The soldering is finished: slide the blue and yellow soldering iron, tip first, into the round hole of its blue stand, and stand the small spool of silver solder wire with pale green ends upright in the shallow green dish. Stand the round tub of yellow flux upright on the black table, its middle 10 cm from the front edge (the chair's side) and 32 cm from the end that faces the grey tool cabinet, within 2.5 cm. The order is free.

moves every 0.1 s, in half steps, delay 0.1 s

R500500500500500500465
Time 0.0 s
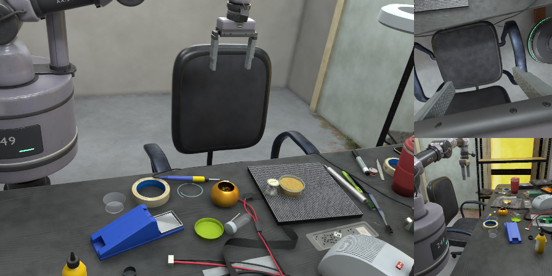C530 R529602537500600500406500465110e453543517

R503504494499498498500
R507510484498492497500
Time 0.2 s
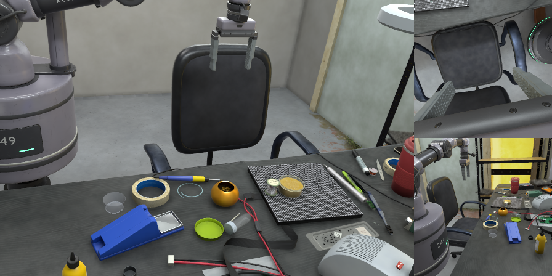C530 R530602536500600500407500464110e452542517

R512518465496484493500
R519530445494476490500
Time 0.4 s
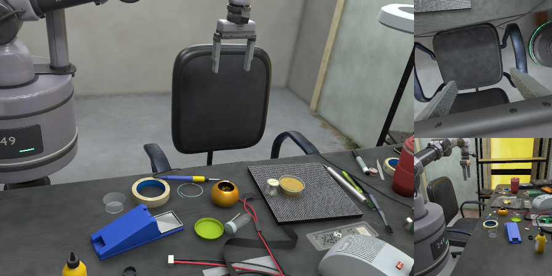C530 R530603534502600499408501461089e452541516

R525538428492468486500
R529546418489464485500
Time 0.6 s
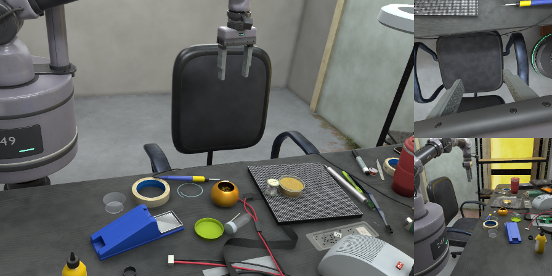C530 R533608525507600496414505448075e450534512

R531548415488462484500
R532550412489460481500
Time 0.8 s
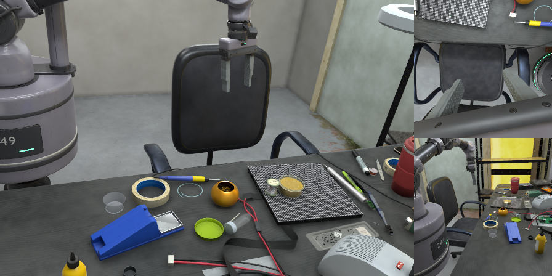C530 R536613518512599494420506440075e450533510

R532548412489460481500
R532548412489460481500
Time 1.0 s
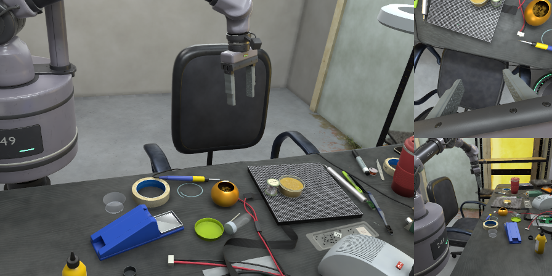C530 R539618509519598493431508428075e450530506

R533548414487460482500
R533548414487460482500
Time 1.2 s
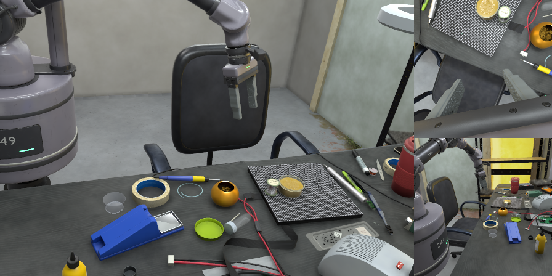C530 R543623499527596493444509418075e450530501

R533548414490460483500
R532550412490460483500
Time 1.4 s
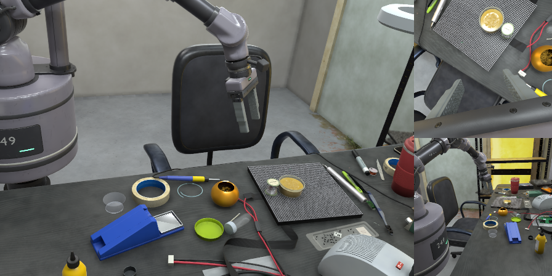C530 R546629490533594493457509410075e450531497

R532550412487460482500
R531548415487460482500
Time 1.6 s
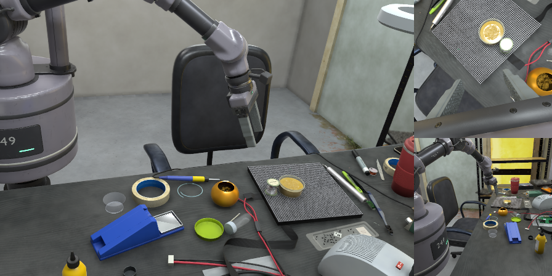C530 R550636478541591496476507403075e452536488

R530546420490464483500
R527542427491468484500
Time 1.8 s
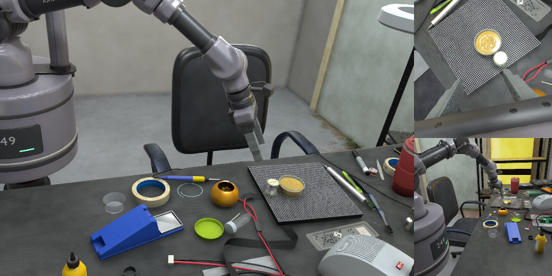C530 R553639472546589498487505401075e453538485

R521532444492474486500
R513520462494482490500
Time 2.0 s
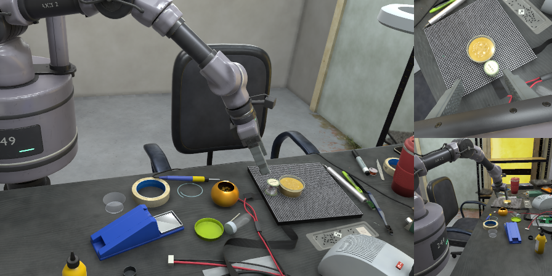C530 R556644463551586501500501400075e454545478

R507510480
R505504493499498498500
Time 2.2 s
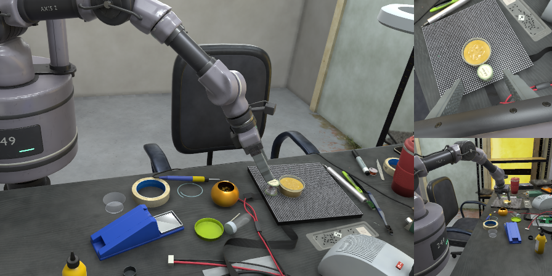C530 R556645461553585502504500400075e454547476

hold
hold
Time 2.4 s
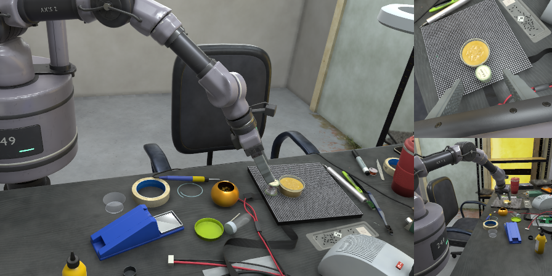C530 R557646461553585502504500400075e454547476

R500500500499500498493
R504506500
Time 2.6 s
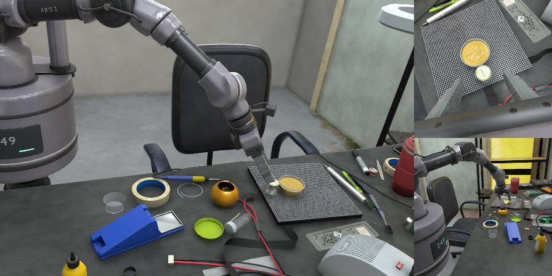C530 R557646461553585502504500400075e454547476

R510516501
R520530502
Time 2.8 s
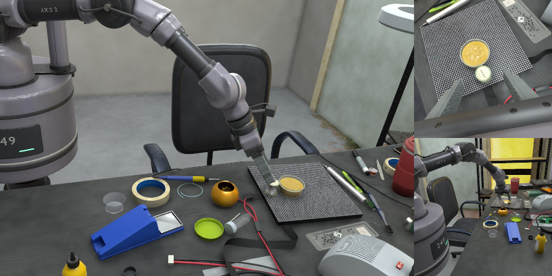C530 R558647461553585502504500400068e454549476

R526540501502498499500
R525538499
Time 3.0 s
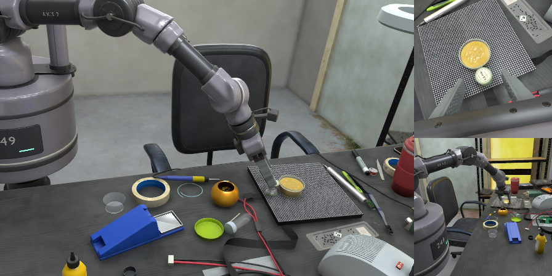C530 R560652461553585503505500400068e456557476

R521530500
R514522501
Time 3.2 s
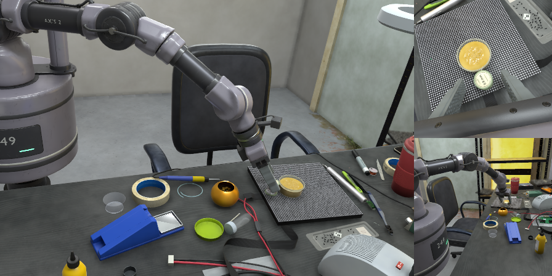C530 R563655461553585503505500400068e456563476

R512516500
R507508500
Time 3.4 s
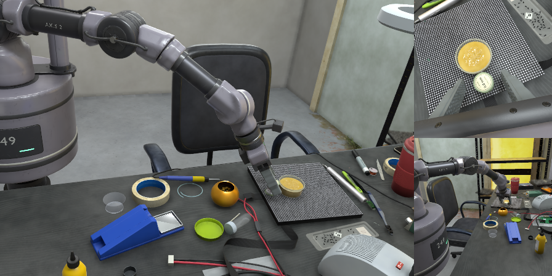C530 R564656461553585503505500400068e457565476

hold
R500500500
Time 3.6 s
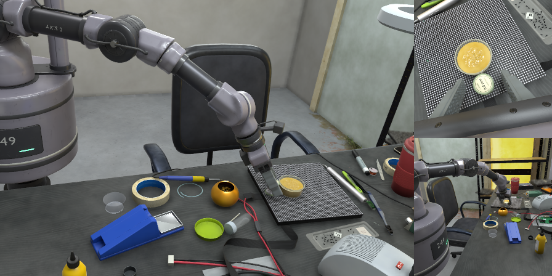C530 R564657461553585503505500400068e457568476

R500500500500500500463
hold
R500500500
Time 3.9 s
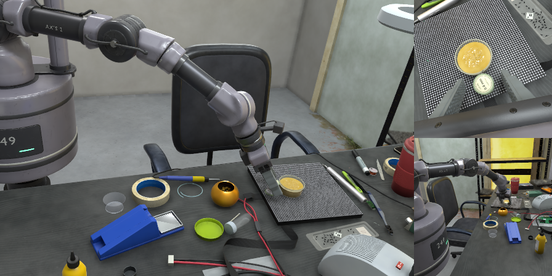C530 R564657461553585503505500400068e457568476

hold
hold
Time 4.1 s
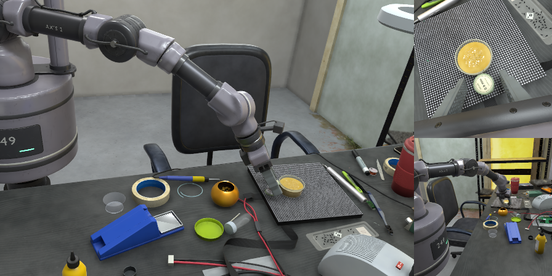C530 R564657461553585503505500400041e457568476

hold
hold
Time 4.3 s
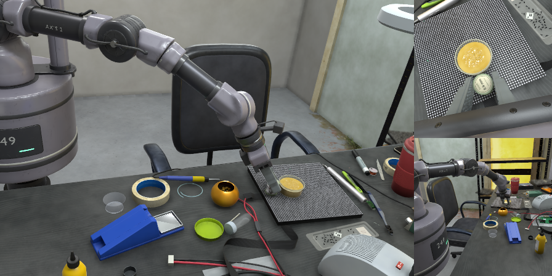C530 R564657461553585503505500400035e457568476

hold
R500490500
R499476498
R493456492
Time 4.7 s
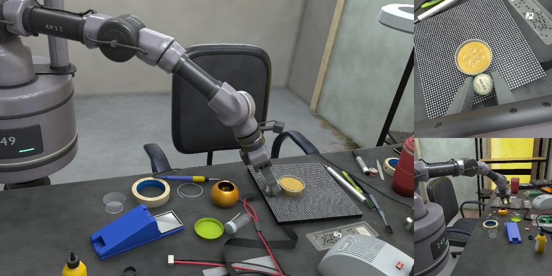C530 R564656461553585503505500400035e457565476

R481444483500502500500
R461454469
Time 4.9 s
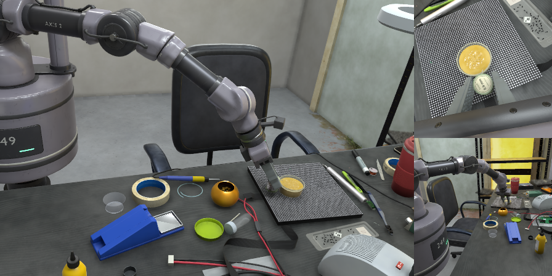C530 R563651460554584503505500400035e456557475

R443472454
R431486441499500503500
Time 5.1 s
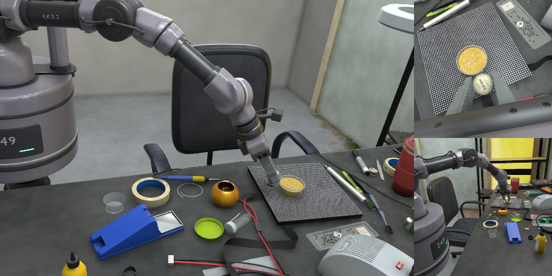C530 R560647457554584502504500400035e455553474

R424496433
R421500432501502502500
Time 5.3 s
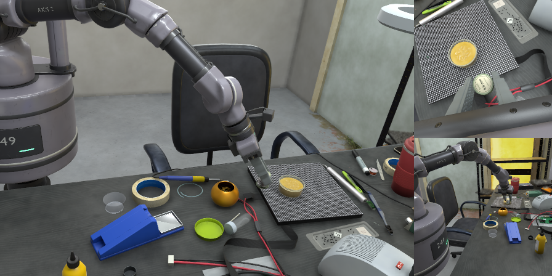C530 R551645449554584502504500400035e450542468

R421500432501502502500
R421502432
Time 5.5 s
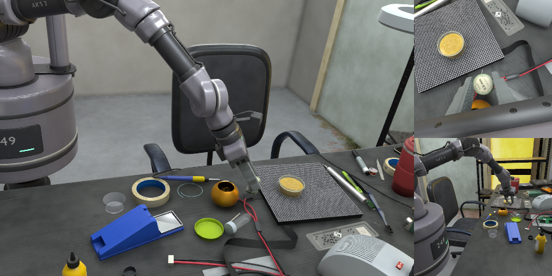C530 R542645442554584502503500400035e446537464

R422502434
R424504438
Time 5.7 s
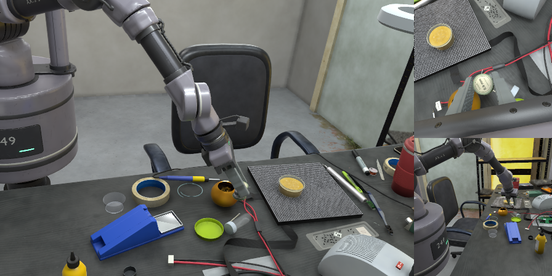C530 R534645435554584502503500400035e443534459

R430510443
R450528457
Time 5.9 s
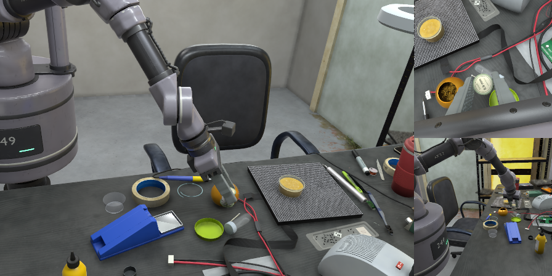C530 R528645429554584502503500400035e441533457

R470544471
R485542486498502501500
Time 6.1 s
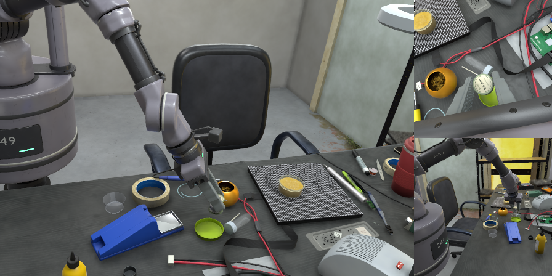C530 R522648425553585502503500400035e439533453

R495530496
R499516503
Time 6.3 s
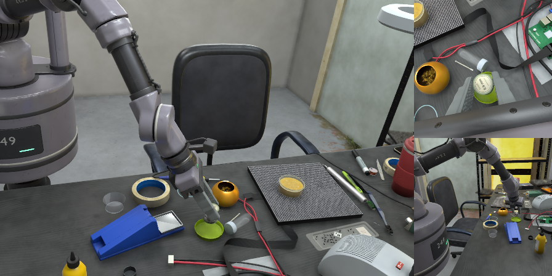C530 R520653423553585502503500400035e439536451

hold
R500498500
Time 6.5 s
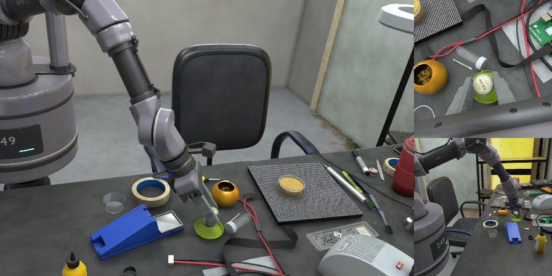C530 R520655423553585501502500400035e440537451

hold
R500500500
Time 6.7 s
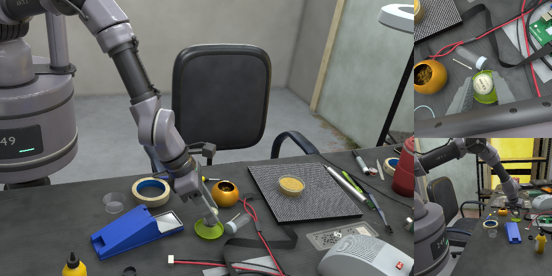C530 R520655423553585501503500400035e440537451

R502508499
R502514499
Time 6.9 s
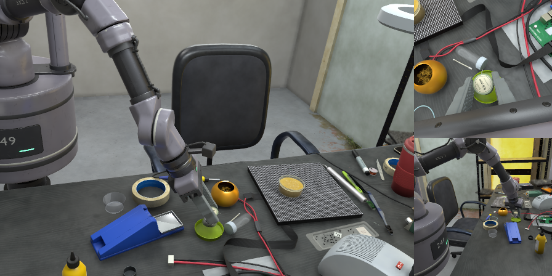C530 R520655423553585501503500400035e440538451

R501520497
R499524498
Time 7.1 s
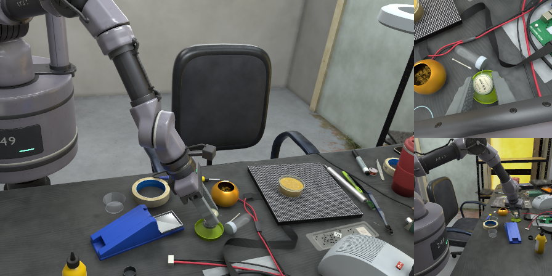C530 R520657423553585501503500400035e440540451

R500522500
R502516499500500500521
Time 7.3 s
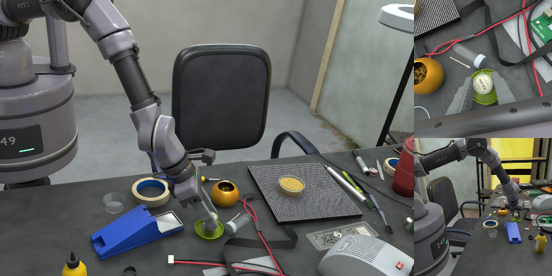C530 R520660423553585501503500400035e441542450

R500510500
hold
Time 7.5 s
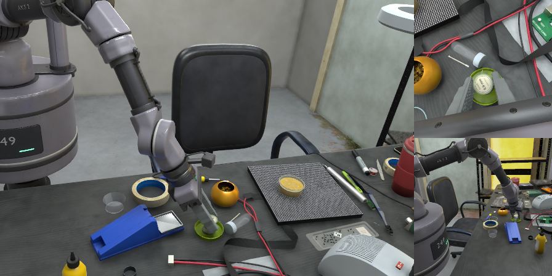C530 R520661423553585501503500400035e441542450

R500500500
hold
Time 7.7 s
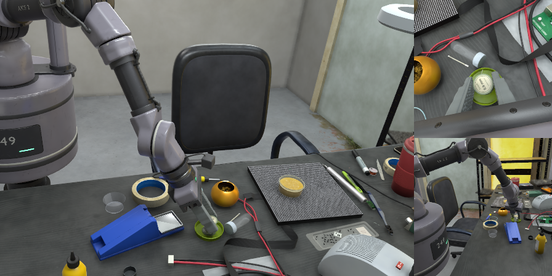C530 R520661423553585501503500400045e441543450

hold
R500500500
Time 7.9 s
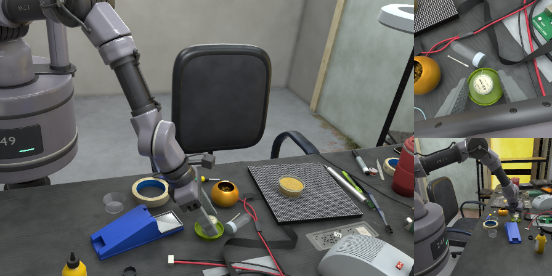C530 R520661422553585501503500400056e441543450

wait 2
R497490499
R493476500
R489456502
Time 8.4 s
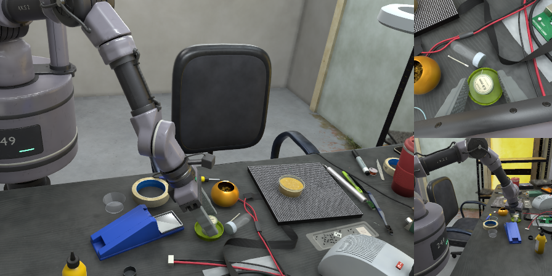C530 R520661422553585501503500400056e441542450

R482440506
R475440521500496504500
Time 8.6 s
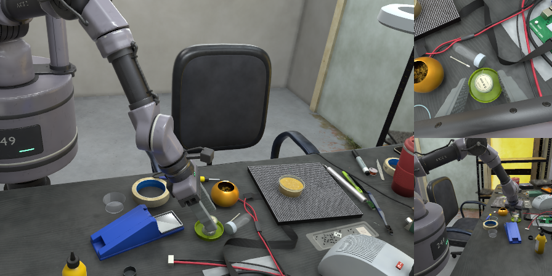C530 R519654423553585501503500400056e438534451

R470452540501494509500
R465474564498490513500
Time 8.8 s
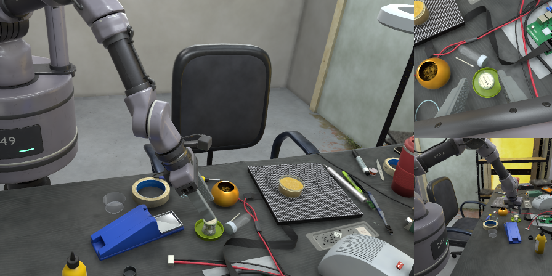C530 R516649424552585502504500400056e437531453

R460492583497488515500
R459504593499486519500
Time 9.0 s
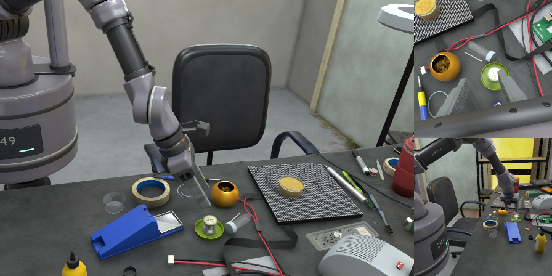C530 R512646433548588503508499400056e436523459

R459508596499486519500
R459508596499486519500
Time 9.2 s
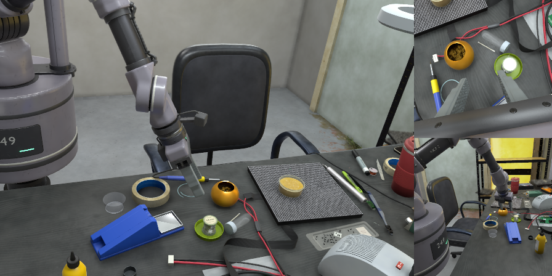C530 R509646441543590504512499401056e436521461

R459506593499486519500
R462506587498486517500
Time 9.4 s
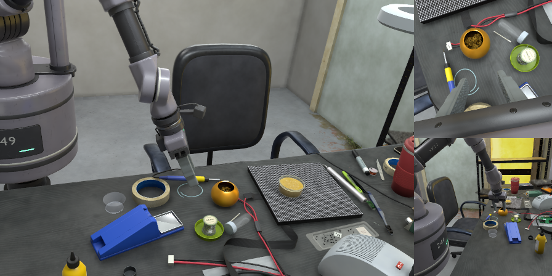C530 R504646451537593505516499401056e437518467

R467506575499488514500
R477504553500492512500
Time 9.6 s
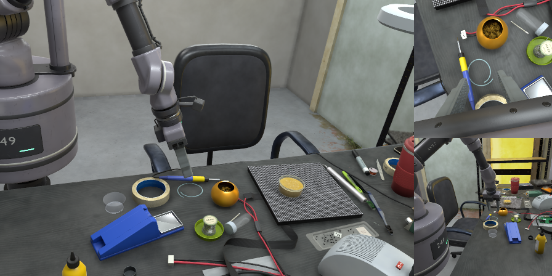C530 R499647462530595506522499403056e437515474

R486504531501496509500
R493502516
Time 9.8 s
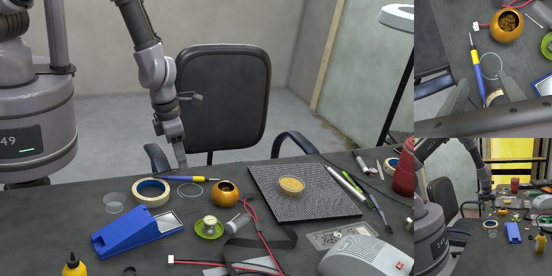C530 R497647467526596506525499403056e438515476

hold
hold
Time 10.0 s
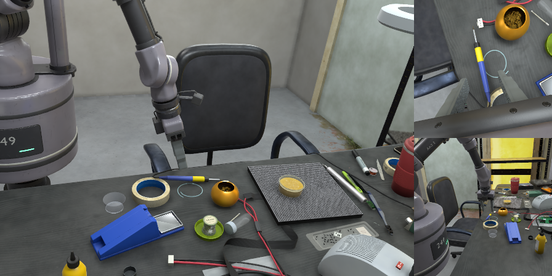C530 R497647468525597506525500403056e438515477

hold
R504514500500500500484
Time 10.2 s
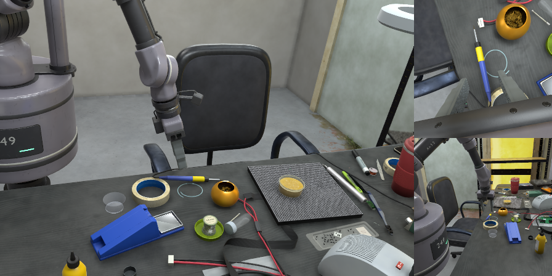C530 R497647468525597507525500403056e438515477

R508530502
R514550504500498500500
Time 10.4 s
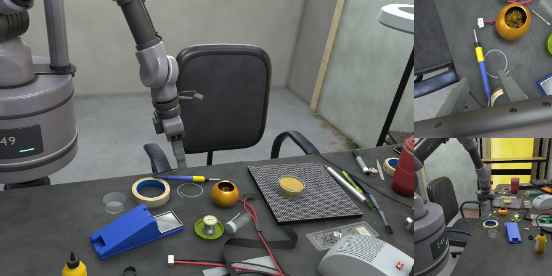C530 R497649468525597507525500403056e438516476

R516562504
R517556502
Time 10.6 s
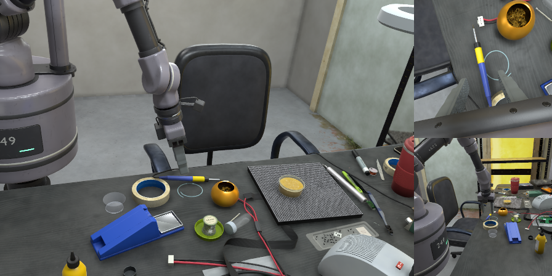C530 R498654469525597507526500403052e441520476

R513544502
R508532502
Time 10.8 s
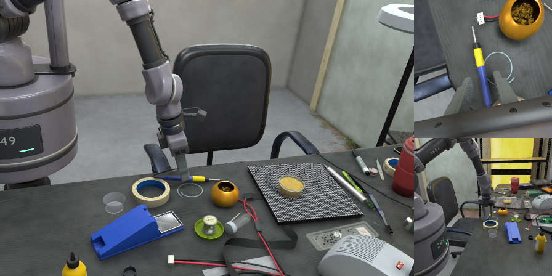C530 R500660469524597507526500403040e445526475

R506524503
R505512501
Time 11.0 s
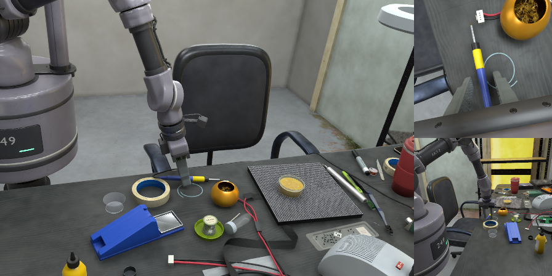C530 R501664469525597507526500403040e447529475

R503504501
R500500500
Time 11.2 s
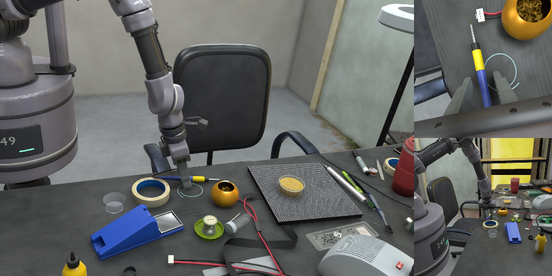C530 R502666469525597507526500403040e447530475

R500500500500500500460
hold
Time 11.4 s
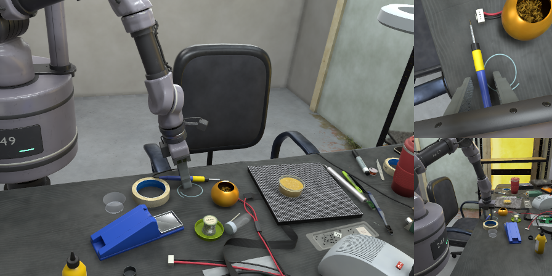C530 R502666470525597507526500403040e447530475

hold
hold
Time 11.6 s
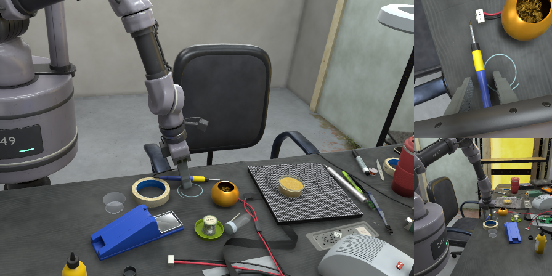C530 R502666469525597507526500403032e447530475

hold
hold
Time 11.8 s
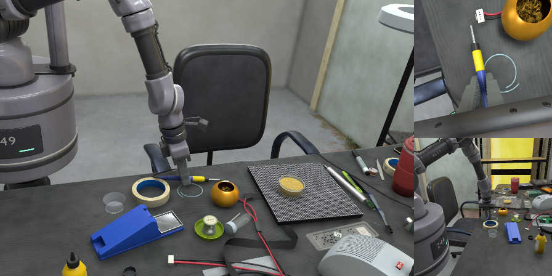C530 R502666470525597507526500403013e447530475

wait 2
R500486500
R500470500
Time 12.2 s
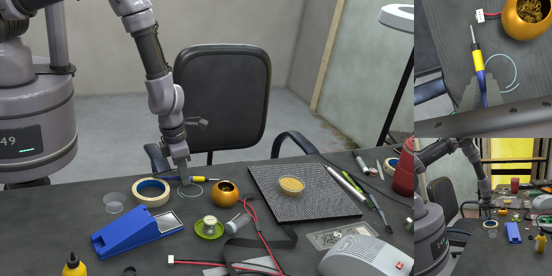C530 R502666470525597507526500403013e447530475

R500446500
R499428498500502500500
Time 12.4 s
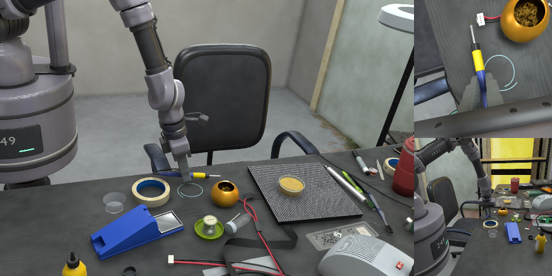C530 R502659469525597507526500403013e445525476

R500432496501512502500
R501448490502522503500
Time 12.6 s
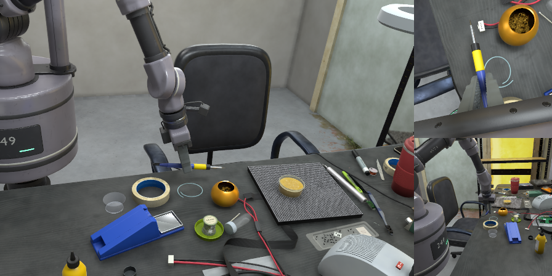C530 R502651469525597506522500402013e441520477

R504470484503534505500
R506484478502548508500
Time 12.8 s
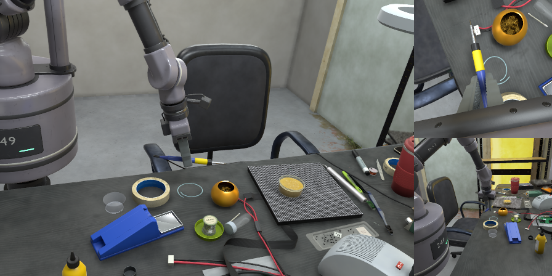C530 R502648468525597505514501401013e440518477

R507490475502558508500
R508490474502564508500
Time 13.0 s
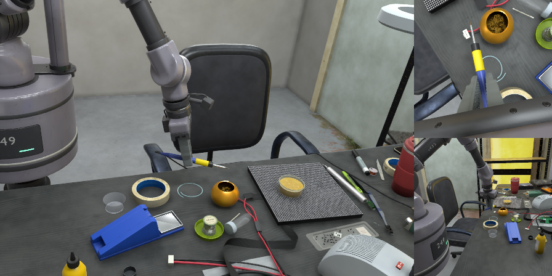C530 R503647465522598500488503401013e440518478

R507490473505568509500
R506490471505568509500
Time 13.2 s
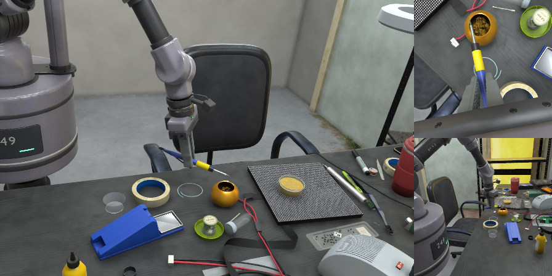C530 R504645462518598497463504407013e441518478

R506490471504566507500
R506490474504568507500
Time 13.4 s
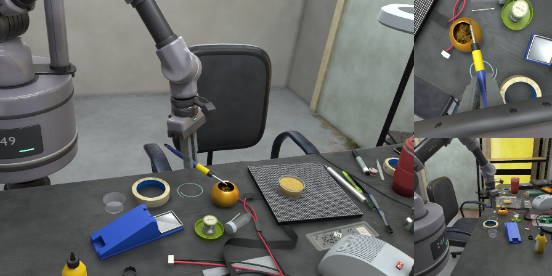C530 R504644458514599495441504419013e441519477

R506490474504568507500
R508490474506566506500
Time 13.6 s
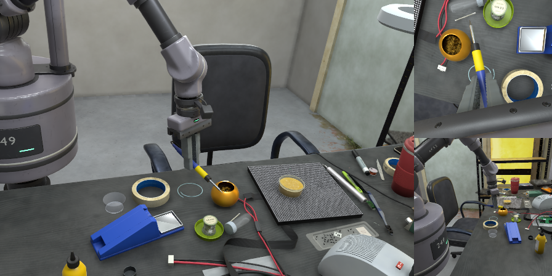C530 R505643456511599493426503432013e442520477

R508490474506566503500
R508492474506568503500
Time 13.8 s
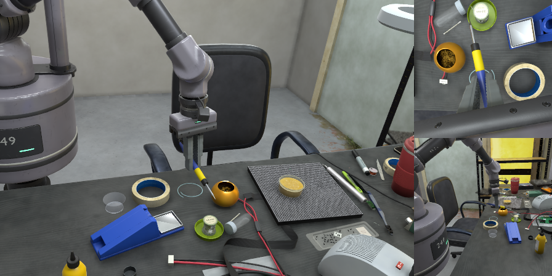C530 R506642454507600494412503453013e443522475

R508494474508566502500
R509494476509566499500
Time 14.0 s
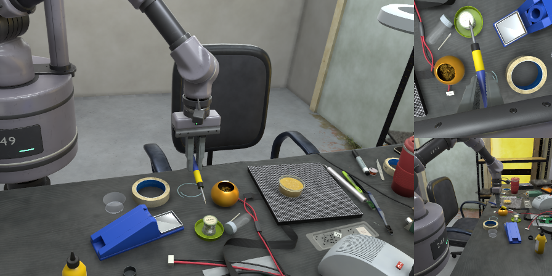C530 R507641450504600495401503483013e444525473

R509494476509566499500
R508494474509566499500
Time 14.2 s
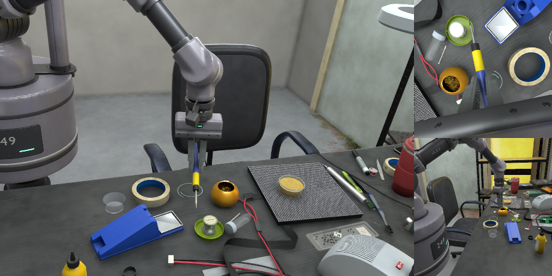C530 R507641448503600497400503503013e444526472

R509496476510566497500
R509494476509566495500
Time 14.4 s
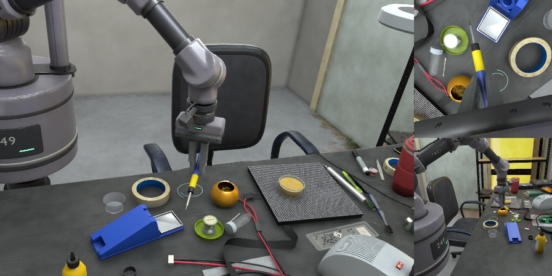C530 R508640445503600500404503528013e444528469

R509494476507566496500
R511496475508564498500
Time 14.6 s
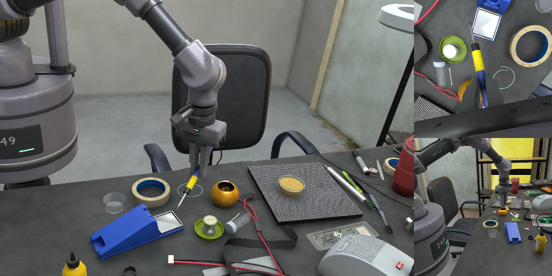C530 R510639442506600503418503557013e443529466

R509498479508556498500
R505498481505548497500
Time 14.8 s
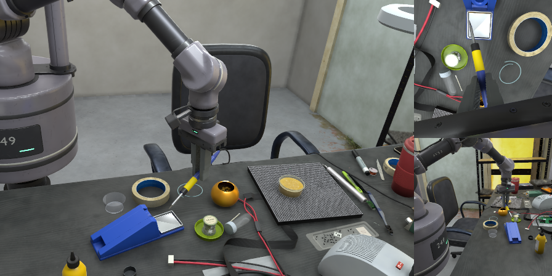C530 R510639440506600504429502570013e444530465

R495502480503532498500
R483510480502518499500
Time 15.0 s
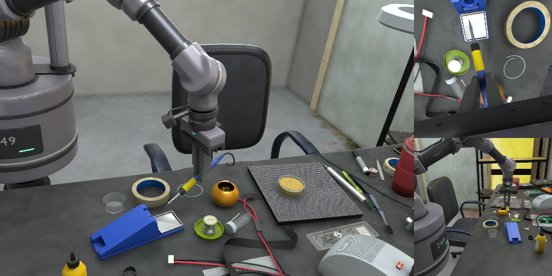C530 R510639438508600505441501581013e443530464

R478514483502508499500
R479512487
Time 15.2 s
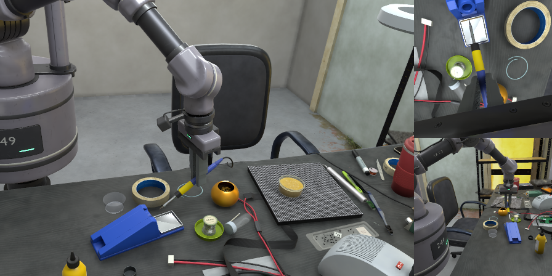C530 R508641435509599506446500584013e442530461

R486508492500500500500
hold
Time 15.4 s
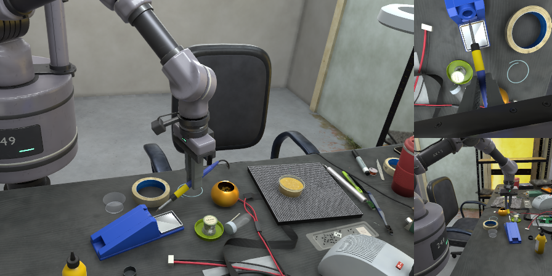C530 R506642434509599506446500584013e441529461

R500500500
hold
R500500500
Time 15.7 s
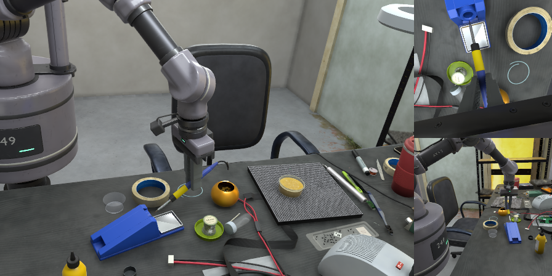C530 R506642434509599506446500584013e441530461

R493504495500502500500
R485508490
R480510486499502503500
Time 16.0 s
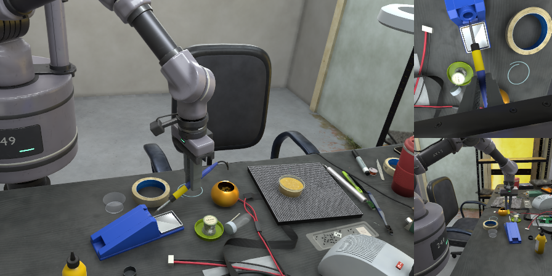C530 R505643434509599505447500584013e441529460

R477514484
R476516482
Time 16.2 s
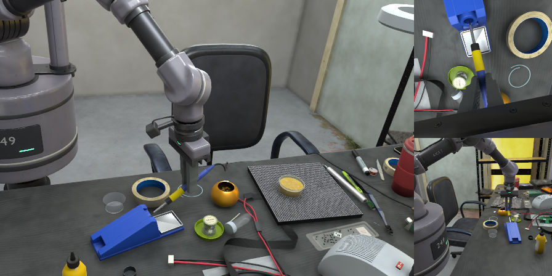C530 R503644432508600505447500585013e441529460

R474514483
R479512487
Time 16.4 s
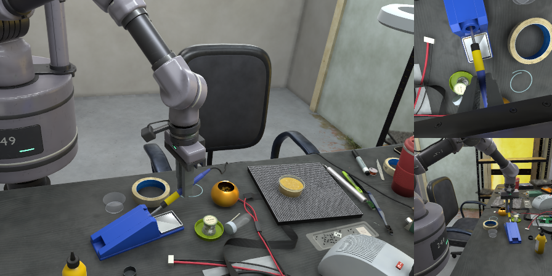C530 R501645431508600505447500585013e440529458

R485510490
R489508493
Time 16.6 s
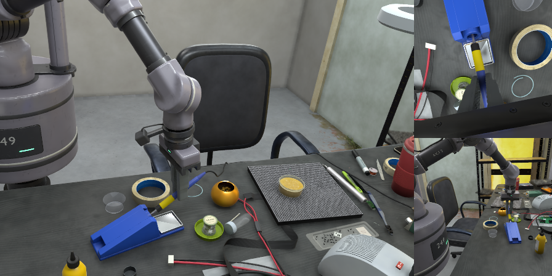C530 R498647429508600505447500585013e439529457

R489506493
R489506493
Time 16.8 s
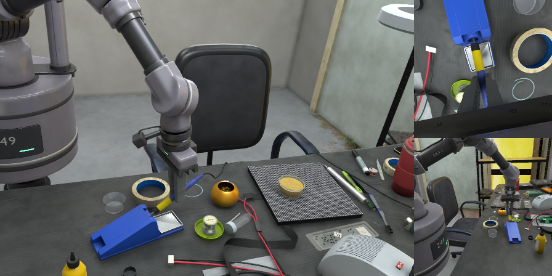C530 R497648428508600505447500585013e439529456

R490506494
hold
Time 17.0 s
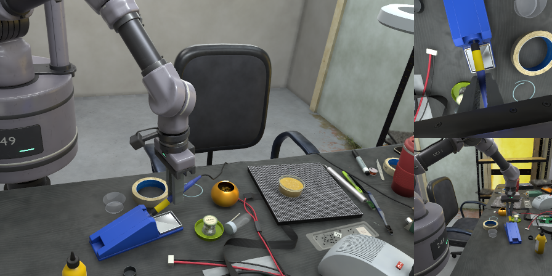C530 R495649427508600505447500585013e438529456

hold
hold
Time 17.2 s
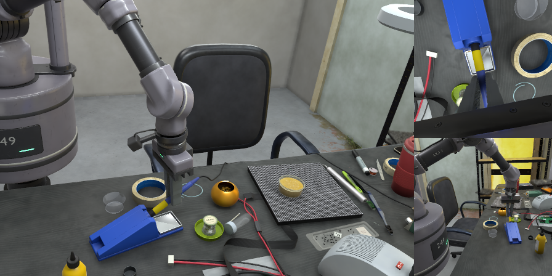C530 R495649427508600505447500585013e438529455

R496500498501500497500
R492502493502500496500
R488504491
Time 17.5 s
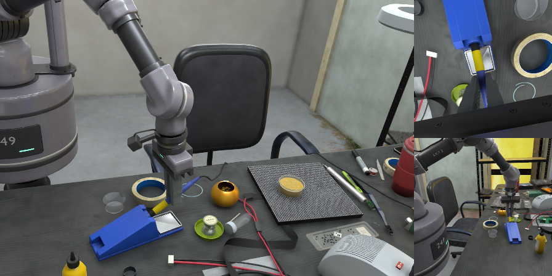C530 R495649427509599505447500585013e438529455

R486506492502500499500
R486506492
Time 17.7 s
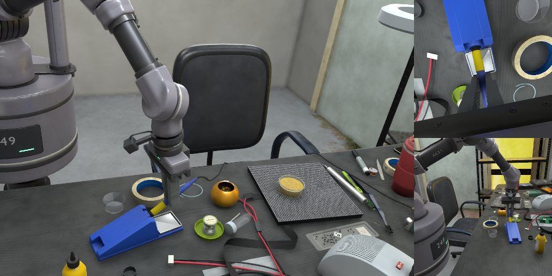C530 R494649426510599506447500585013e437529454

R488506491
R488506491
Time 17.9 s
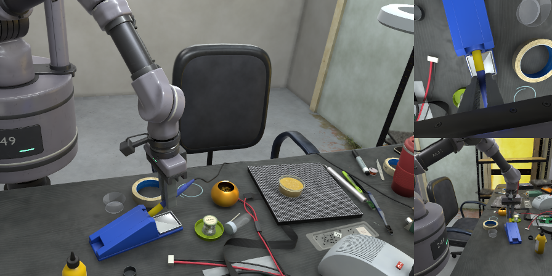C530 R492650425510599507447500585013e436529453

R488508491
R489506493
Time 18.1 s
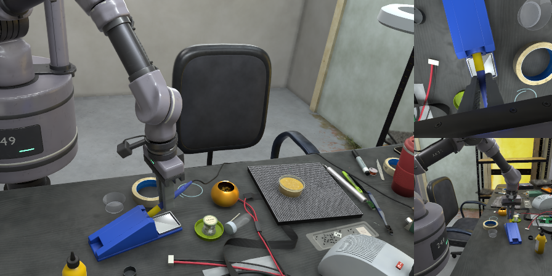C530 R491651424510599507447500585013e436529452

R490504494
R494502497
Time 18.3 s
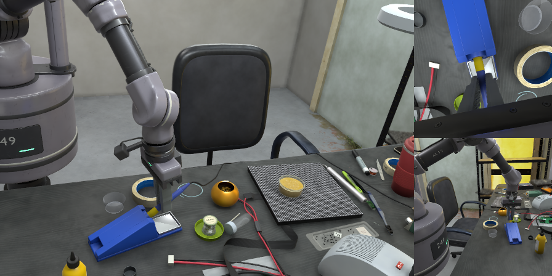C530 R489652423510599507447500585013e435529452

hold
hold
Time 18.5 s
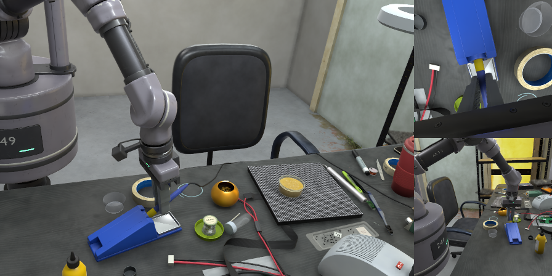C530 R489652423510599507447500585013e435529452

hold
R500500500500500500527
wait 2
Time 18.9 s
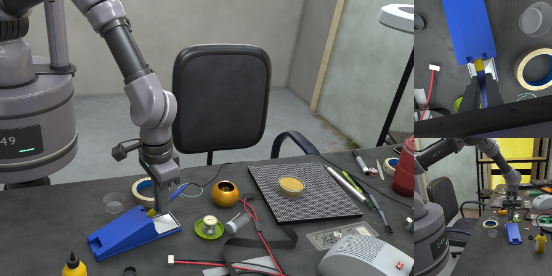C530 R489652423510599507447500585013e435529451

hold
hold
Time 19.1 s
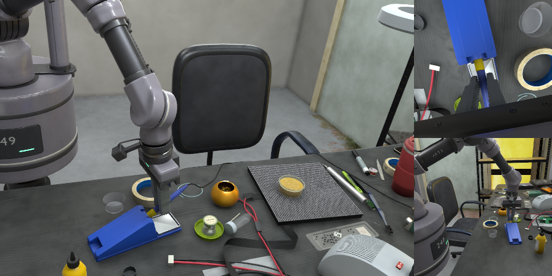C530 R489652423510599507447500585038e435529452

hold
R500494500
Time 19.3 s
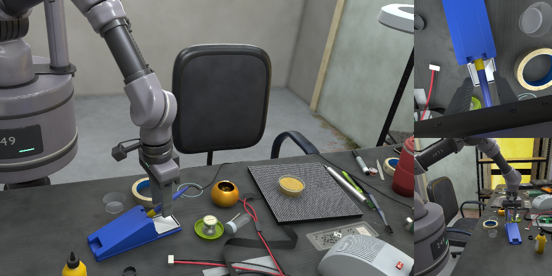C530 R489652423510599507447500585040e435529452

R500482500
R500462500
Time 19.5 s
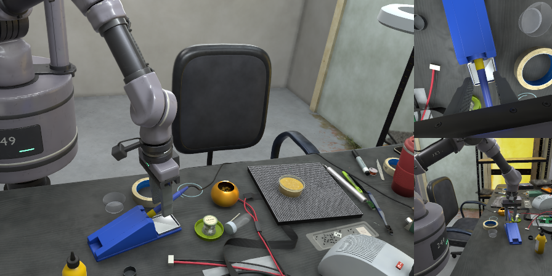C530 R489651423510599507447500585040e435528452

R500440500501500497500
R511434507502502496540
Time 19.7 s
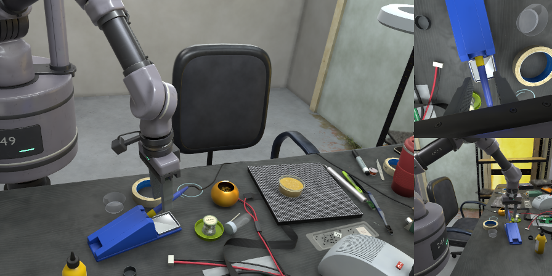C530 R489644423511599506447500585040e433523453

R532442519505506493540
R558460531507512489540
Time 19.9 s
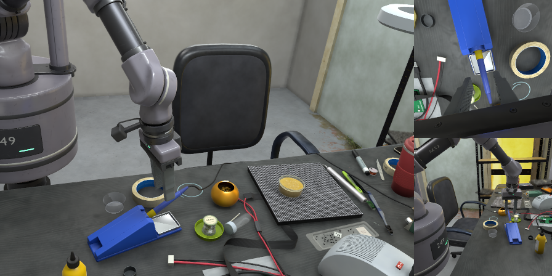C530 R491639424513599507448501585040e432521454

R580480542509516483540
R591496549511518480540
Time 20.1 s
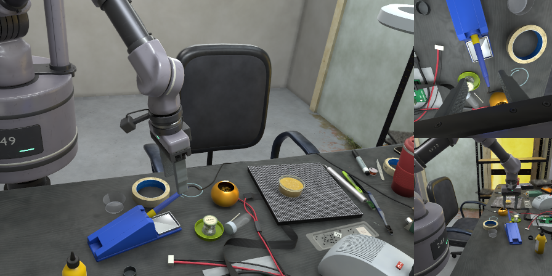C530 R500635429520598509454501589079e433520457

R597504552510518478531
R597508552509518476500
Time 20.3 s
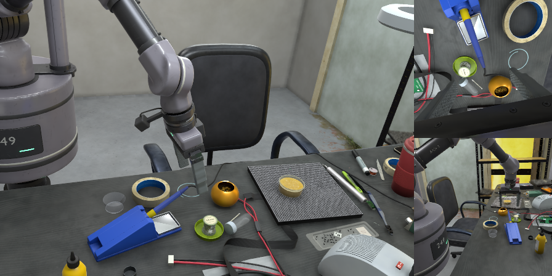C530 R511635435528595512460500592110e436523459

R597514552508518474500
R596520550508520474500
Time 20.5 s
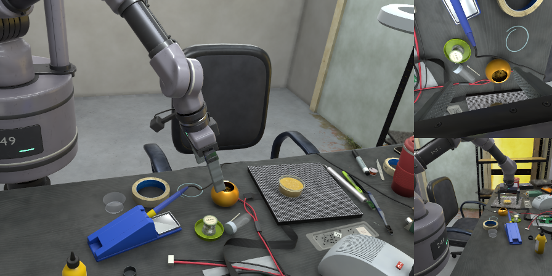C530 R521636440536592512466501594110e439526461

R595524549506520474500
R594526547504518475500
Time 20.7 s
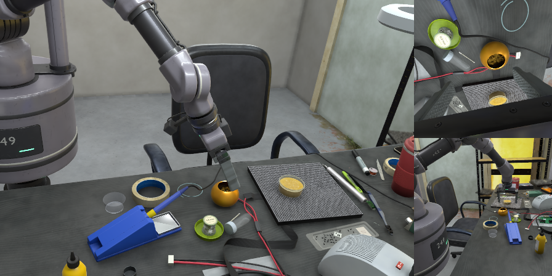C530 R532639446545589511474501596110e443530464

R594526547504518475500
R594526547506518474500
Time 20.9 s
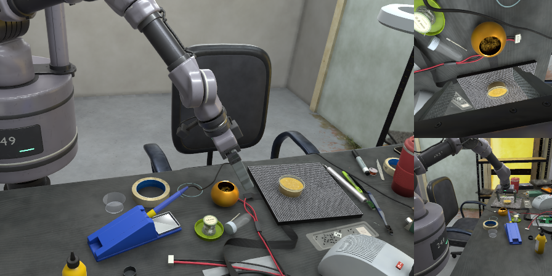C530 R542642451553584509480502598110e447535467

R594526547506518474500
R591524544504518475500
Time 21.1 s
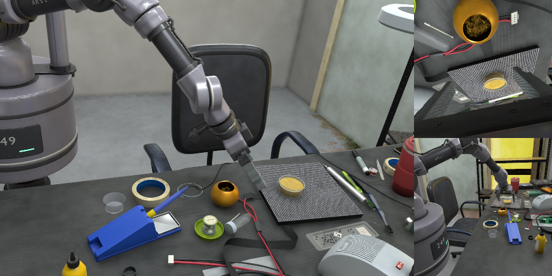C530 R552644456561579507487501599110e451541471

R584522541503518477500
R566518531503514482500
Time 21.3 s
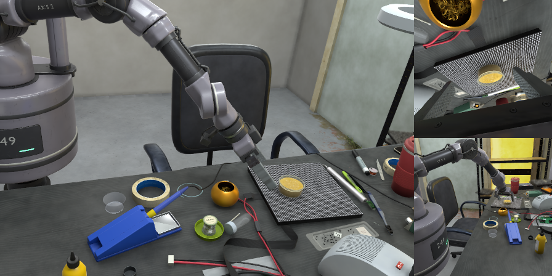C530 R558646460566575505492501600110e452544472

R546512520502508487500
R529506511499506491500
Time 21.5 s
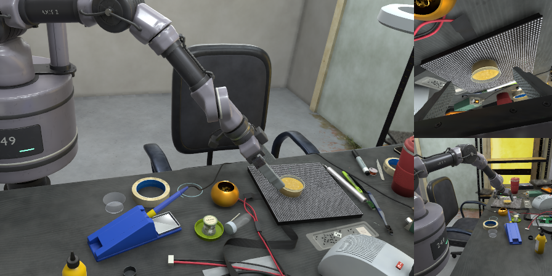C530 R564648463570571503496499600110e455550475

hold
hold
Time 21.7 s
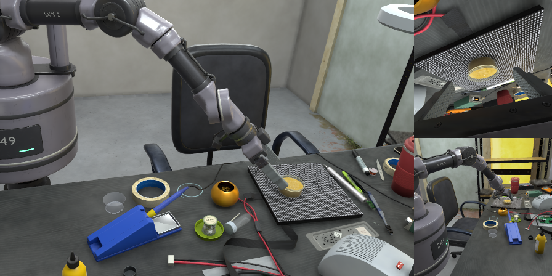C530 R567648464572570501498500600110e456553477

hold
hold
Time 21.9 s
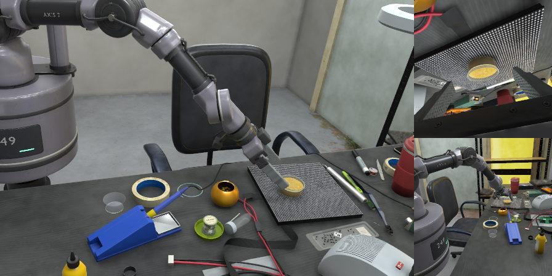C530 R567648464572569501498500600110e456553477

hold
R509510499
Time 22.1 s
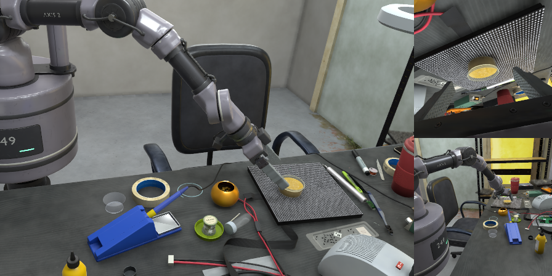C530 R567648464572569501498500600110e456553477

R519518501
R531526501500498500500
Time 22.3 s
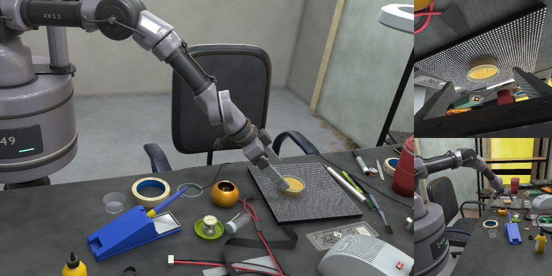C530 R569650464572569501498500600110e456557477

R535530500
R534532499
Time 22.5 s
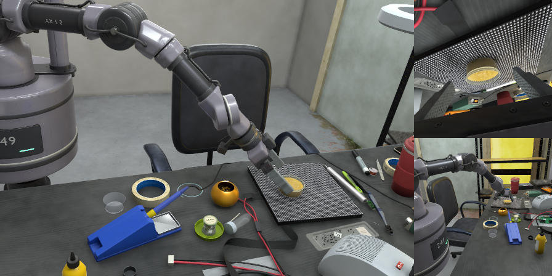C530 R573654464572570502497500600110e457565477

R531528501
R524522502
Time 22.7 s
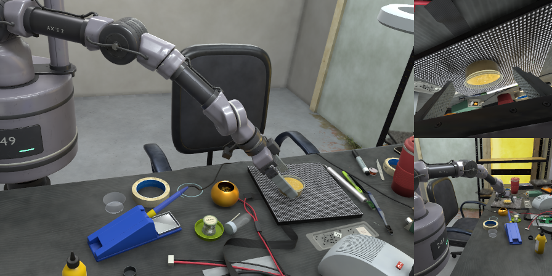C530 R576657464572570502497500600110e457574478

R517516502
R509508499
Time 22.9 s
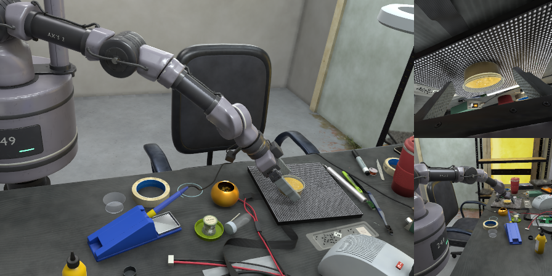C530 R577659464572570502497500600110e456581478

R504502500
hold
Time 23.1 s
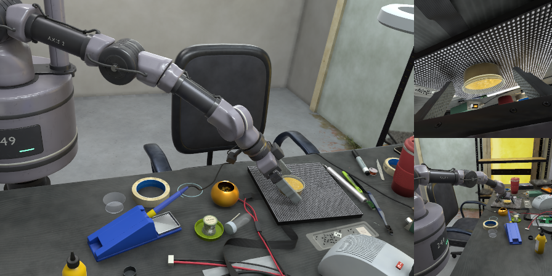C530 R578659464572570502497500600110e456583478

R500500500500500500460
R500500500500500500460
R500500500500500500460
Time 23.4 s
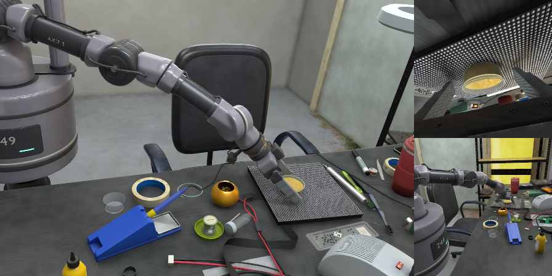C530 R578659464572570502497500600110e456583478

hold
R500500500500500500466
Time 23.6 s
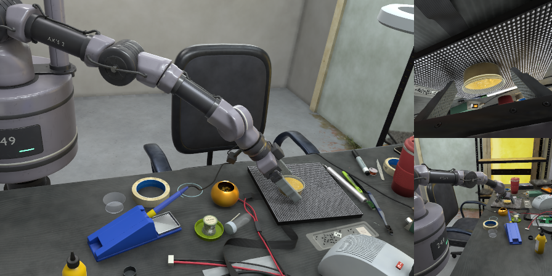C530 R578659464572570502497500600080e456584478

hold
hold
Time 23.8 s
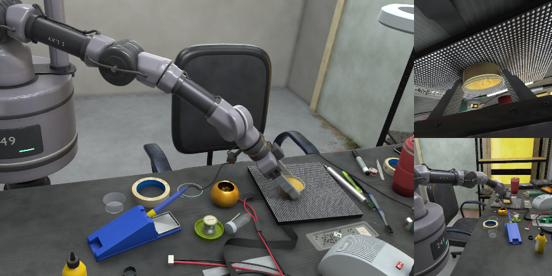C530 R578659464572570502497500600071e456584478

hold
R500500500500500500495
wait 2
R497488499500500500506
R493474500
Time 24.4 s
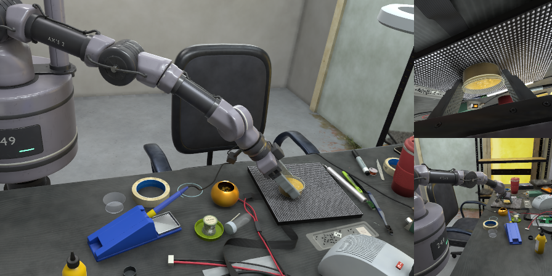C530 R578658464572569502497500600071e456581478

R483458498
R472448495500498500500
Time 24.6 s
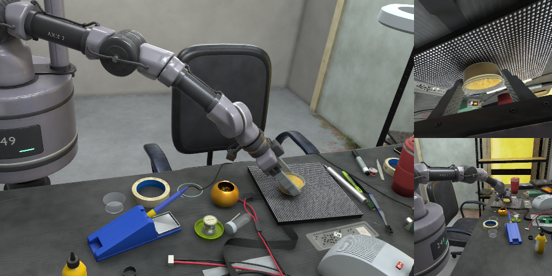C530 R577655464572569502497500600071e457577478

R461446493501494502500
R451450491501492502500
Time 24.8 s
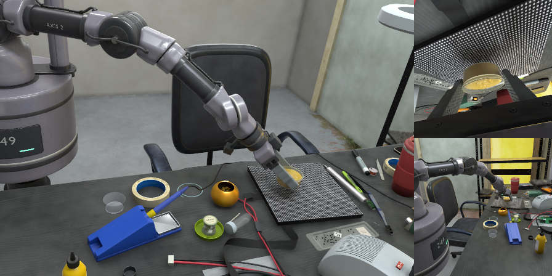C530 R573648463572569503496500600071e456560476

R441458490501490502500
R432466491501486502500
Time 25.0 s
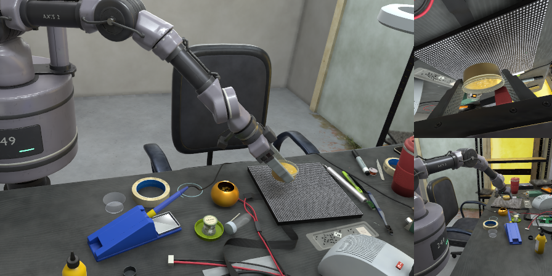C530 R568644462572569505493500600071e456555476

R419468487501480502500
R408468484501478502500
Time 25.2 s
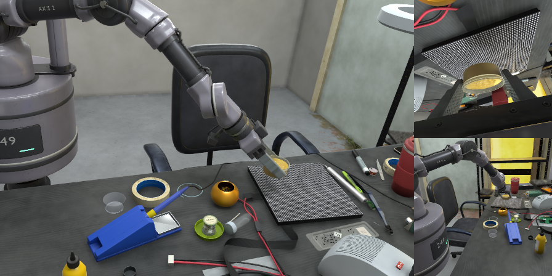C530 R561641461572569509488500599071e453546473

R400468484501476502500
R397470486501474502500
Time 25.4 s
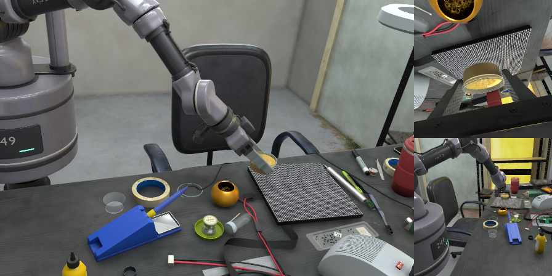C530 R551637459571569514480501598071e449537470

R396472484501474502500
R396474484501474502500
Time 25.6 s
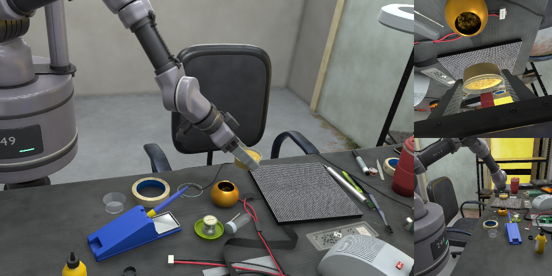C530 R536633457569569522469501595071e441526464

R394478485503474501500
R393482483503472501500
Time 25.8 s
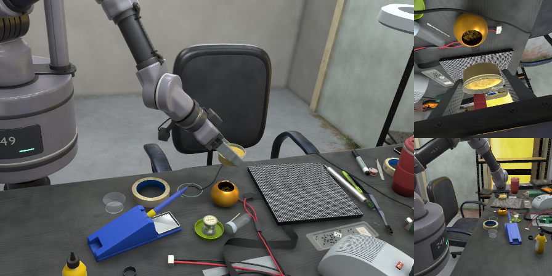C530 R525630455567569528461501592071e436521461

R392486482501472502500
R392492482501472502500
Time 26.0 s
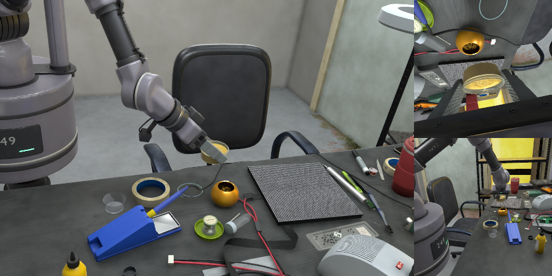C530 R513628453564569534452501588071e430517457

R393496483501472502500
R392498482502472503500
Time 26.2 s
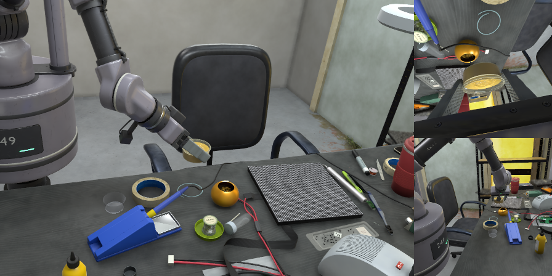C530 R502628451560569540443501582071e425515453

R390502483502472503500
R390506483501472502500
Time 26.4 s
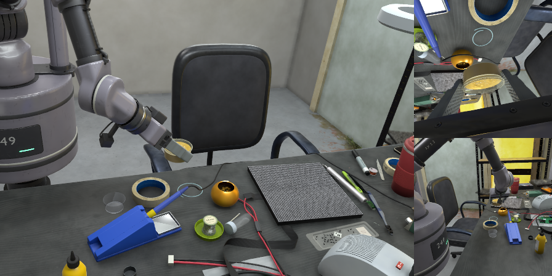C530 R490628449555569546436501576071e421514449

R392508482501472502500
R389510481501472502500
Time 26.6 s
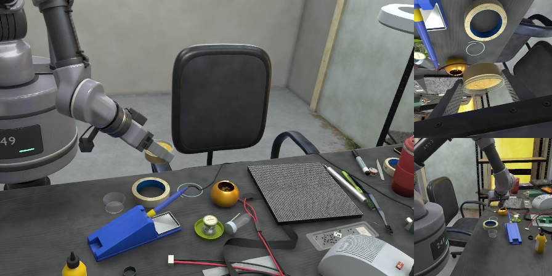C530 R478628447551569551428501570071e416514445

R389516481501474502500
R391522480501474502500
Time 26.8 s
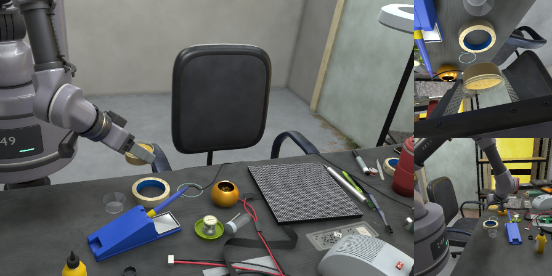C530 R466630445546569556422501563071e411514441

R394528481502476503500
R397536481500478504500
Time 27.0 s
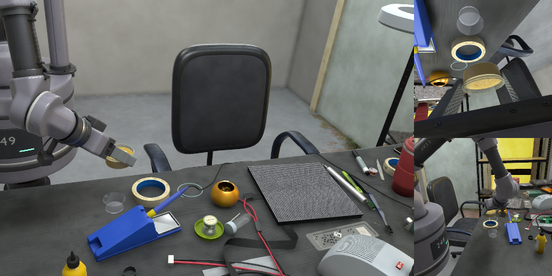C530 R455633443541569560417501556071e407516436

R398542480499480503500
R401548481499482503500
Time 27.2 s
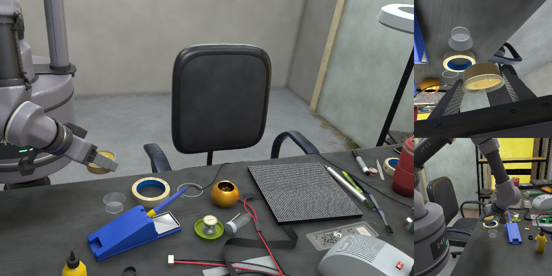C530 R447636442538569562414501551071e405518434

R414554483499484503500
R432560486499488503500
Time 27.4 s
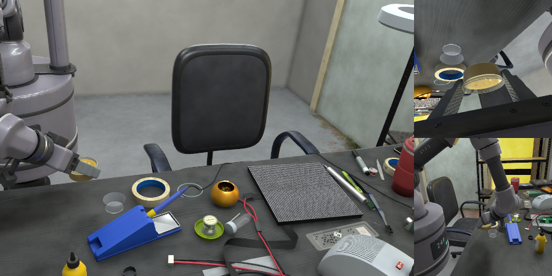C530 R435643440533569564411501545071e400523427

R456564491499492503500
R475562496
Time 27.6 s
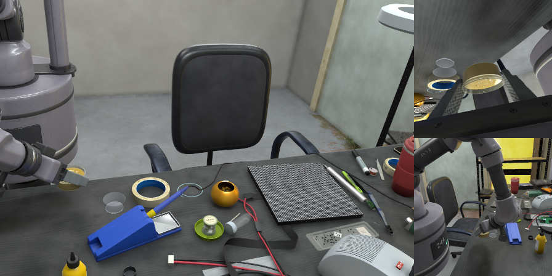C530 R430648439531569565410501543071e398526425

R489550497498498501500
R496534498
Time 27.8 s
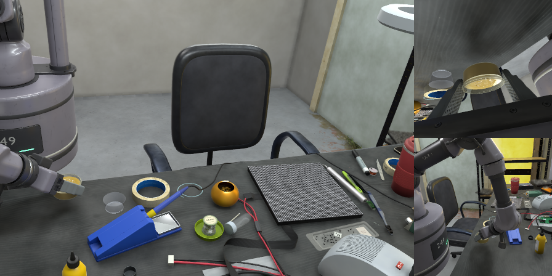C530 R428655438530569566409500542071e398534421

R499518498
hold
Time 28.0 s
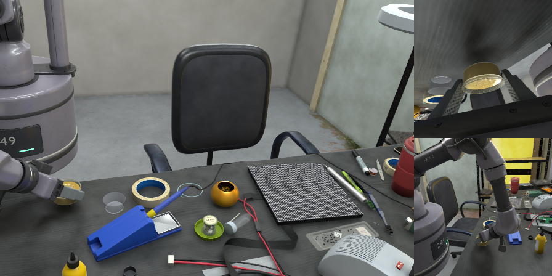C530 R428657438530569566409500542071e398535421

hold
hold
R500506500
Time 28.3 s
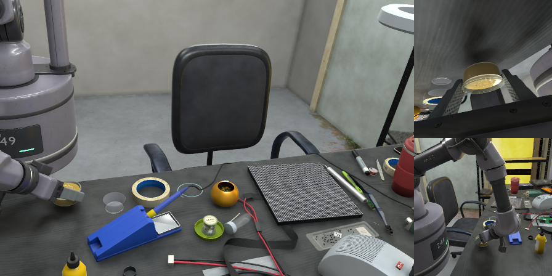C530 R428658438530570565409500542071e398536420

R500512500
R500518500
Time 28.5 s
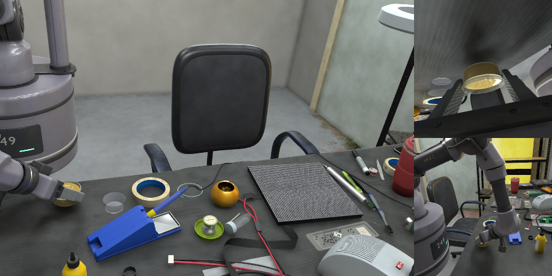C530 R428658438530570565409500542071e399537420

R499522498
R499520498
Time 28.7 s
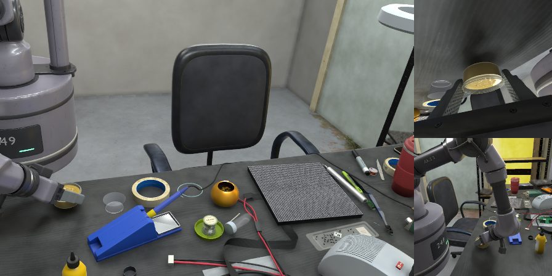C530 R428660438530569565409500542071e399538420

R500516500500500500533
R500508500
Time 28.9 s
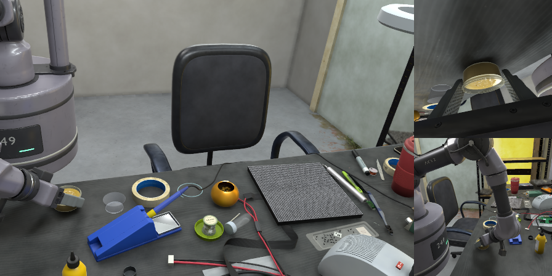C530 R428662438530569565409500542071e399540419

hold
hold
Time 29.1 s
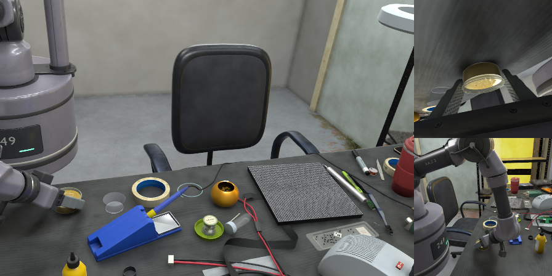C530 R428663438530569566409500542071e399541418

hold
hold
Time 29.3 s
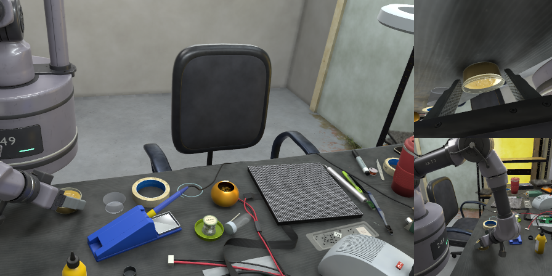C530 R428663438530569565409500542101e399541418

hold
hold
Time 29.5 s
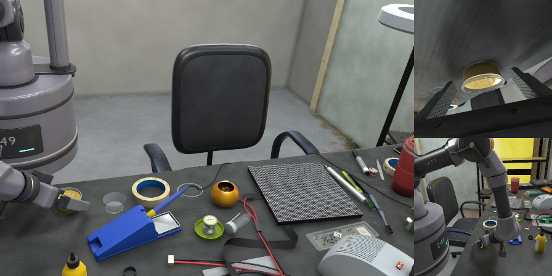C530 R428663438530569565409500542104e399541418

R498490492
R493476483
R488450475
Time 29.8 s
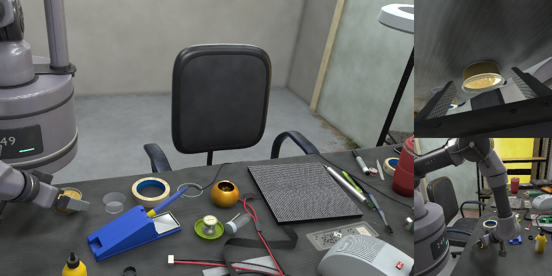C530 R428662437530569565409500542104e398539419

R485428470
R490414476
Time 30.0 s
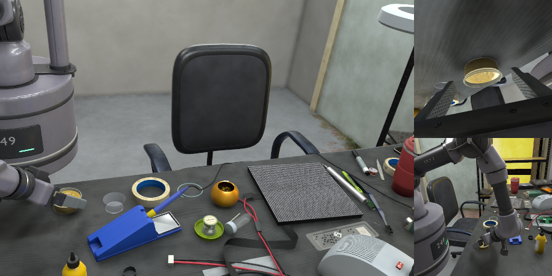C530 R426658435530570565409500542104e397536419

R494414485
R496434493
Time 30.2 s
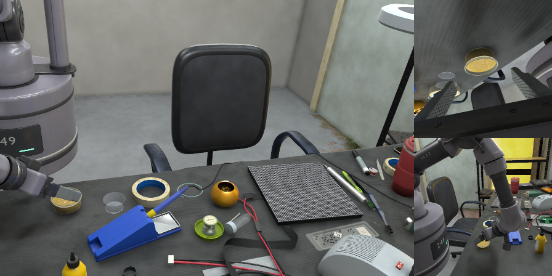C530 R425646431530570565409501542104e394526424

R498460497
R499482498
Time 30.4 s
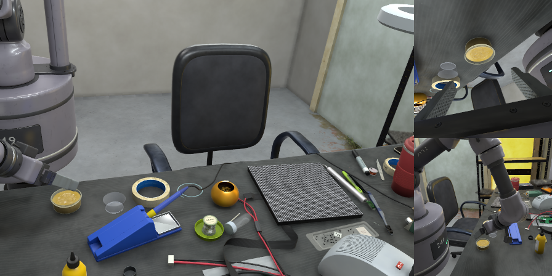C530 R425640431530570565409501542104e393523426

hold
hold
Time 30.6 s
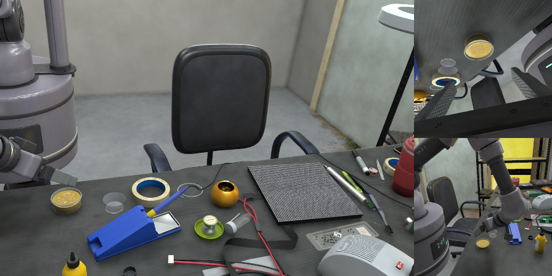C530 R425638431530570565409500542104e393522426

R500500500
hold
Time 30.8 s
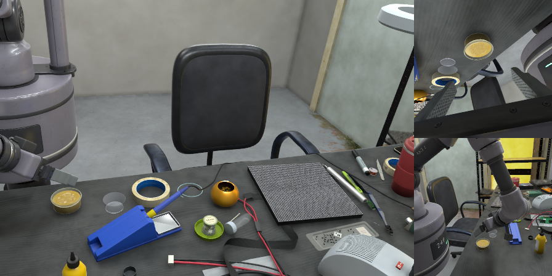C530 R424638431530569565409500542104e393523426

hold
hold
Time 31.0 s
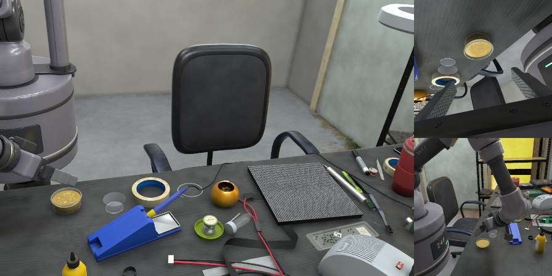C530 R424638431530569565409500542104e393523426

hold
hold
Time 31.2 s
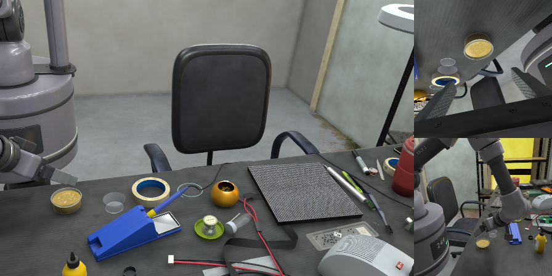C530 R424638431530569565409500542104e393523426

hold
hold
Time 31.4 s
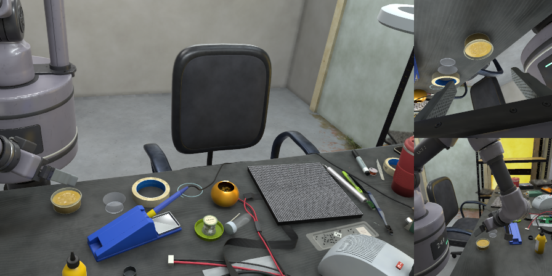C530 R424638431530569565409500542104e393523426

done
